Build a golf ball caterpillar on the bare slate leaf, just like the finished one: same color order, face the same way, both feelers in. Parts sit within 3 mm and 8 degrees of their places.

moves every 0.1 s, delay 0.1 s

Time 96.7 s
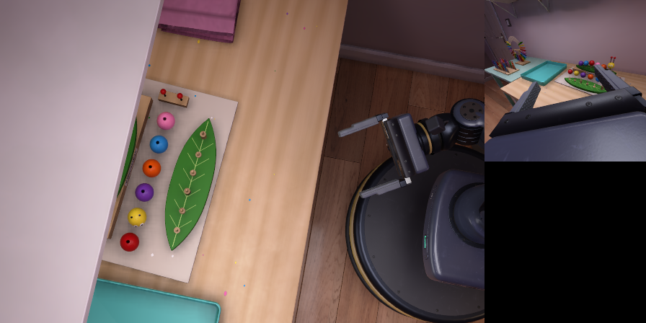C579 R549762295406507466465478591110e664721268

hold
R500498500
R500492500e500492500
R500484501e499483500
R500478501e500479500
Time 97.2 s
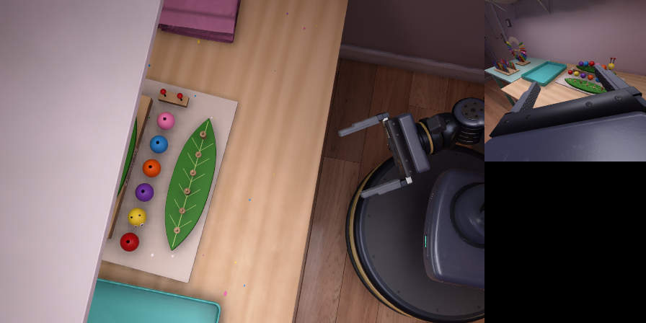C579 R549758295406507466465478591110e664717268

R500474501e502480498
R500476500e502480499
R500477500e501479499
R500480500e500479500
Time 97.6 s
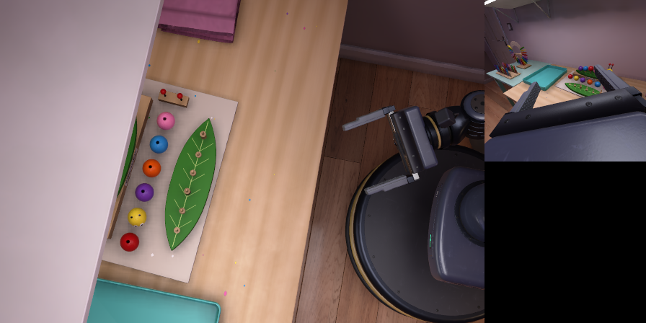C579 R549749295406508466465478591110e664711268

R500479501e500479500
R500480501e499479500
R500480500e500479500
R500481500e500479500
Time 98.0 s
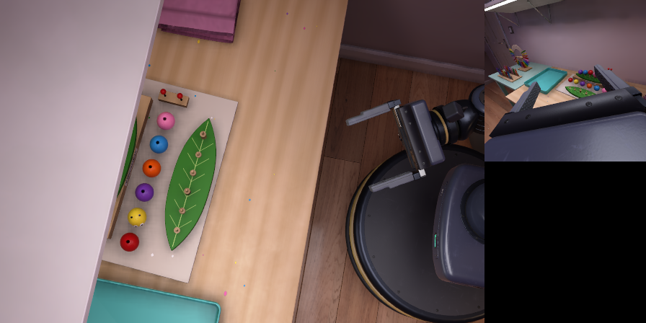C579 R549739295406508466465478591110e664699268

R500484501e498479501
R500490501e497484502
hold
R500500500
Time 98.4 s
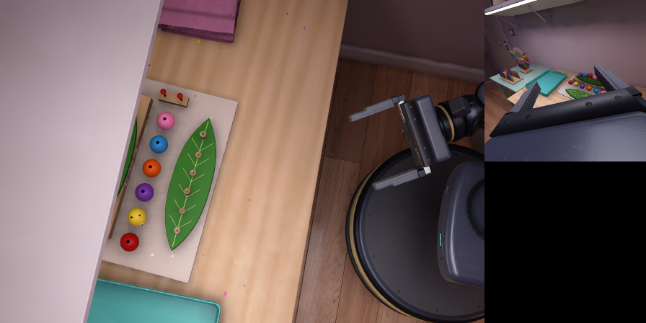C579 R549734295406507466465478591110e664693268

hold
hold
hold
B504500500
B515501500
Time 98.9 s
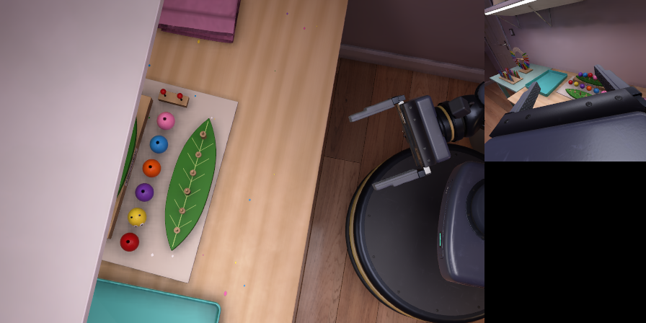C579 R549734295406507466465478591110e663693268

B530503499
B544505499
B552506499
B555505499
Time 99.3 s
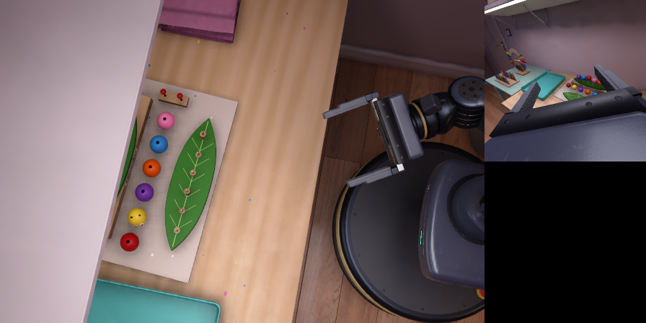C579 R531734297406507466465478591110e646693270

B551505499
B543504499
B530503499
B514501499
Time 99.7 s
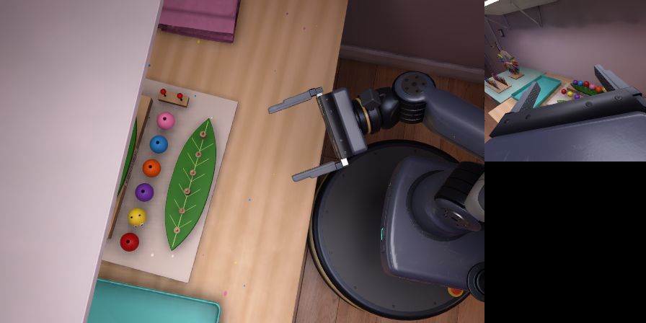C579 R512735299406508466465478591110e627693272

hold
hold
hold
hold
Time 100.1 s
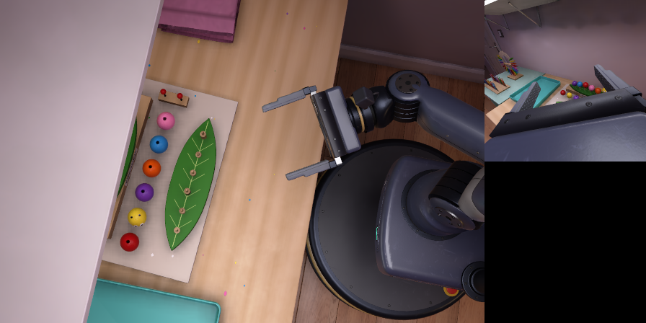C579 R512734300406507466466478591110e627693272

hold
hold
R492501499500498498500
R483502497501495496492
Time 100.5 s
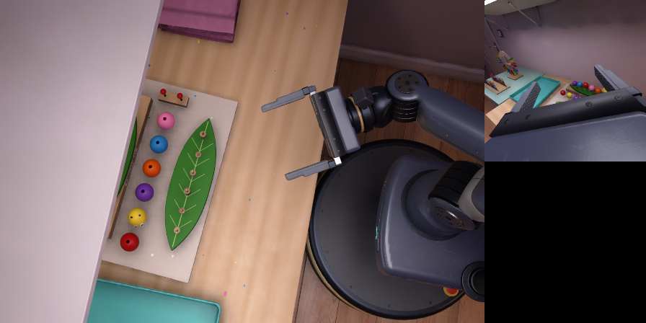C579 R512734299406508466465478591110e627693272

R469505494502491493500
R458508492502488491490
R451513491503487489500
R450517491504487488493
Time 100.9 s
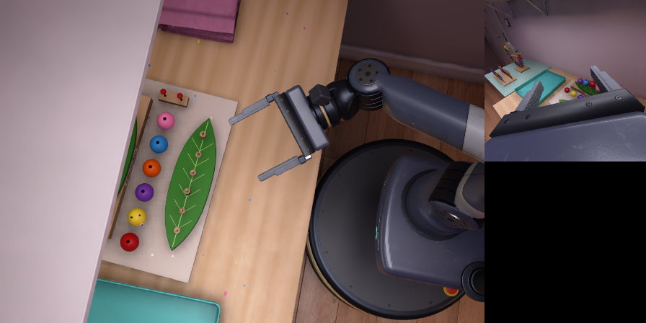C579 R497737296414519453450480584096e616691281

R452521492505489488500
R454526493506490488493
R457530493506492487500
R459534494507493487494
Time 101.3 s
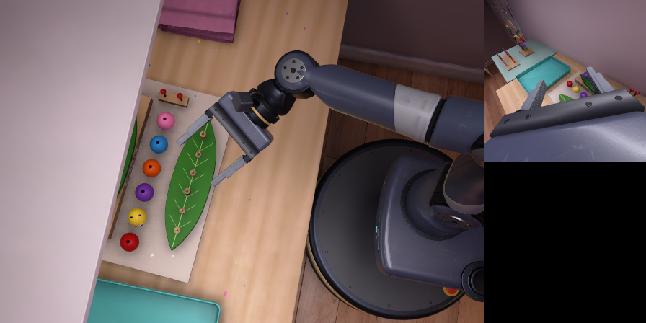C579 R474749292430541442432486572082e588694295

R462538495507495488500
R465542496507496488494
R468545496508497488500
R471547497508498488494
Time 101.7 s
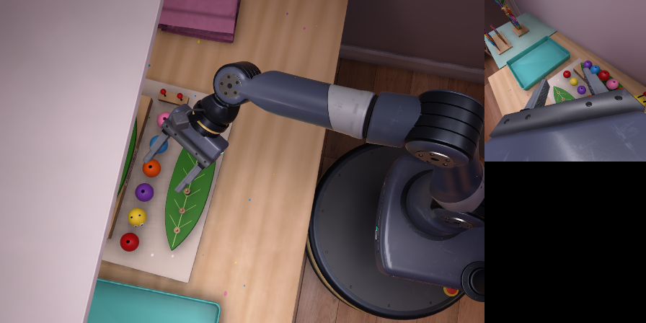C579 R458767290444559443425491565070e567703299

R475549497508498489500
R478550498507499489495
R480550498507500490500
R483549499508500490497
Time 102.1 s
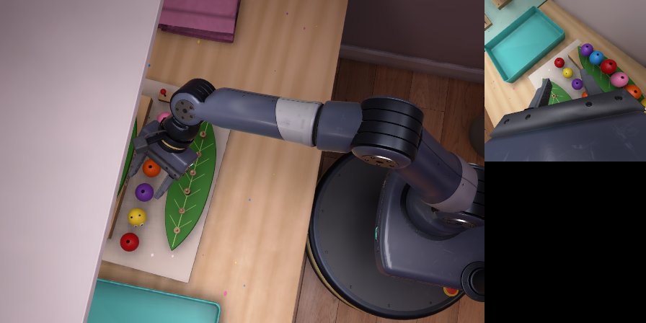C579 R449786289455573448422497563059e554712300

R486544500507500492500
R490536500506500494500
R494525500504500496500
R497514500502501497500
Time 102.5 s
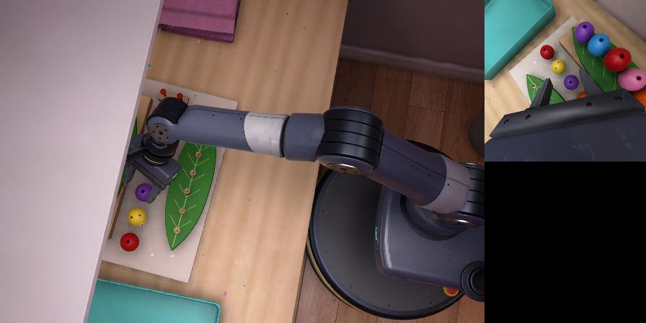C579 R443805289464582456422500562056e542723300

R499506501
R501502500
hold
R501499500
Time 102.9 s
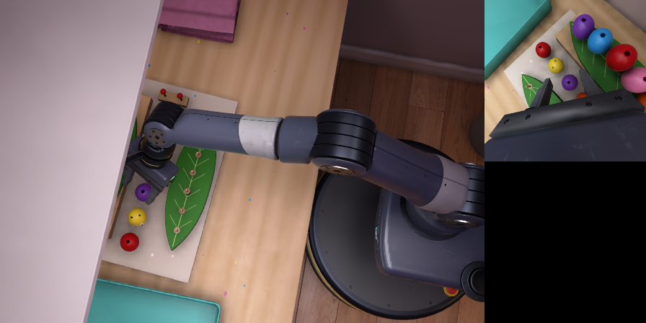C579 R443808289465583457422500563056e540726299

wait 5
R502498500
hold
hold
hold
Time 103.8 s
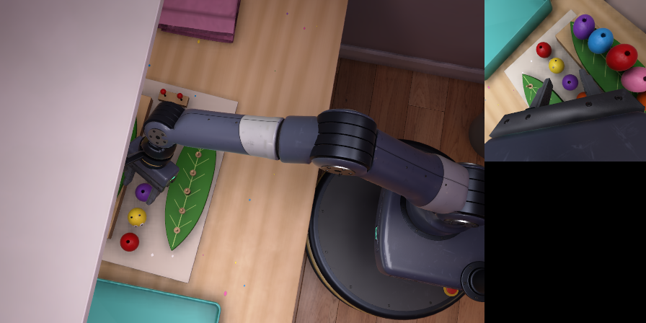C579 R443807289465583457422500563056e540725299

R501505501
R501512501
R502521501
R502526501
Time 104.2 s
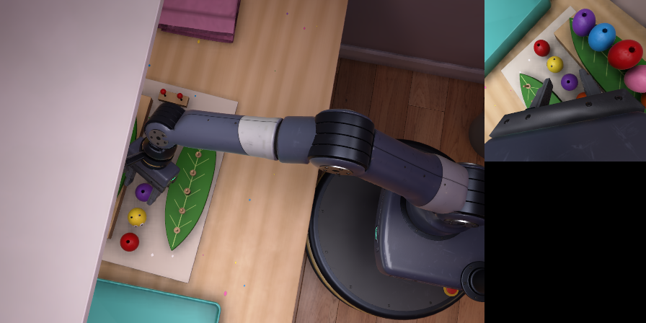C579 R443811289465583457422500563056e539727300

R501524502
R501520501
R501514501
R501510500
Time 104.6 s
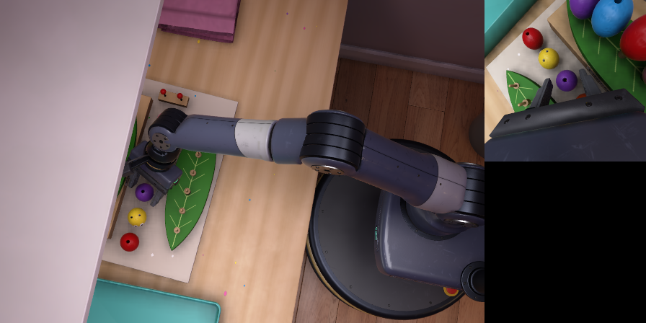C579 R443821289465583457422500563056e536731300

R501504500
hold
hold
R501499500500500500477
hold
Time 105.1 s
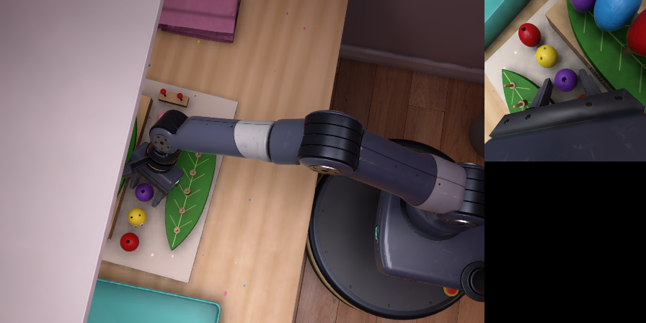C579 R443823289465583457422500563055e536732301

hold
hold
hold
hold
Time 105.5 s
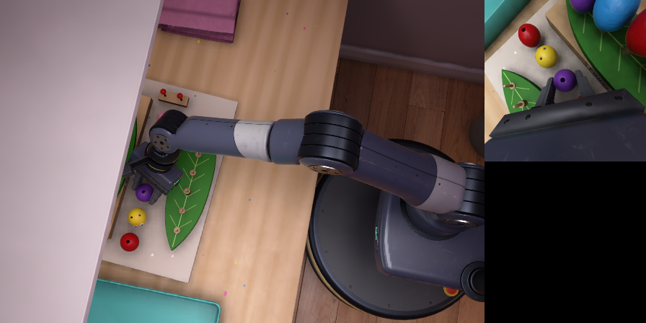C579 R443823289465583457422500563041e536732301

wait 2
R501493500
R502486500
R502480500
R502479499
R506476494
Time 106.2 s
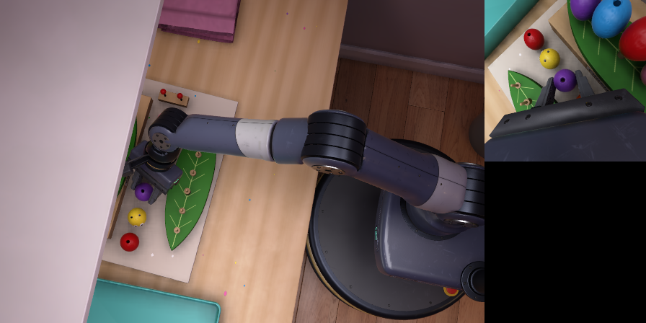C579 R443818289465583457422500563041e537730300

R513477487
R524484475
R533492466
R533497466
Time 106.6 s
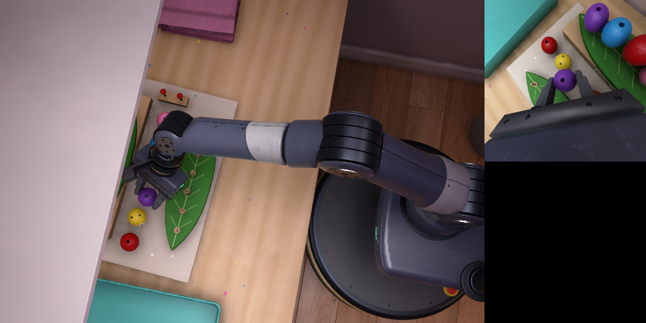C579 R449810283465583457422500563041e543721297

R527498473
R518499482
R512498489
R506499495
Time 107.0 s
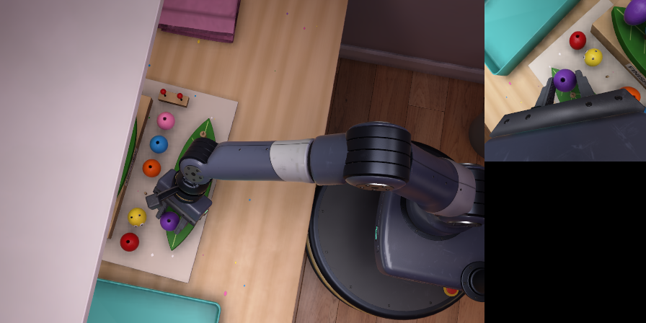C579 R460809271465583457423500563041e551713291

hold
R501499500
hold
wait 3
R502502497
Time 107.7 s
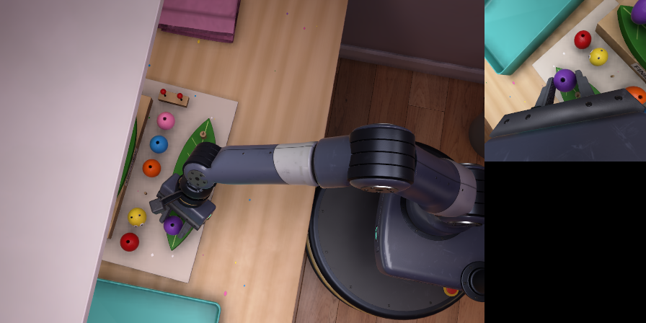C579 R462809270465583457422500563041e552712290

R503505495
R502508496
R501508498
R501510500
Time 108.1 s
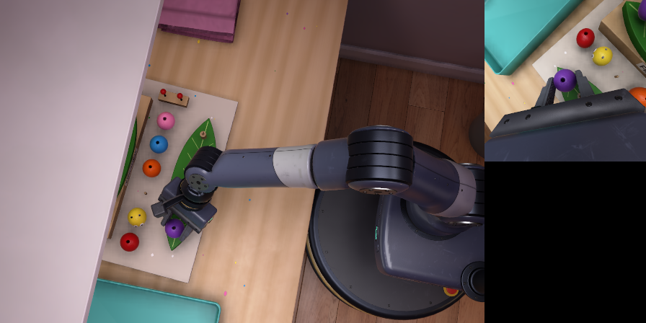C579 R462812268465583457422500563041e551713289

R501511500
R501511500
R501510500
R501507501
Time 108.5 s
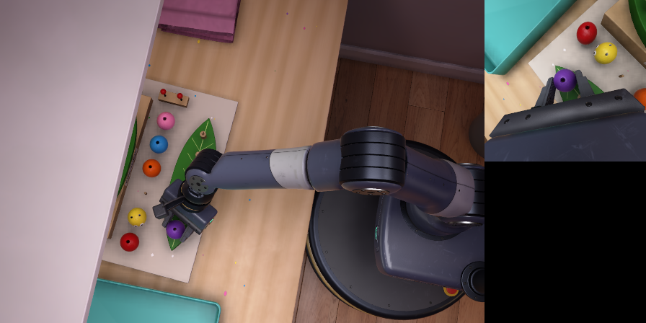C579 R462817268465583457422500563041e549715289

R501503501500500500513
R501500500
hold
hold
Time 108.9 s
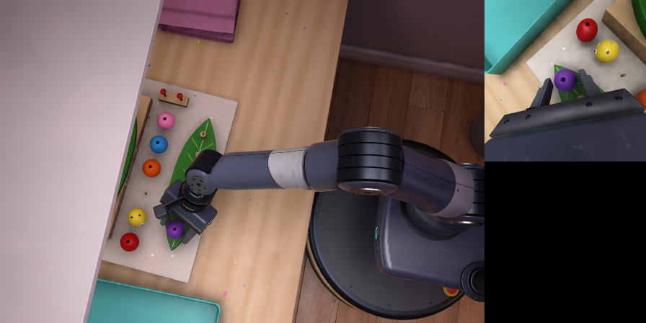C579 R462818268465583457422500563054e548716290

hold
hold
hold
hold
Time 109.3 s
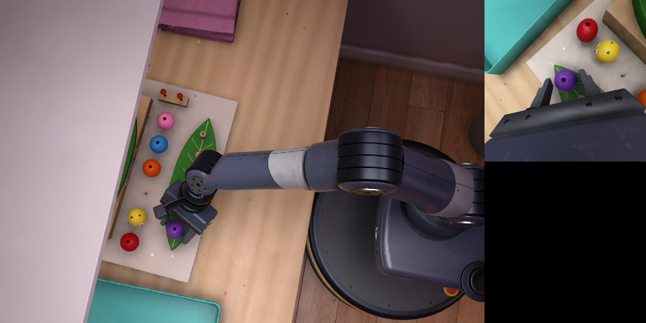C579 R462818268465583457422500563054e548716289

hold
R501493501
R501486501
R501479501
R500476505
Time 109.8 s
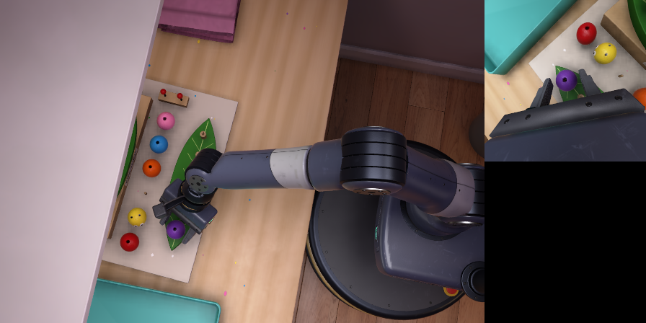C579 R462815268465583457422500563054e549714289

R496477520
R492482536
R490489548
R489496551500499501500
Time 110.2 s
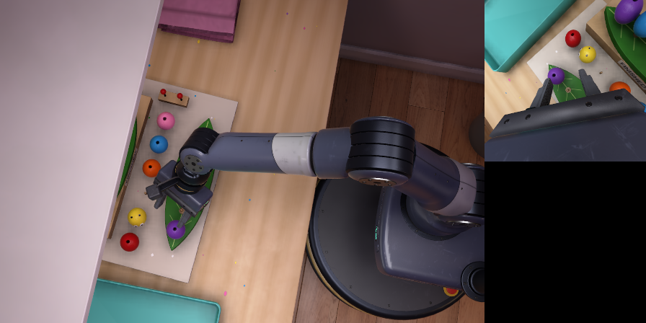C579 R460806279465583457422500563054e552713293

R489499553
R489499552
R489500552
R490501549
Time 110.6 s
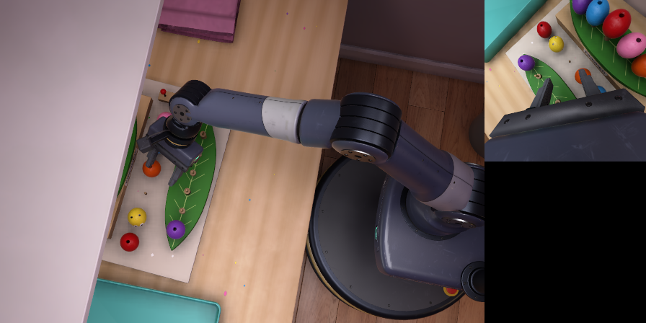C579 R454806301465583456422500562054e548718304

R492507540
R494513529
R497514516
R500510506
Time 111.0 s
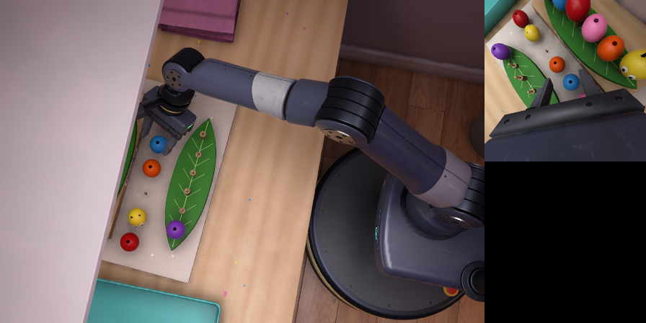C579 R450810317465583456422500562054e543727313

R501505501
hold
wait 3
R500500500
hold
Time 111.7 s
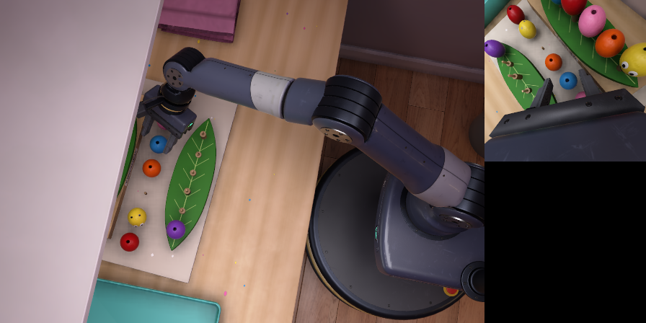C579 R450812317465583456422500562054e542728314

hold
hold
R501506499
R501513499
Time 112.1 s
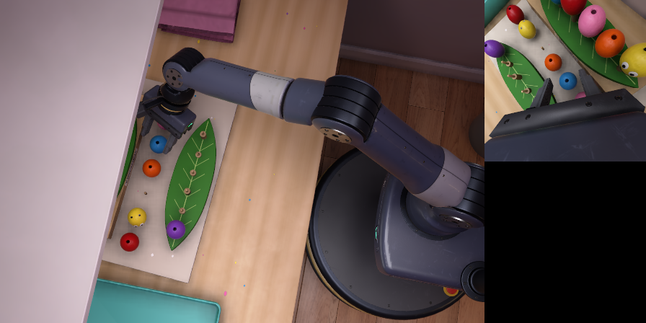C579 R450813317465583456422500562054e542728314

R500520499
R500521500
R501518500
R501510500
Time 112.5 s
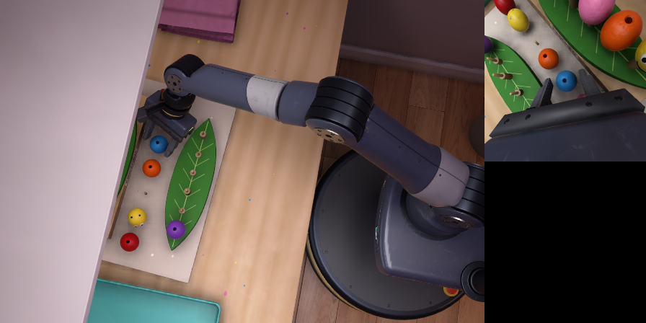C579 R450822317465583456422500562054e540733315

R501505500
hold
hold
R501499500499500500478
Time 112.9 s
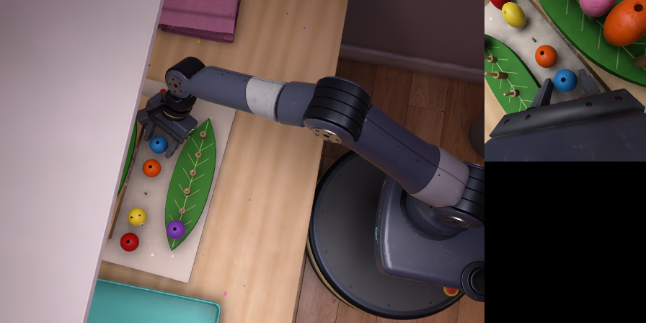C579 R450824317465583456422500562054e539733315

hold
hold
hold
hold
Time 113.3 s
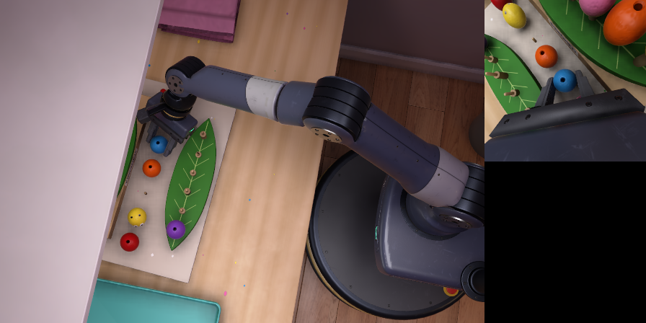C579 R450824317465583456422500562041e539733315

hold
R500492500
R500484500
R501479500
R502478498
R505474491
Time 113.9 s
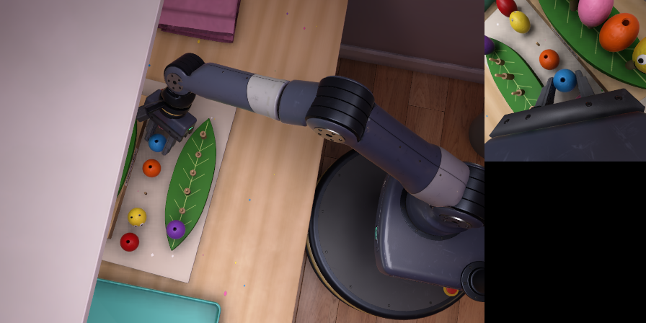C579 R450818317465583456422500562041e541731315

R508474480
R514482465
R519493452
R521497447
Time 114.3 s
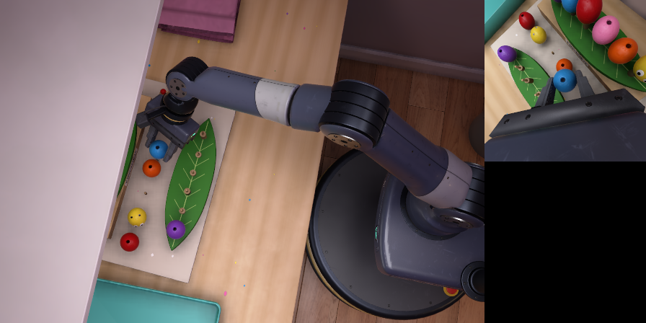C579 R453809309465583456422500562041e545723309

R520498448
R518498455
R516498462
R511498474
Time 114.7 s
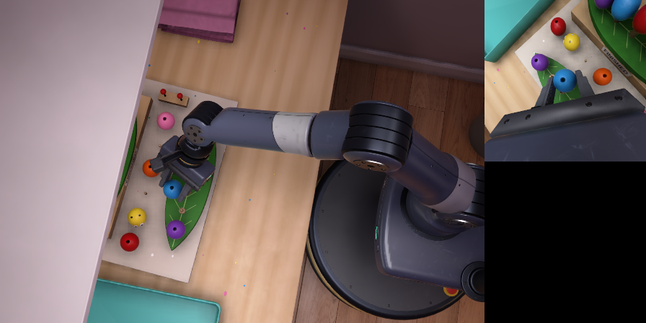C579 R463808285465583456422500562041e553712296

R507498485
R503499494
R502499497
hold
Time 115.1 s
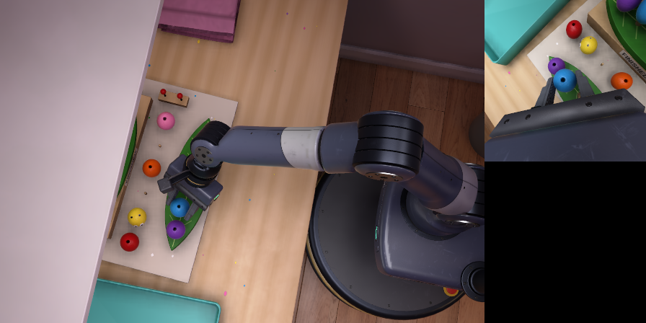C579 R465808279465583456422500562041e554711294

hold
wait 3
R500504501
R500510501
R500513501
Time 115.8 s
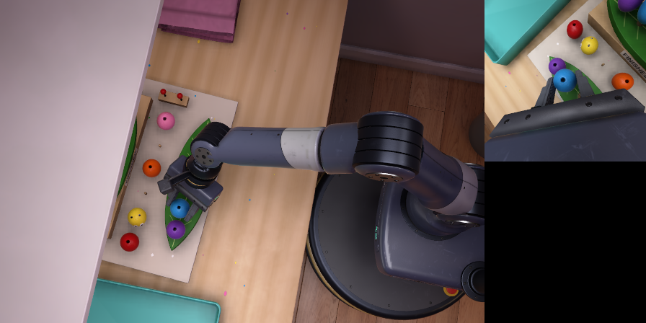C579 R465809279465583456422500562041e553712294

R501513501
R501513501
R501512500
R501508500
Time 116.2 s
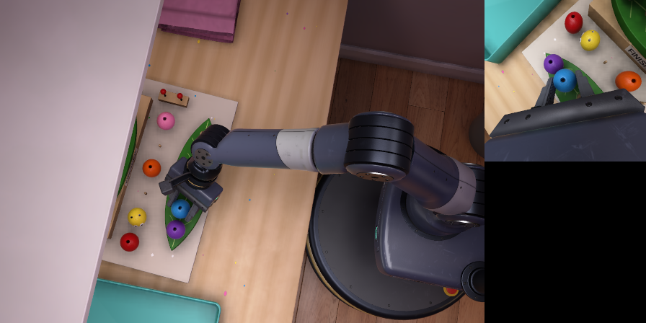C579 R465815279465583456422500562041e551713295

R501503500500500500513
hold
hold
hold
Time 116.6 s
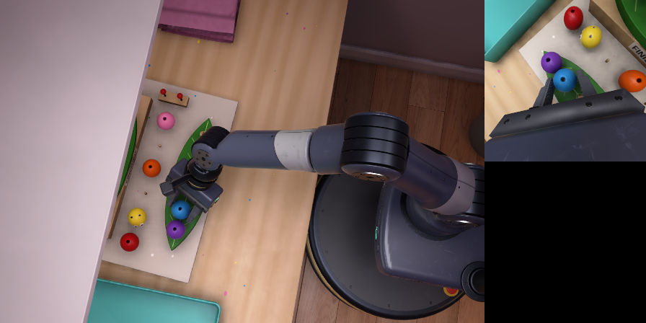C579 R465817279465583456422500562051e550714295

hold
hold
hold
hold
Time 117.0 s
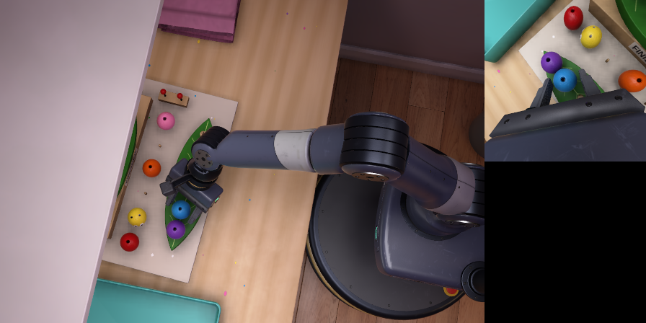C579 R465817279465583456422500562054e550714295

hold
R501493500
R500485500
R498477499
R493475495
R478482485501500500500
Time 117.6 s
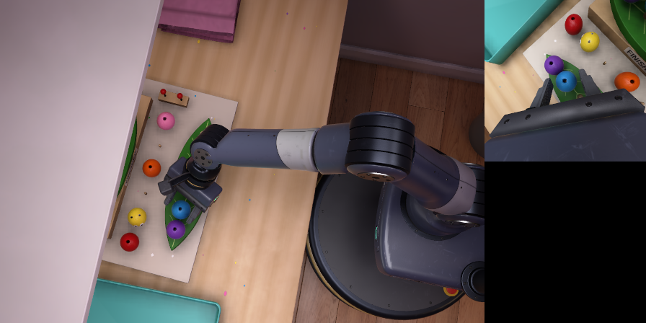C579 R464810279465583456422500562054e553712294

R462490476
R454497471501500499500
R454500472501500499500
R460505476
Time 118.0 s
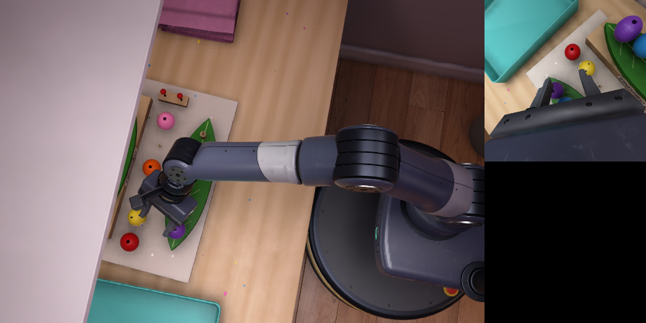C579 R450807270466584457422500562054e545718290

R470509482501500500500
R483510489
R494509496
R500506500
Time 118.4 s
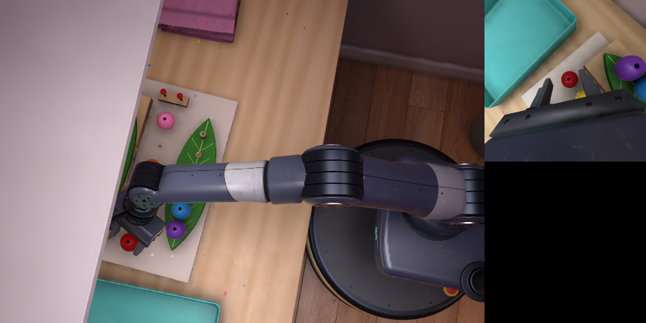C579 R436810261467585458422500562054e535730286

hold
hold
hold
hold
hold
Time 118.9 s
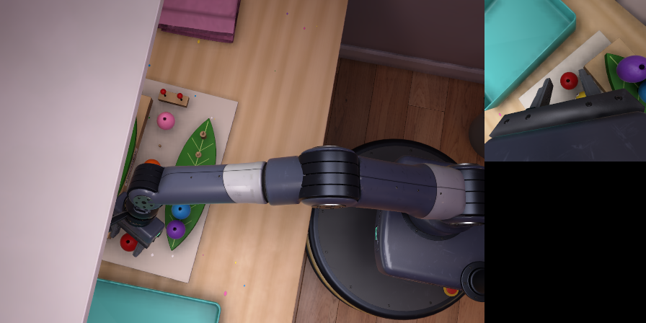C579 R436812261467585458422500562054e534731286

hold
R500507501
R500515501
R500521501
R500521501
R501518501
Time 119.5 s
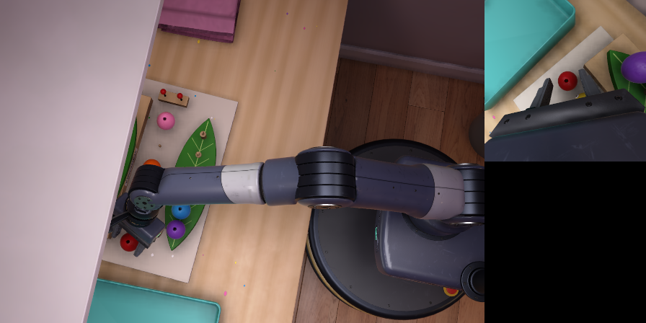C579 R436818261467585458422500562054e533734286

R501511501
R501505501
hold
R501499500
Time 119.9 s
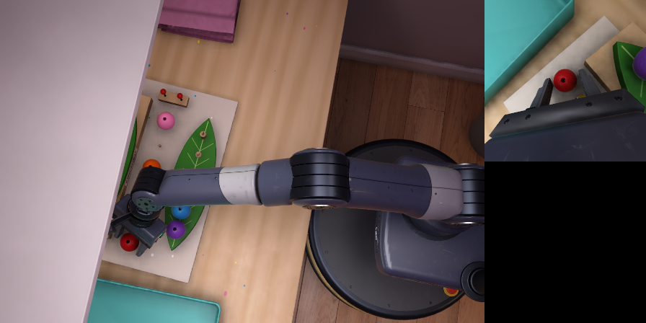C579 R436824261467585458422500562054e531736286

R501499500500500500478
hold
hold
hold
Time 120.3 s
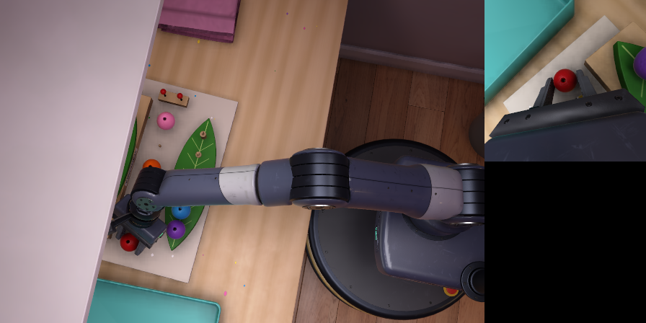C579 R436824261467585458422500562042e531736286

hold
hold
R501493500
R501486500
R501481501
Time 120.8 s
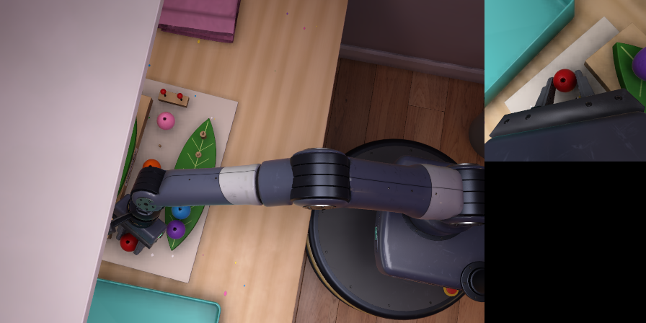C579 R436821261467585458422500562041e532735286

R501479501
R503475502
R507472505
R518476516
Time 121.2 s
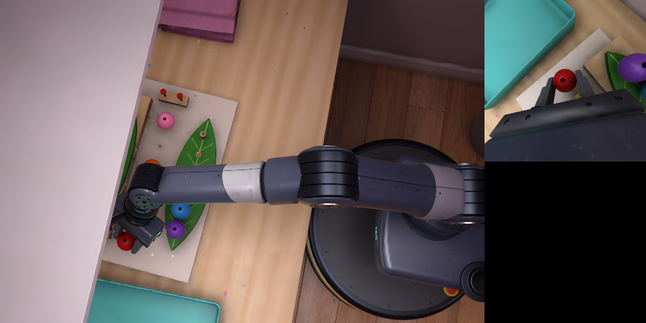C579 R436813262467585458422500562041e534732286

R530483527
R537490533
R539496534
R539498534
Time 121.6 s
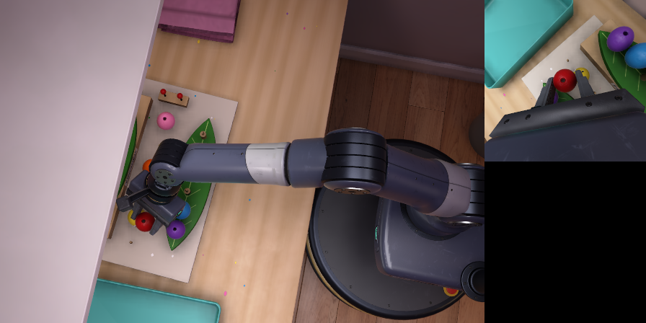C579 R449807273466584458422500562041e543721291

R538498533
R533498529
R526499523
R518499515
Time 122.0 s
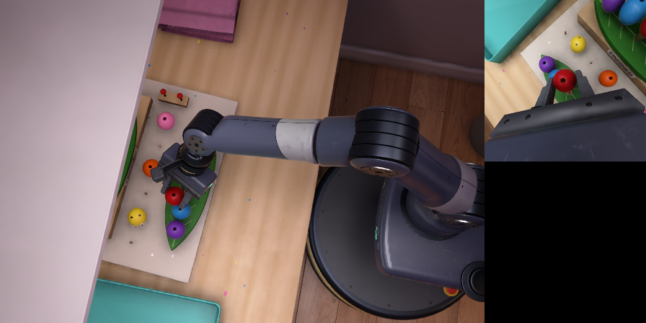C579 R464806286466584458422500562041e553712296

R511499509
R506499504
hold
R501499501
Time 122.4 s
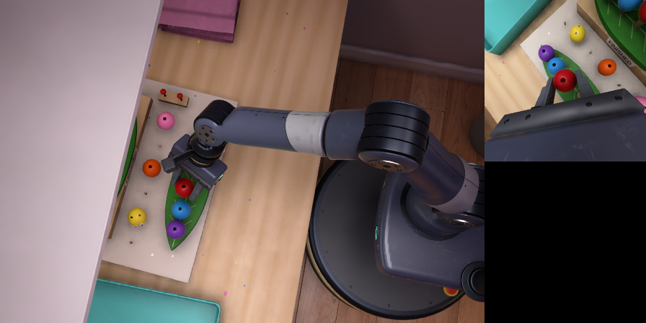C579 R468806290467584458422500562041e556710298

hold
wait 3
R501504500
R501508500
R501512500
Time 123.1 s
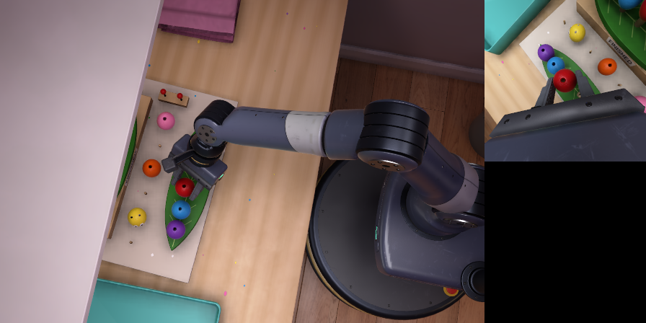C579 R468808290467585458422500562041e555710299

R501513500
R501513500
R501512500
R501507500
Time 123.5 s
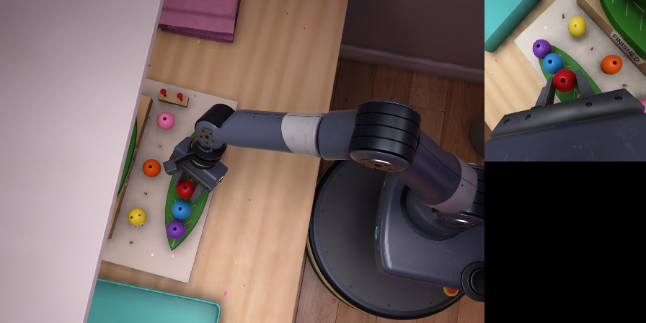C579 R468813290467584458422500562041e553712299

R501503500500500500513
hold
hold
hold
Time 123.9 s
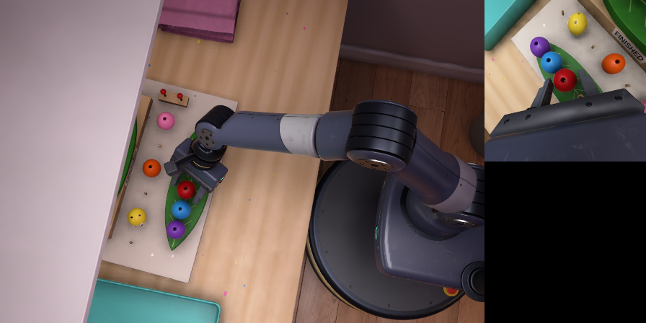C579 R468815290467585458422500562054e552713299

hold
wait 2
R501493501
R501486501
R501479501
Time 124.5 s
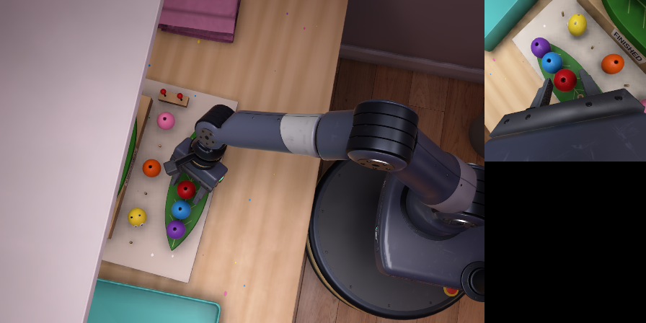C579 R468812290467585458422500562054e554712299

R500476503
R496473515500499500500
R492473529499498501500
R488482541499498501500
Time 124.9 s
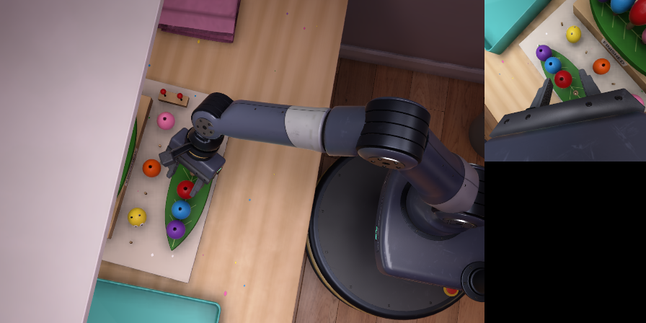C579 R466801296467584457421500561054e556710301

R486493547499497501500
R485500549499497500500
R485501549499497501500
R486506548499497501500
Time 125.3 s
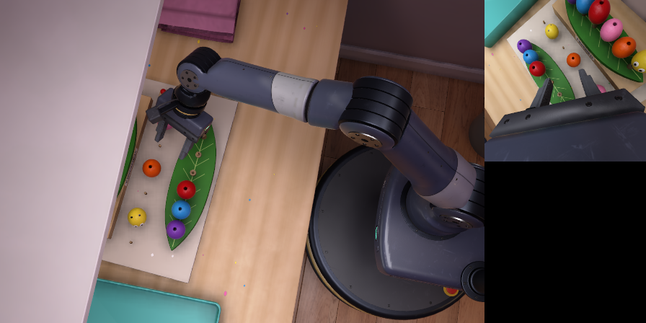C579 R459800317468583454418501558054e550720312

R487513544500498501500
R491522530500499501500
R495526517500499501500
R499521507
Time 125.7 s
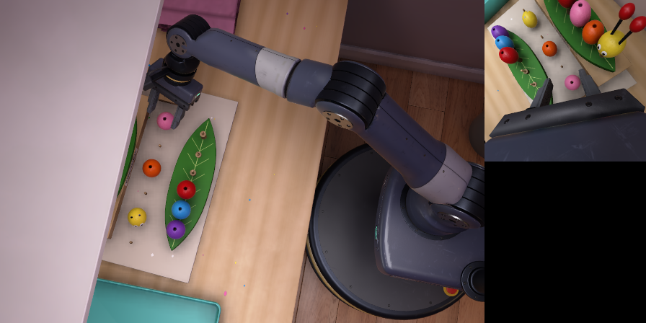C579 R454808331469583453417500555054e543732321

R500513502
R501506500
hold
hold
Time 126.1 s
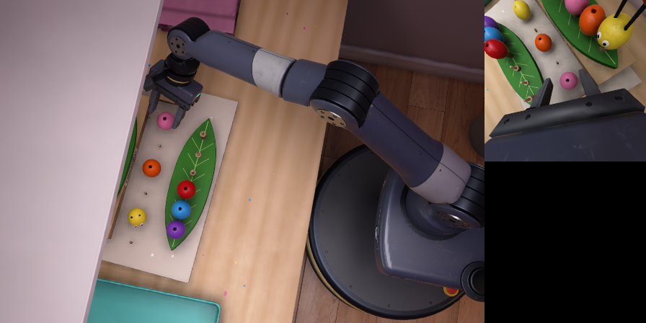C579 R454812331469583453417500555054e543733322

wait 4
R500507499
R500514499
R499520499
R499521500
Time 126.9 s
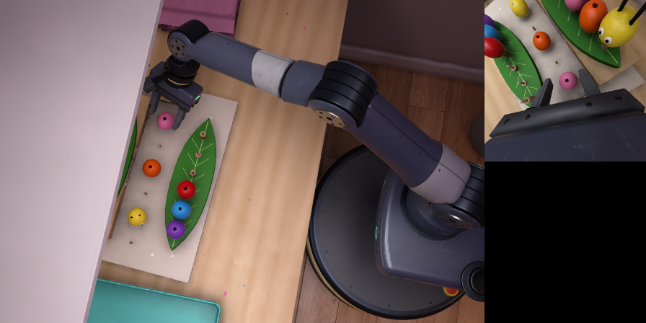C579 R454816331469583453417500555054e541736322

R500518500
R501511500
R501506500
hold
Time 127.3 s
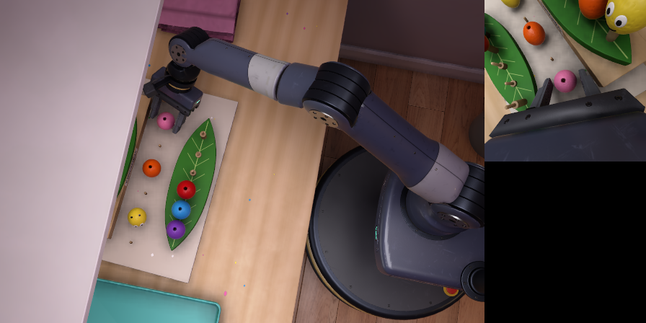C579 R454823331469583453417500555054e540738323

hold
R501498500500500500478
hold
R501499500
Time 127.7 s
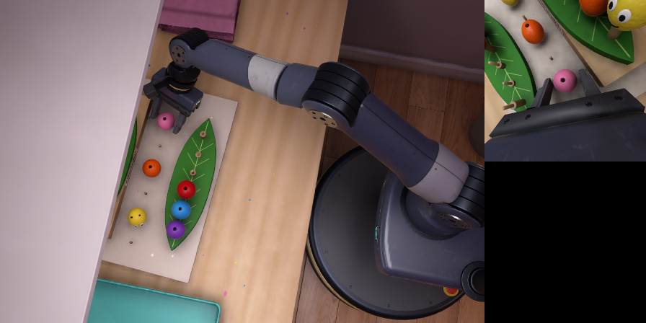C579 R454824331469583453417500555049e540738323

hold
hold
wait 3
R501493499
R501487499
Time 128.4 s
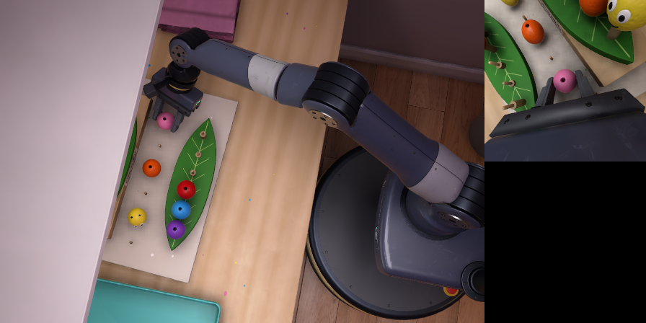C579 R454823331469583453417500555042e540738323

R501481500
R501479499
R503475496
R507474489
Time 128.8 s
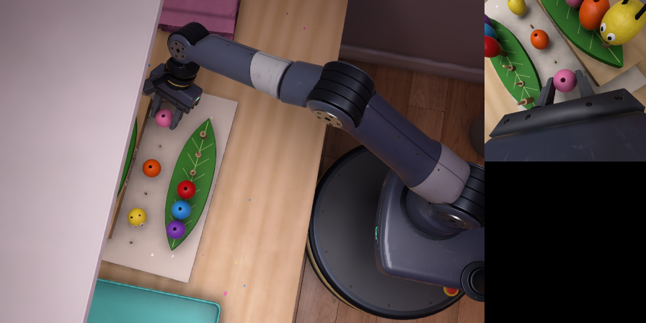C579 R454814330469583453417500555042e542734322

R514480475
R521489461
R525496454
R525498455
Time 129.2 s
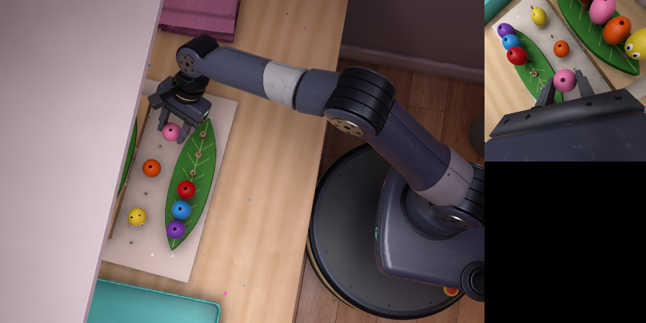C579 R461809318468583453417500556042e547724316

R522498461
R518498469
R512498479
R507498488
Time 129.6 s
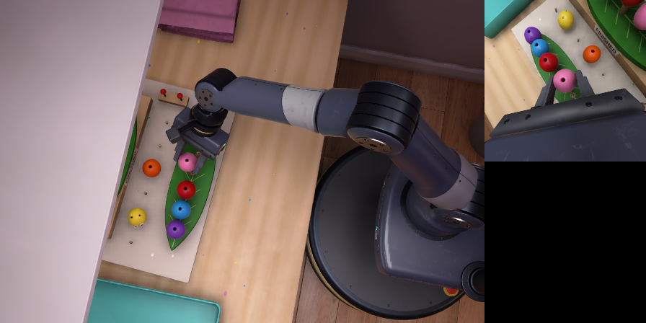C579 R469808303469583453417500556042e554714307

R504499494
R502499498
hold
R501499500
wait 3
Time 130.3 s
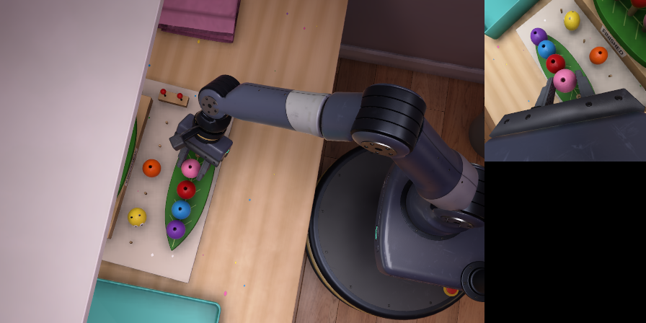C579 R470808300469583453417500555042e555712305

R501503500
R501508500
R501512500
R501513500
R501513500
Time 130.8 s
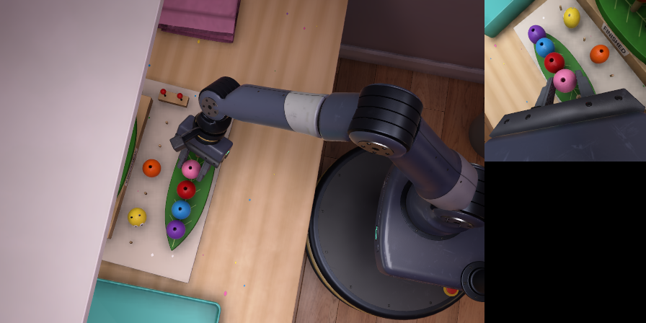C579 R470811300469583453417500555042e554713305

R500512500
R501508500
R501503500500500500513
hold
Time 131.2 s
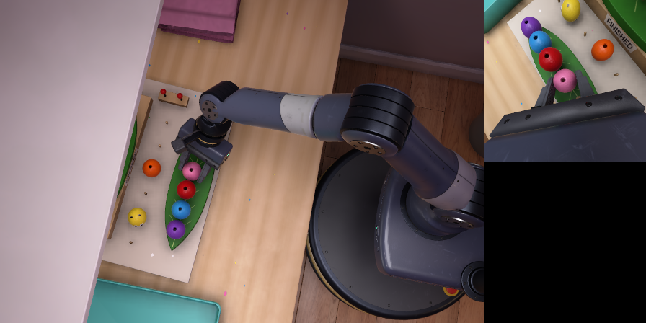C579 R470817300469583453417500555042e552715306

hold
hold
hold
hold
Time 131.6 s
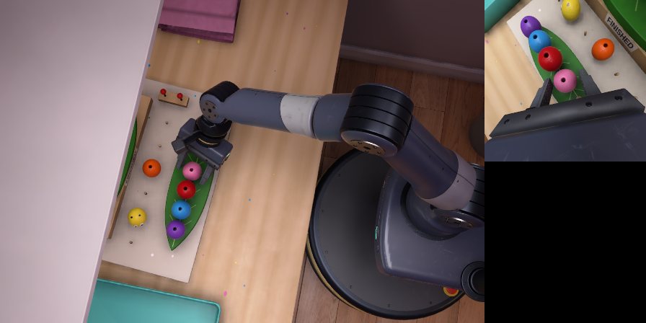C579 R470817300469583453417500555055e552715306

hold
R501493500
R501485500
R500477500
R497471501
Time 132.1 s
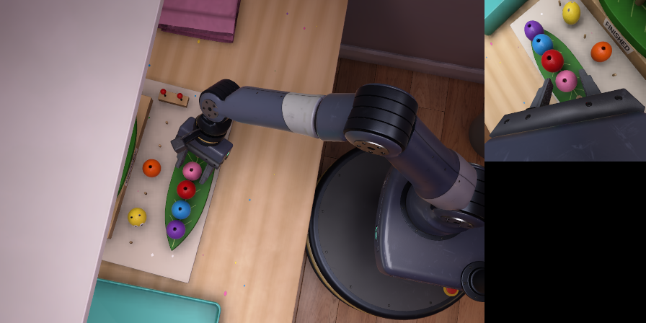C579 R470813300469583453417500555055e553714306

R484467502500502500500
R469467504500504500500
R457484506500504500500
R452503506500505500500
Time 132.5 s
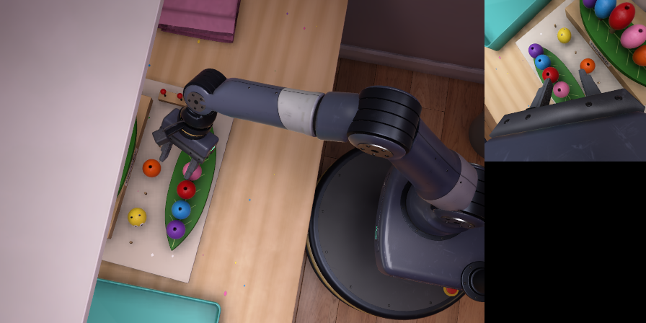C579 R458800302467583455419500559055e551716305

R463521505500504500500
R479529503
R491525502500501501500
R498516500
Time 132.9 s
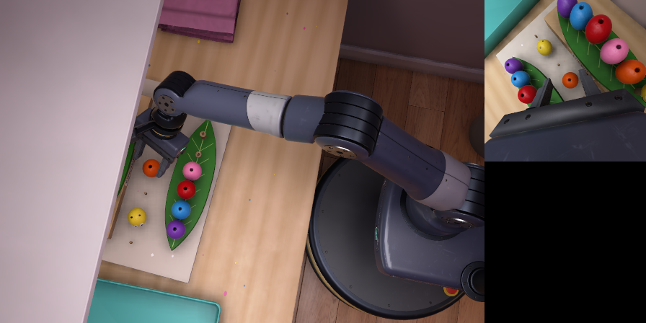C579 R447809303466583456421500562055e542725307

R501507500
R501503500
hold
hold
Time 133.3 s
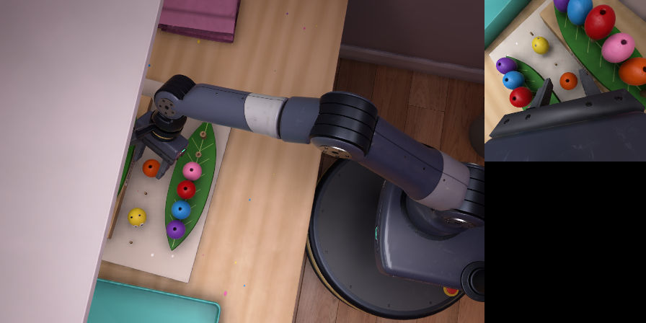C579 R447812303465583456422500562055e541727307

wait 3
R500506500
R500514500
R500520500
R500521500
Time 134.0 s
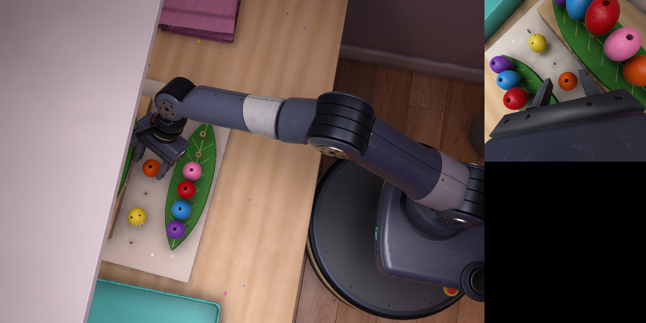C579 R447818303465583456422500562055e539730307

R500517500
R501512500
R501505500
R501501500
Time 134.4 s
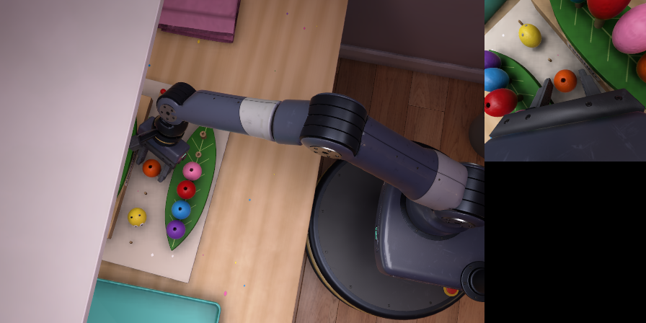C579 R446823303465583456422500562055e537732308

hold
R501499500500500500478
hold
hold
hold
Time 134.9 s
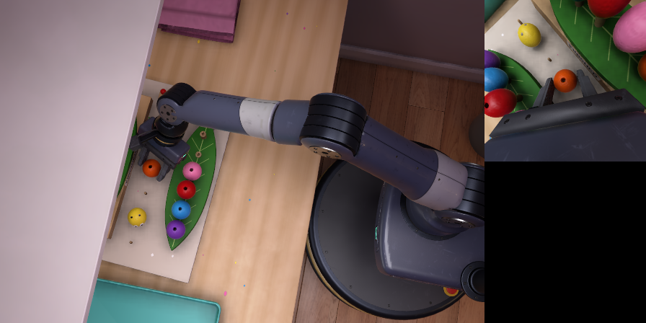C579 R446823303465583456422500562042e537732308

hold
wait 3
R501493500
R501487500
R501482500
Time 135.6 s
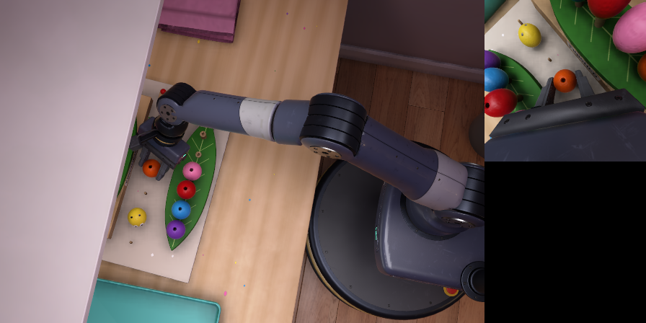C579 R446823303465583456422500562041e538732308

R501480500
R503476501
R507473502
R521476506
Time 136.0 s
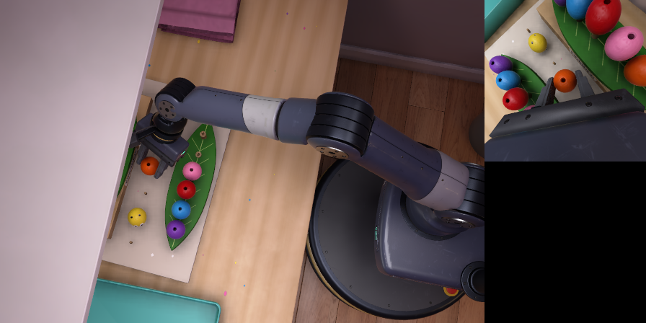C579 R447813303465583456422500562041e541726307

R535482511
R544489514
R545496513
R539501511
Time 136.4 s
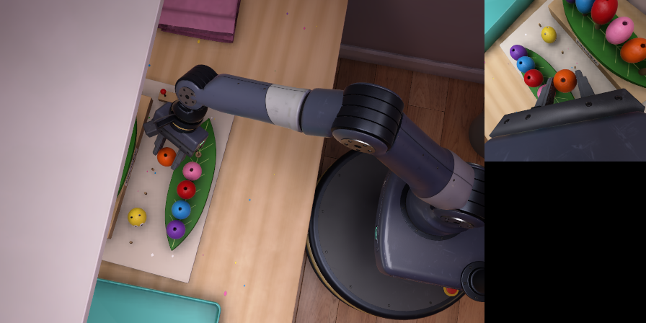C579 R460806307465583456422499562041e550717308

R531504509500500499500
R519506505
R508507502
hold
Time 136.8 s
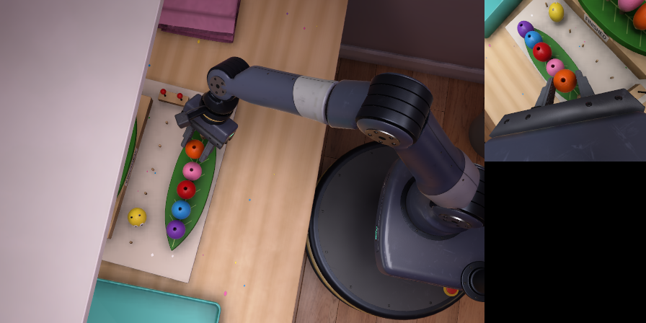C579 R473808311465583456422500562041e557712309

R501502500
hold
hold
hold
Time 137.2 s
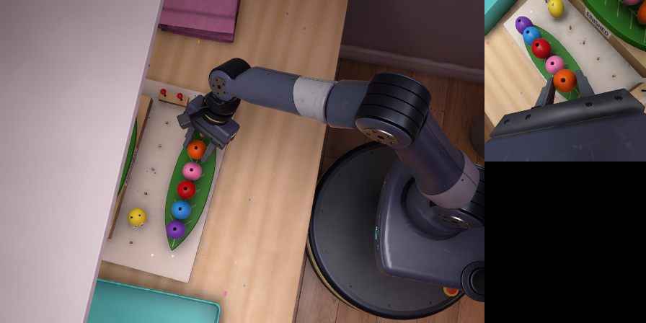C579 R473810311465583456422500562041e557712309

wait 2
R500503500
R500508500
R501512500
R501513500
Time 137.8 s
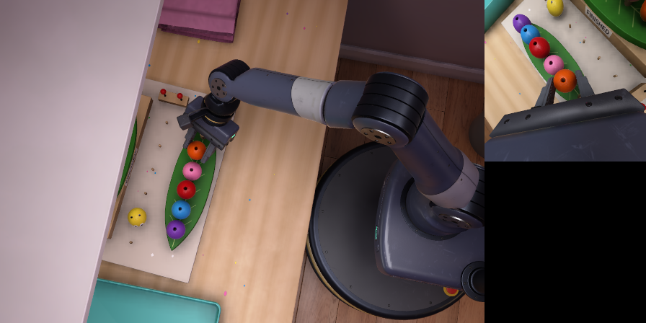C579 R473813311465583456422500562041e556713310

R501513501
R501512500
R501508500
R501503500500500500513
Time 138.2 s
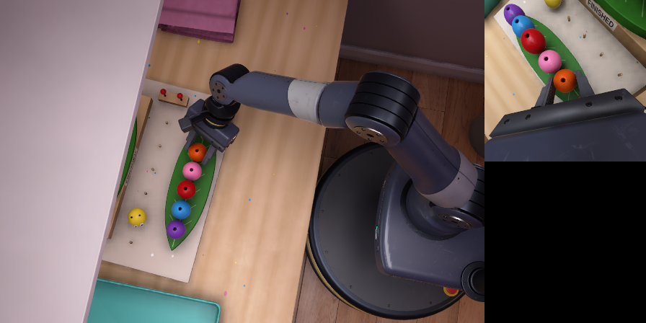C579 R473818311465583456422500562041e554715311

R501500500
hold
hold
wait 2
R501494500
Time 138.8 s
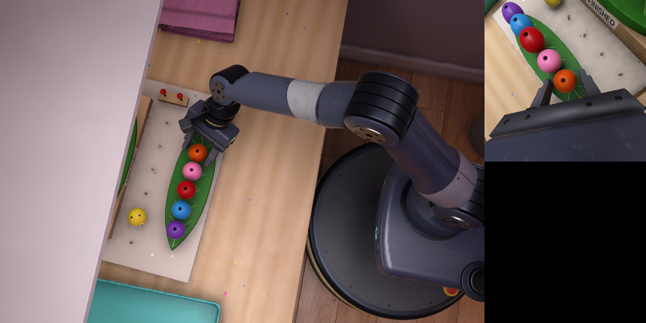C579 R473818311465583456422500562054e553716311

R501487500
R500480500
R498476498500501500500
R491472489500506500500
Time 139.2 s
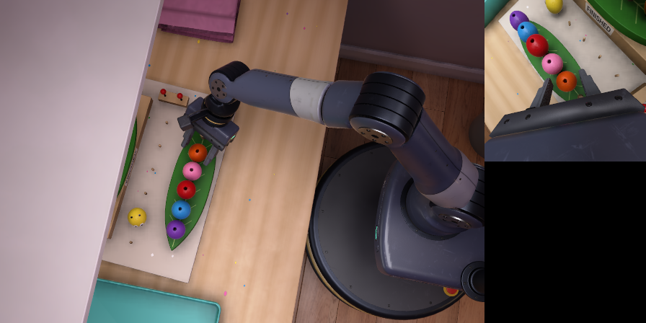C579 R473812311465583456422500562054e555714310

R482472480501511499500
R475482473501515499500
R472493470501517499500
R470498468501518498500
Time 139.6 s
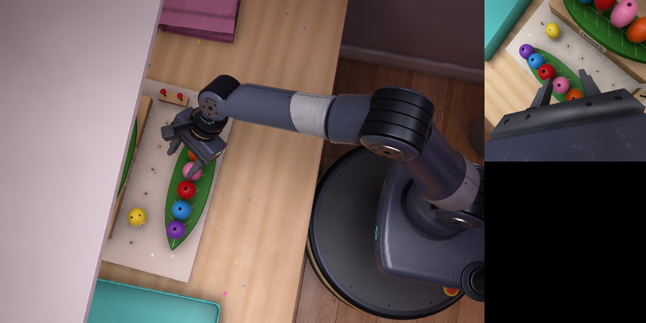C579 R463803300459584466437500577054e557710301

R470499469501518498500
R471500468500518499500
R471499469500518499500
R471500469501518498500
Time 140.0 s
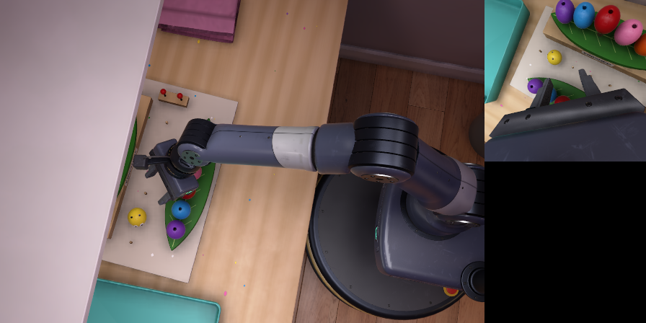C579 R451804288454586477456501590054e553712294

R473503471501517498500
R479512477500514499500
R486519485500509500500
R494517493500505500500
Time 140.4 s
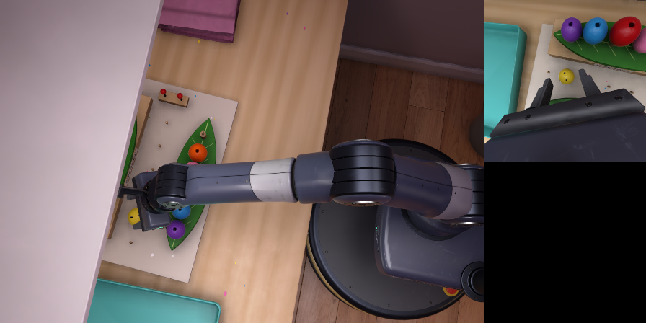C579 R440807277453587489477500597054e545718285

R499512498
R501505500
hold
hold
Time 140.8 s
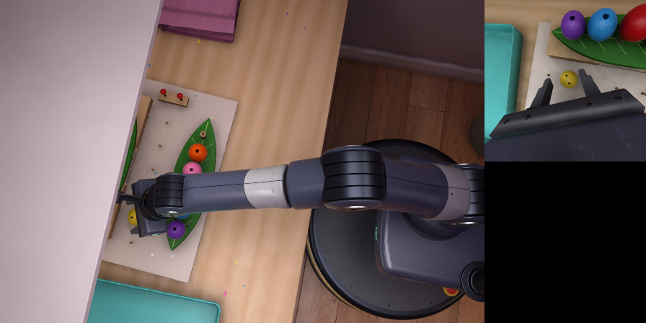C579 R439812276453588490480500598054e542721284

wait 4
R501507501
R500515502
R500520502
R500520501
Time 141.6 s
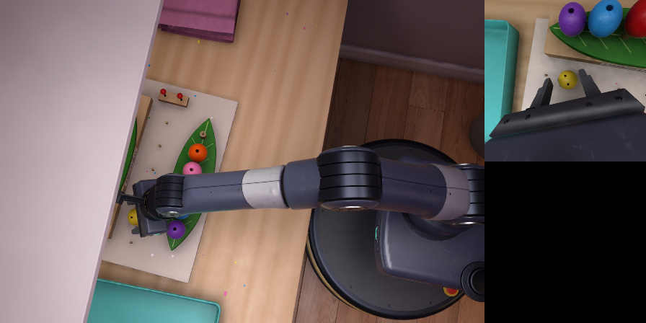C579 R439817276453588490480500598054e541723284

R501518501
R501512501
R501505501
hold
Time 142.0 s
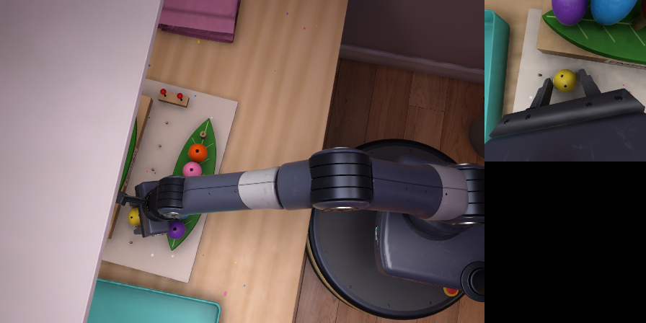C579 R439824276453588490480500598054e538726284

hold
R501498500500500500478
hold
R501499500
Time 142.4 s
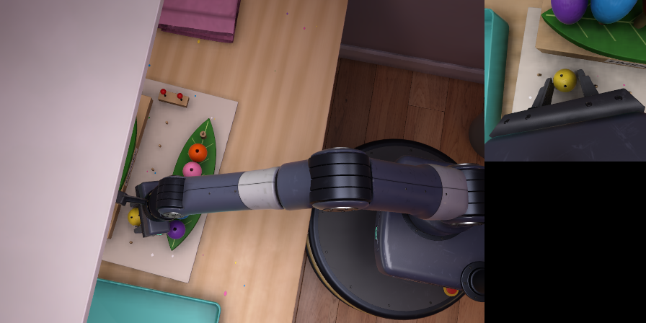C579 R439824276453588490480500598042e538726284

hold
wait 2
R501493501
R501486501
R501479500
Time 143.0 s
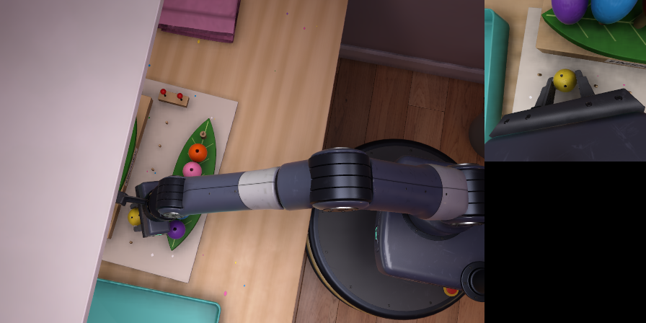C579 R439822276453588490480500598041e539725284

R501476501
R504470504500498500500
R508467509500494500500
R514473517500489501500
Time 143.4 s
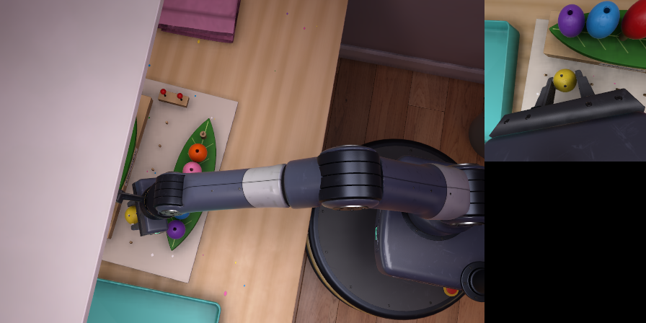C579 R440813277453588490479500598041e542721284

R520484525500484500500
R524492529500481500500
R525496530500480500500
R525498530500481500500
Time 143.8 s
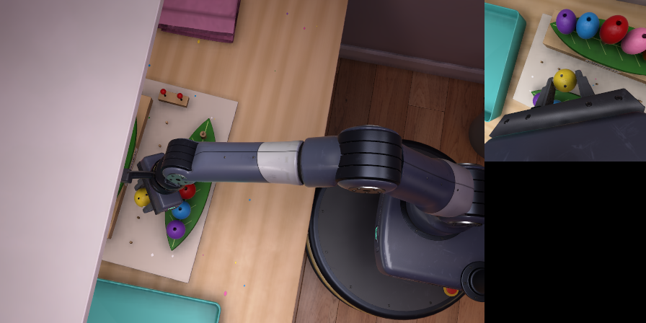C579 R448805288456587478455500589041e549715294

R524499529500481500500
R525499529501480500500
R525499529501481500500
R525499530500481500500
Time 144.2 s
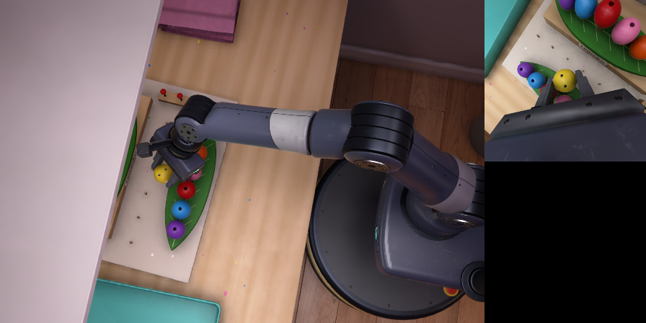C579 R459805301465587467431500572041e552714302

R525499530500480500500
R526499530501480500500
R525499529501481499500
R522499526500484499500
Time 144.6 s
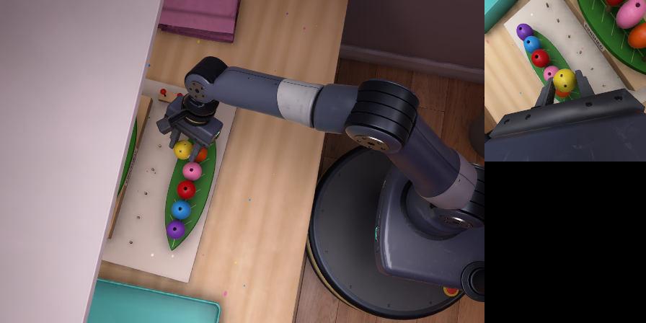C579 R469804313475587458413500550041e554715310

R519500522500486500500
R513499514500491500500
R508499508500495500500
R504499504500497500500
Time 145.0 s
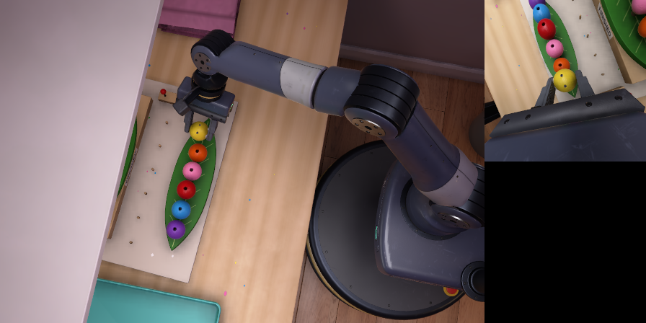C579 R476804322484587454406500534041e554717314

hold
hold
R501500500
hold
hold
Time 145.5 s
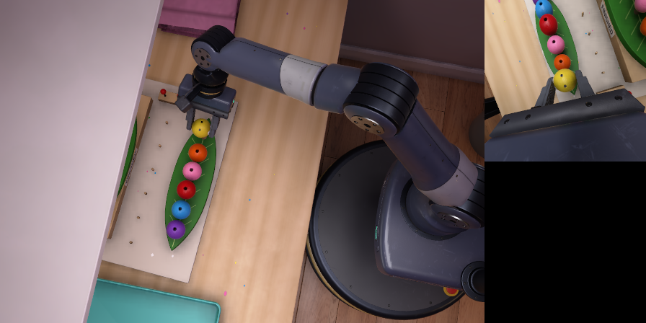C579 R476804322485587453405500532041e554717315

hold
R501503500
R502507500501499500500
R502511500
R501513500
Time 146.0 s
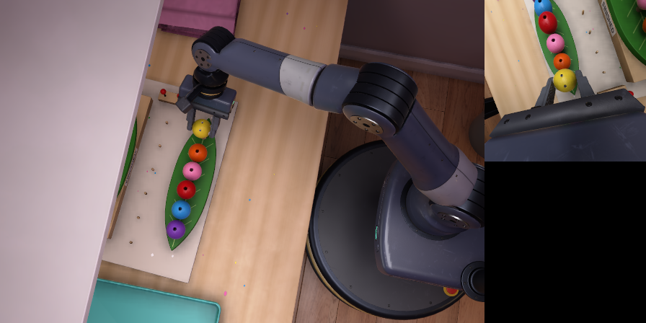C579 R477806322485587454405500532041e553717315

R501514500
R501512500
R502508500
R502503500500500500513
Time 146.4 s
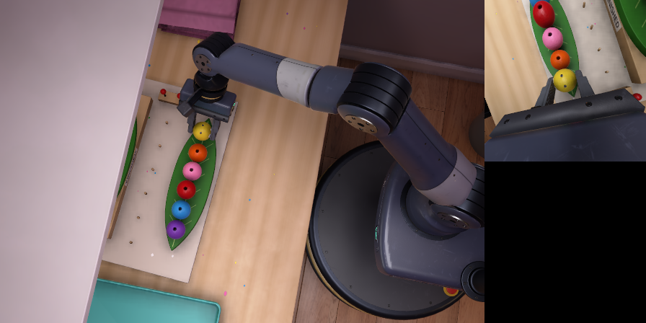C579 R476812322485587454405500531041e552719316

R502501500
R501500500
hold
hold
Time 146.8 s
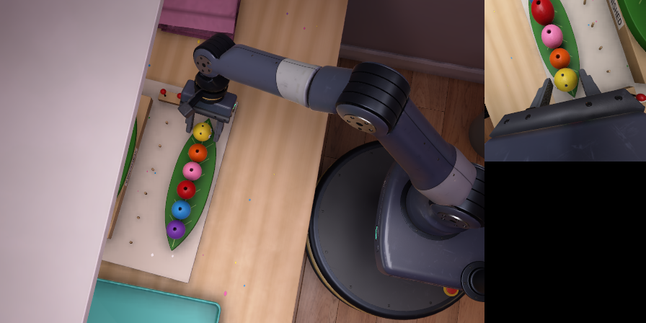C579 R477813322485587454405500531054e551720316

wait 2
R501492500
R501484500
R500476501
R498472505499501502488
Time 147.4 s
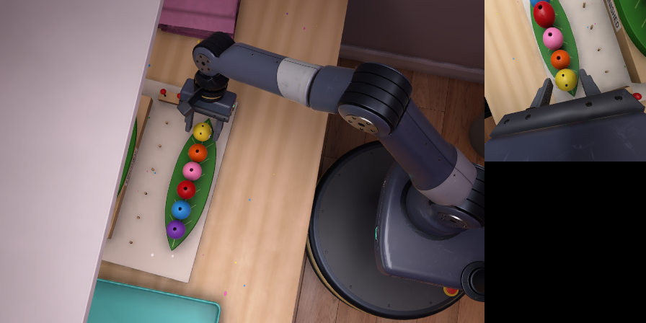C579 R477810322485587454405500531054e552718315

R491471518496504506500
R482476532493506511476
R477488541491507513500
R476500543491508514489
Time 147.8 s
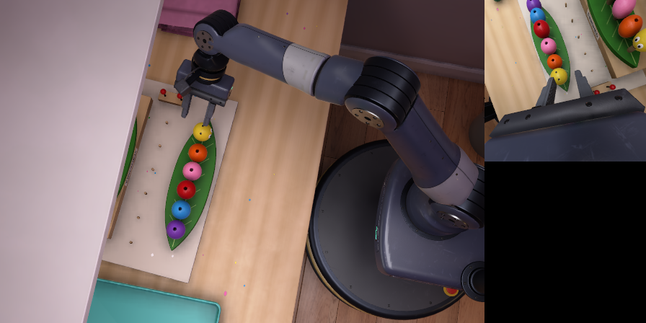C579 R472799330475583450407494536035e554718319

R482515534492507512500
R488524521495505508500
R494522510498503504500
R499515504
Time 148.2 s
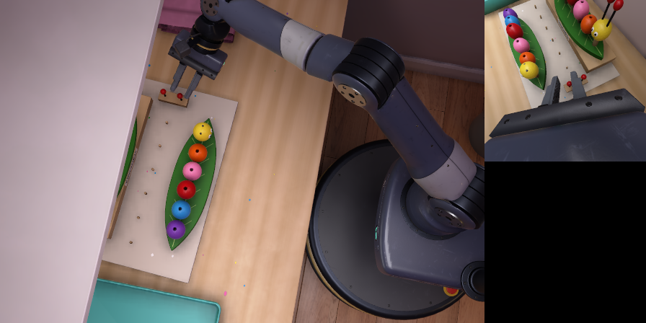C579 R463805345457571445413483547024e551730331

R501507501
R501503499
hold
hold
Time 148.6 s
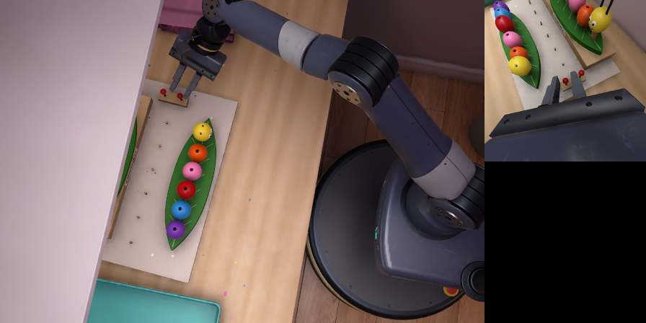C579 R463808345456571445414483547024e551731331

hold
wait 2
R500504499
R499510498
R499513499
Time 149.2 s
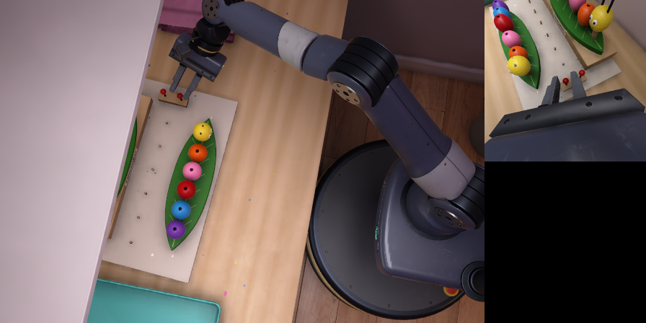C579 R463810345456571445414483547024e550731331

R500512500
R500510500
R501507499
hold
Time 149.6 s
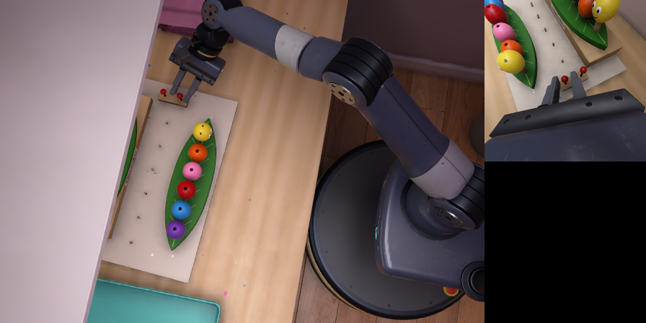C579 R462815345456571445414483547024e549734332

R501500500
hold
R501499500500500500484
hold
hold
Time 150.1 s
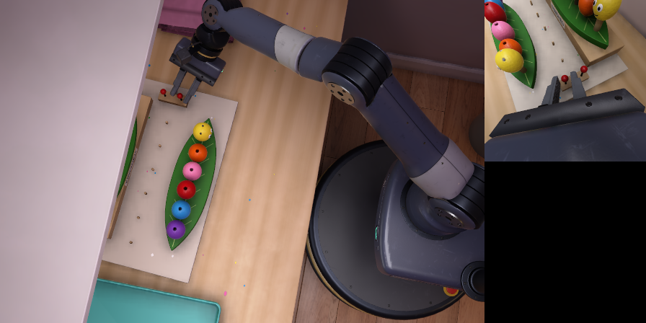C579 R463815345456571445414483547020e549734332

hold
hold
hold
R501499500500500500504
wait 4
R501493499
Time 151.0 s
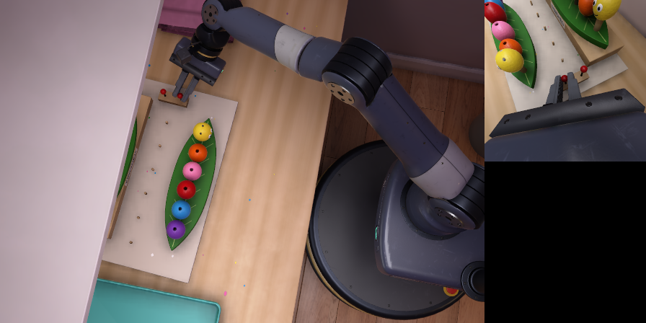C579 R463815345456571445414483547013e549734332

R501486499
R501480499
R501477500
R501473499
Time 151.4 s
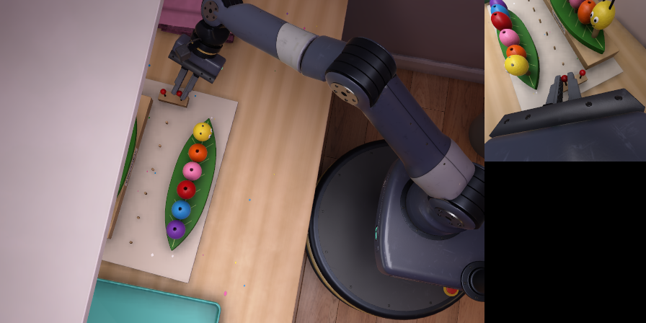C579 R463809345456571445414483547013e550732331

R503469496
R507466486
R513466474
R518477464
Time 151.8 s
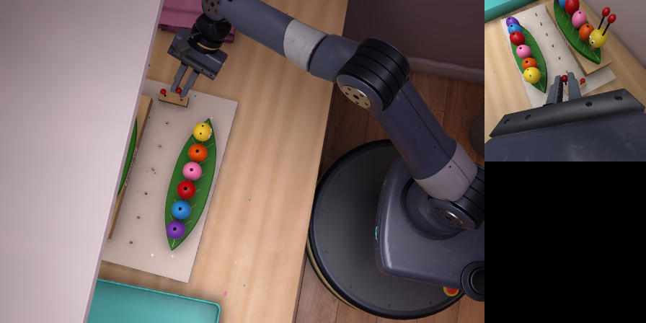C579 R465795339456571445414483547013e555721325

R520489459
R519496462
R516497469
R511498479
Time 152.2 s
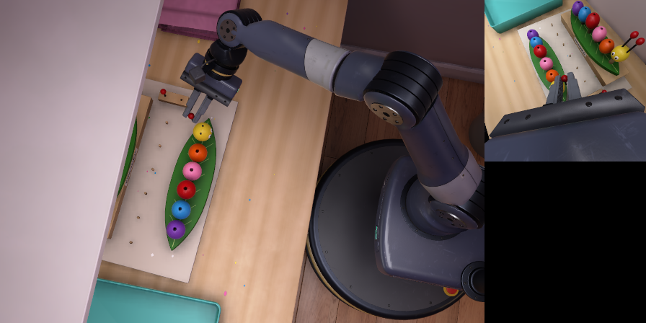C579 R472792325456571445414483547013e561712317

R507499488
R503500495
R502499498
R501499499
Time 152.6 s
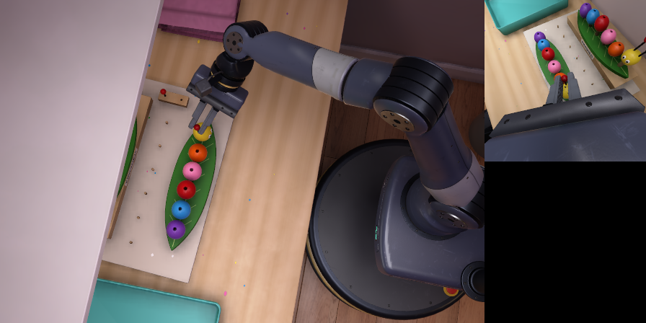C579 R475791320456571445414483547013e564709314

hold
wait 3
R502502502498500500500
R504505503497500500500
R503506502
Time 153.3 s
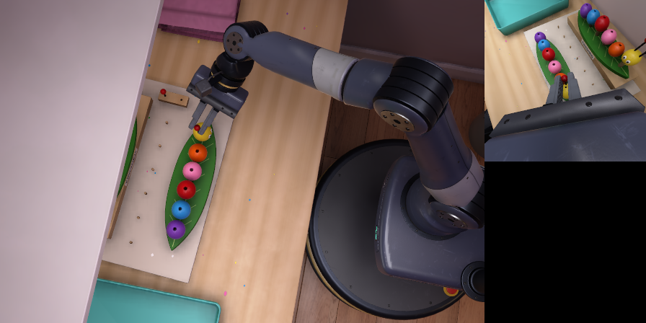C579 R475792320456571444413484547013e564709314

R502505500
R501504500
R501504500
R501506500
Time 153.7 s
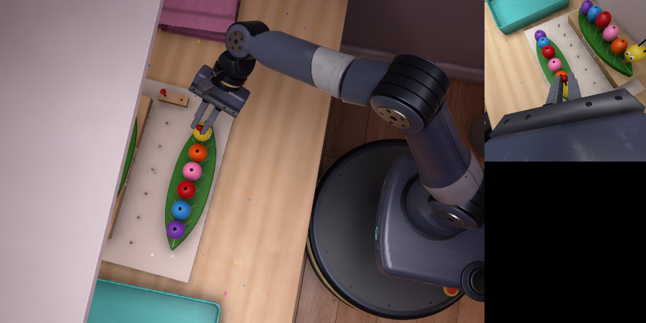C579 R476794321456570443413484548013e563710315

R500507500
R500507500
R501506499
R501504499
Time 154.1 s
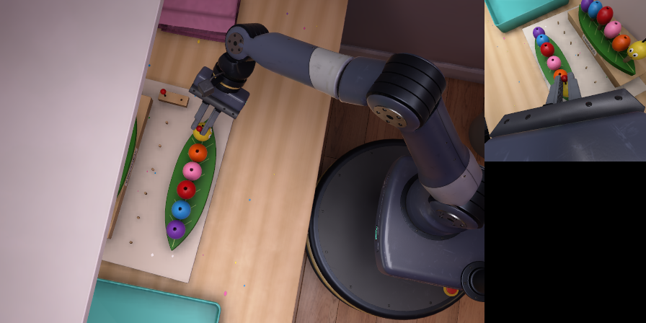C579 R476797321456570443413484548013e562711316

R501502500
hold
R501500500
hold
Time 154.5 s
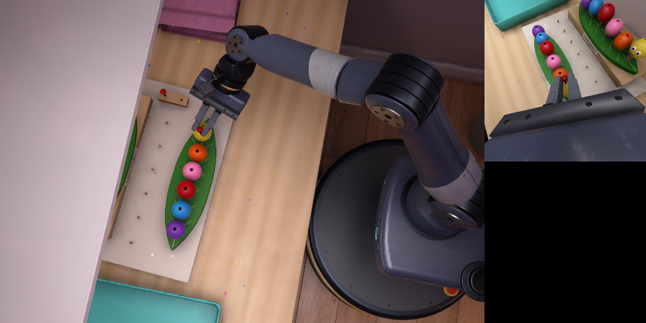C579 R476799321456570443414484548013e562711316

hold
hold
R500500500500500500510
R500500500500500500509
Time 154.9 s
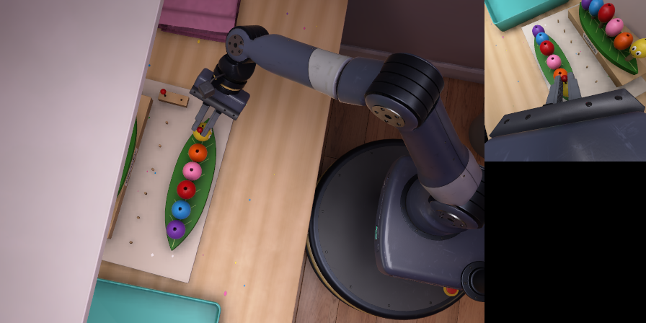C579 R476799320456570443414484548013e562711316

hold
R501499500
R501496500
R501490500
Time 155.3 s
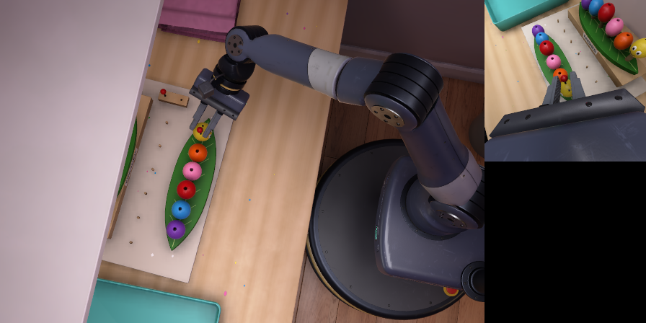C579 R476799321456570443413485548022e561712316

R501483501
R500477501
R494481508500499500500
R484493521500498500500
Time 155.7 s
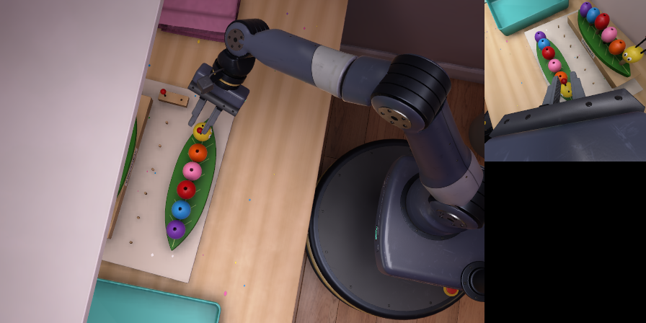C579 R474791322456570443413484547022e563710316

R476509530501498500500
R474520532501498501500
R475525532501497501503
R476526531
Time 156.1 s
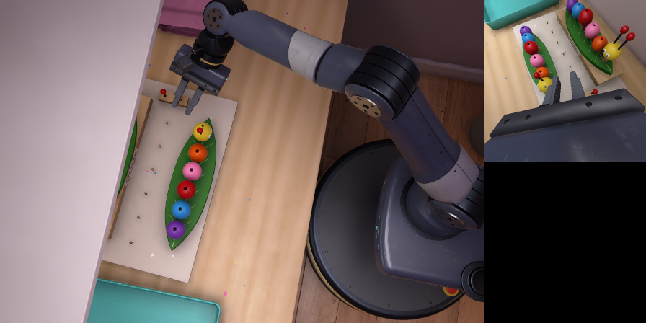C579 R465796334458570442412484544022e555720323

R478524528501498500500
R481520524
R486514517501499501500
R492508510
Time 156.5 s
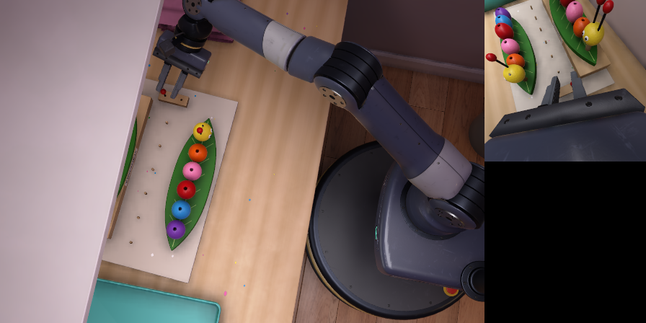C579 R455806345460571442410484541025e545738332

R496504505
hold
R500500501
hold
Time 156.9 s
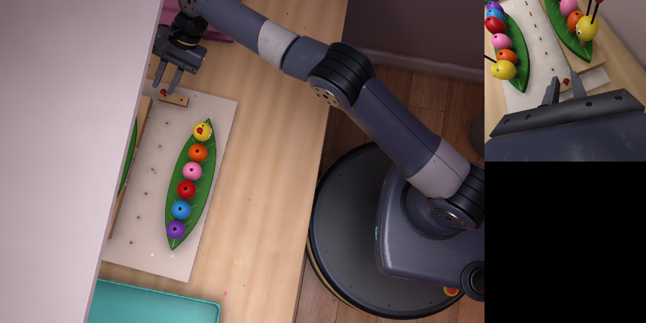C579 R453808348460571442410483541025e543744334

hold
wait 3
R499503498
R498509498
R499512498
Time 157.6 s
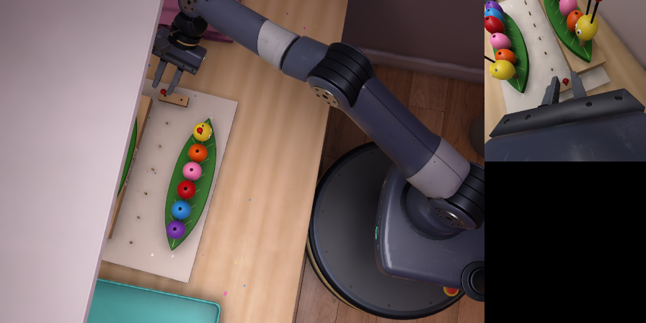C579 R453810347460571442410483541025e543744334

R501512499
R501510500
R501507500
R501503500
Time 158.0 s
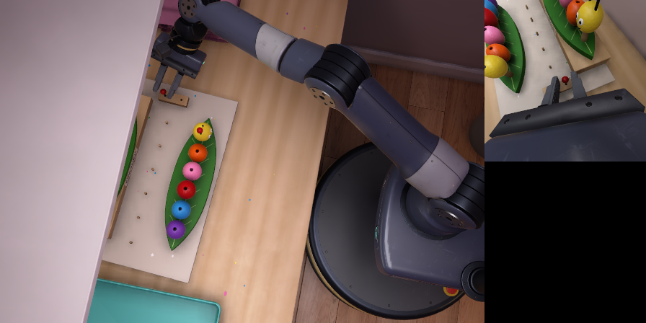C579 R453815347460571442410483541025e542747335

hold
hold
R501499500500500500484
hold
hold
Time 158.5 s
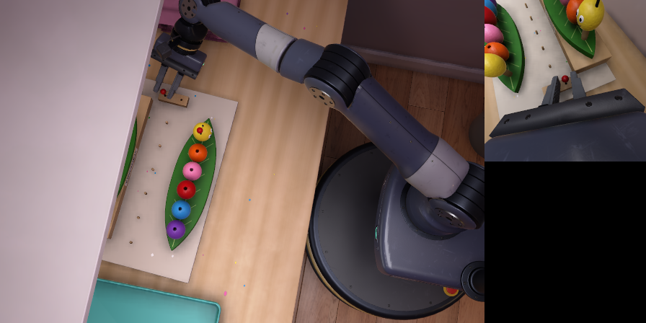C579 R453815347460571442410483541014e542747335

hold
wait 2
R500499499500500500496
hold
hold
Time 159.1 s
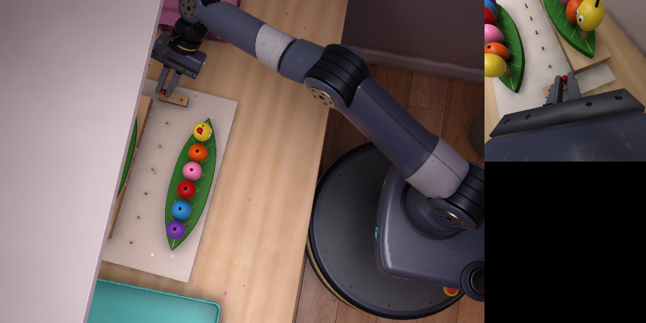C579 R453815347460571442410483541013e542747335

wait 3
R501492500
R501485500
R501479500
R502476499
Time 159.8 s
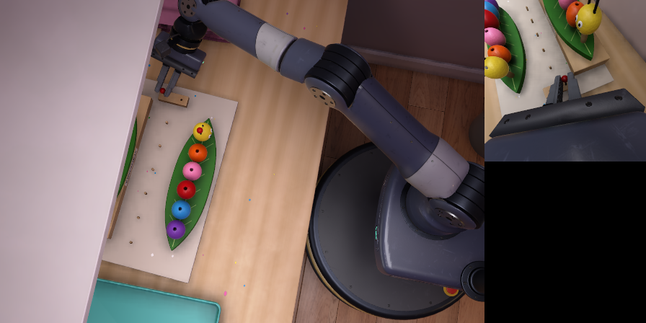C579 R453812347460571442410483541013e543746334

R503469498
R506464494
R516466484
R526471474
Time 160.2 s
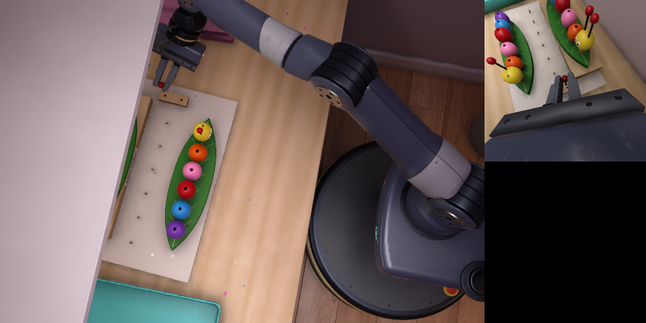C579 R454800346460571442410483541013e545739332

R533480466
R536491463
R534498466
R528499473
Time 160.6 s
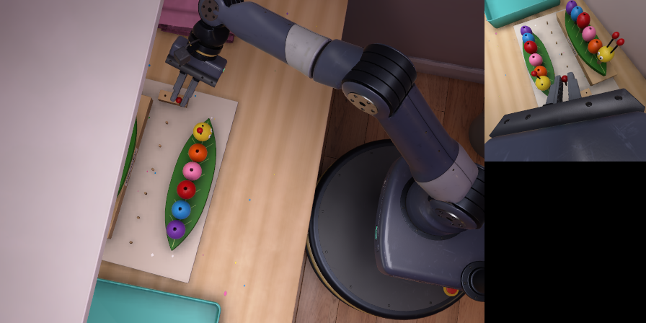C579 R467791333459571442411482541013e556719323

R519499481
R511499489
R506500495
R503500498
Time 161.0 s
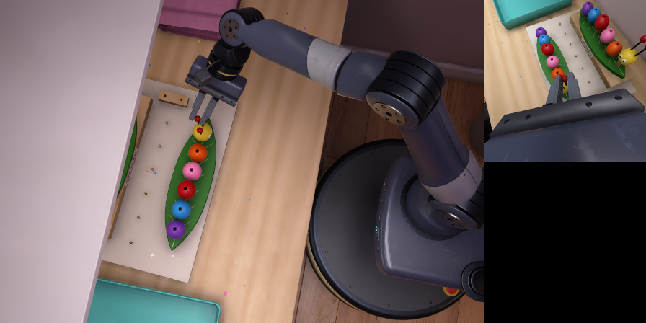C579 R475791324460571442410483541013e562711317

hold
hold
R501499500
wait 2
R503502501498500500500
R504505503496500500500
R503506503
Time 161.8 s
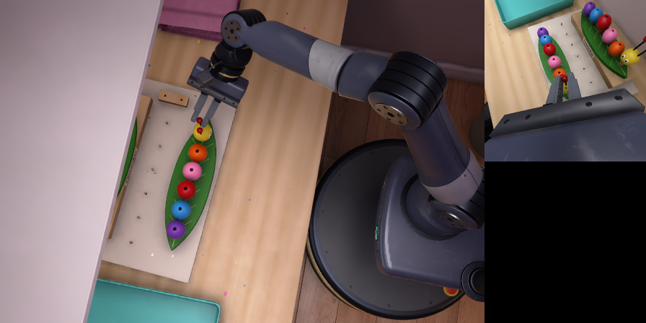C579 R476791324460570441410483541013e563711317

R501504501
R501503499
R501504499
R501506500
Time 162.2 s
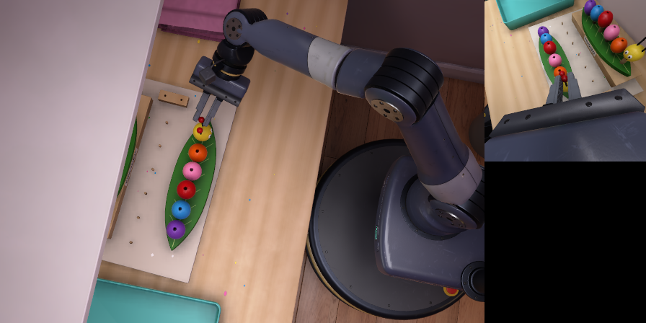C579 R477794325460569439410484542013e562712319

R501507500
R501508500
R501507500
R500505500
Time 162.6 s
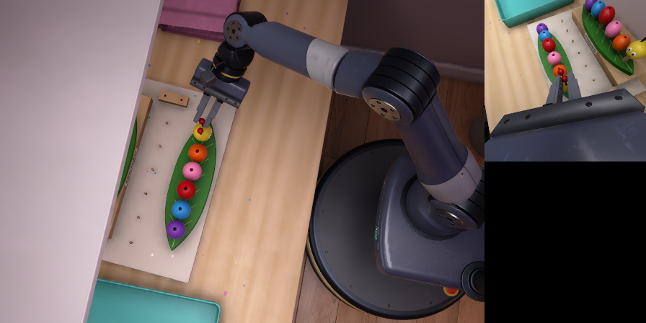C579 R477797325460569439410484542013e561713319

hold
R501500500
hold
hold
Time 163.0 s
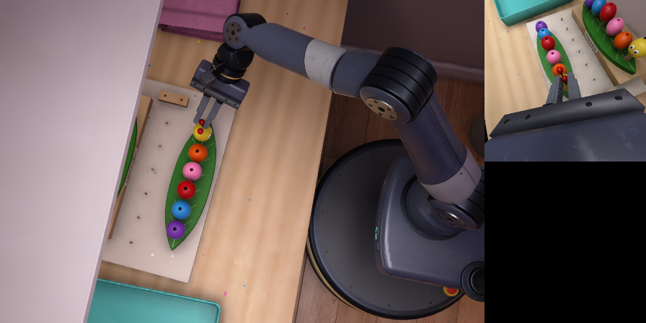C579 R477798325460569439410484542013e560714320

hold
R501500499500500500510
R501500499500500500508
hold
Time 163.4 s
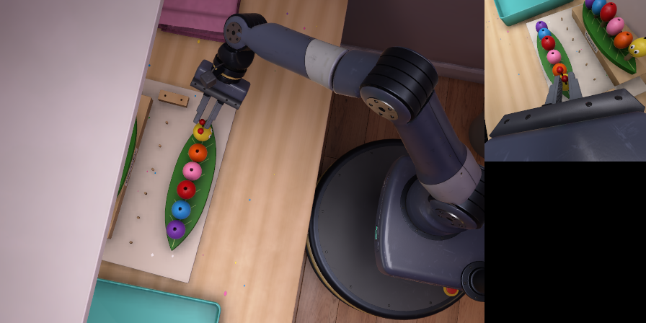C579 R477799325460569439410484542019e560714320

R500499500
R500495500
R501489500
R502480501500500500504
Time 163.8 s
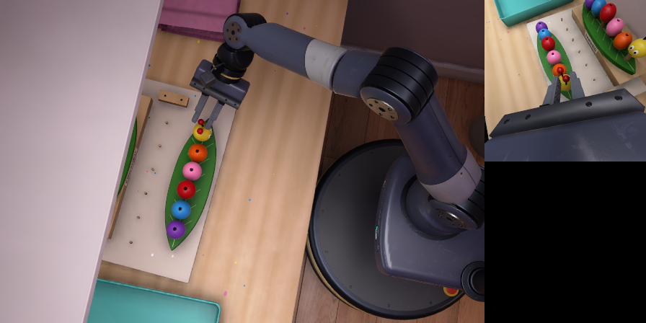C579 R477797325460569439410484542021e561713319

R504471502
R512466507500500500524
R524466515
R531472521500500500531
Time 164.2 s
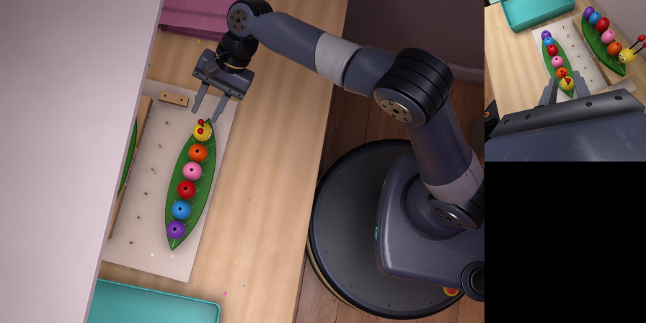C579 R482784328460569440410484542042e567708318

R531480521
R524488515499500500519
R516493510
R509496505
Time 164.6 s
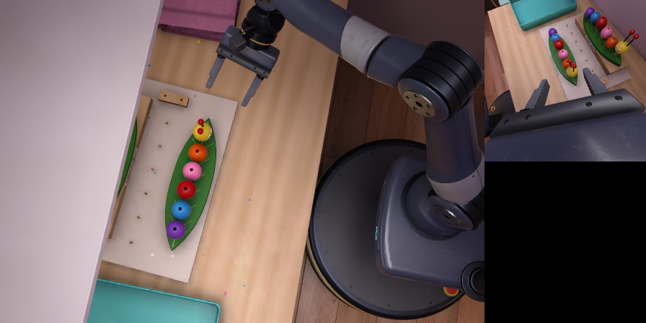C579 R491778335460568439411485542070e573706318

R504498502
hold
hold
hold
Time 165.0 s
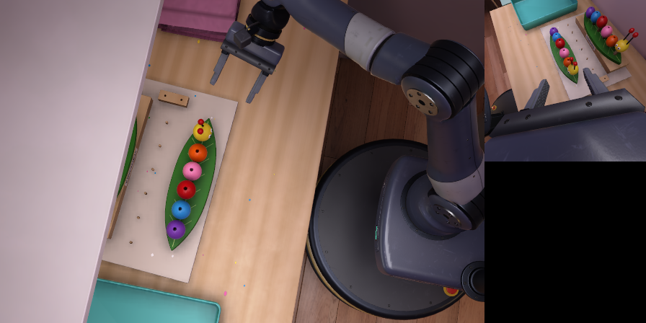C579 R493777336460568439411485542070e574705319

hold
hold
hold
hold
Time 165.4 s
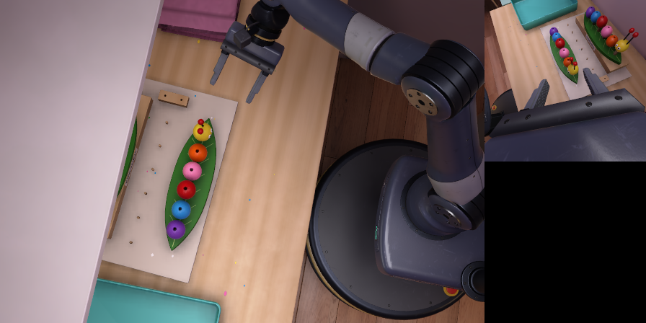C579 R493777336460568439410485542070e574705319

hold
hold
hold
hold
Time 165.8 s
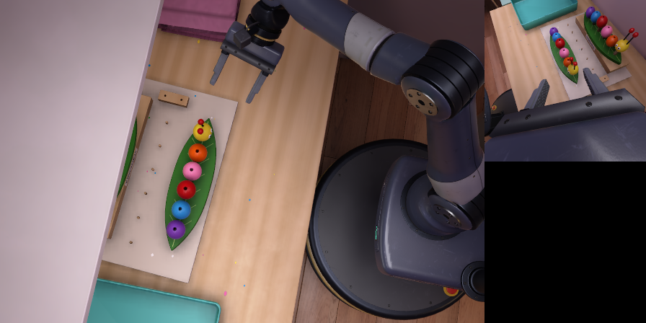C579 R493777336460568439410485542070e574705319

done
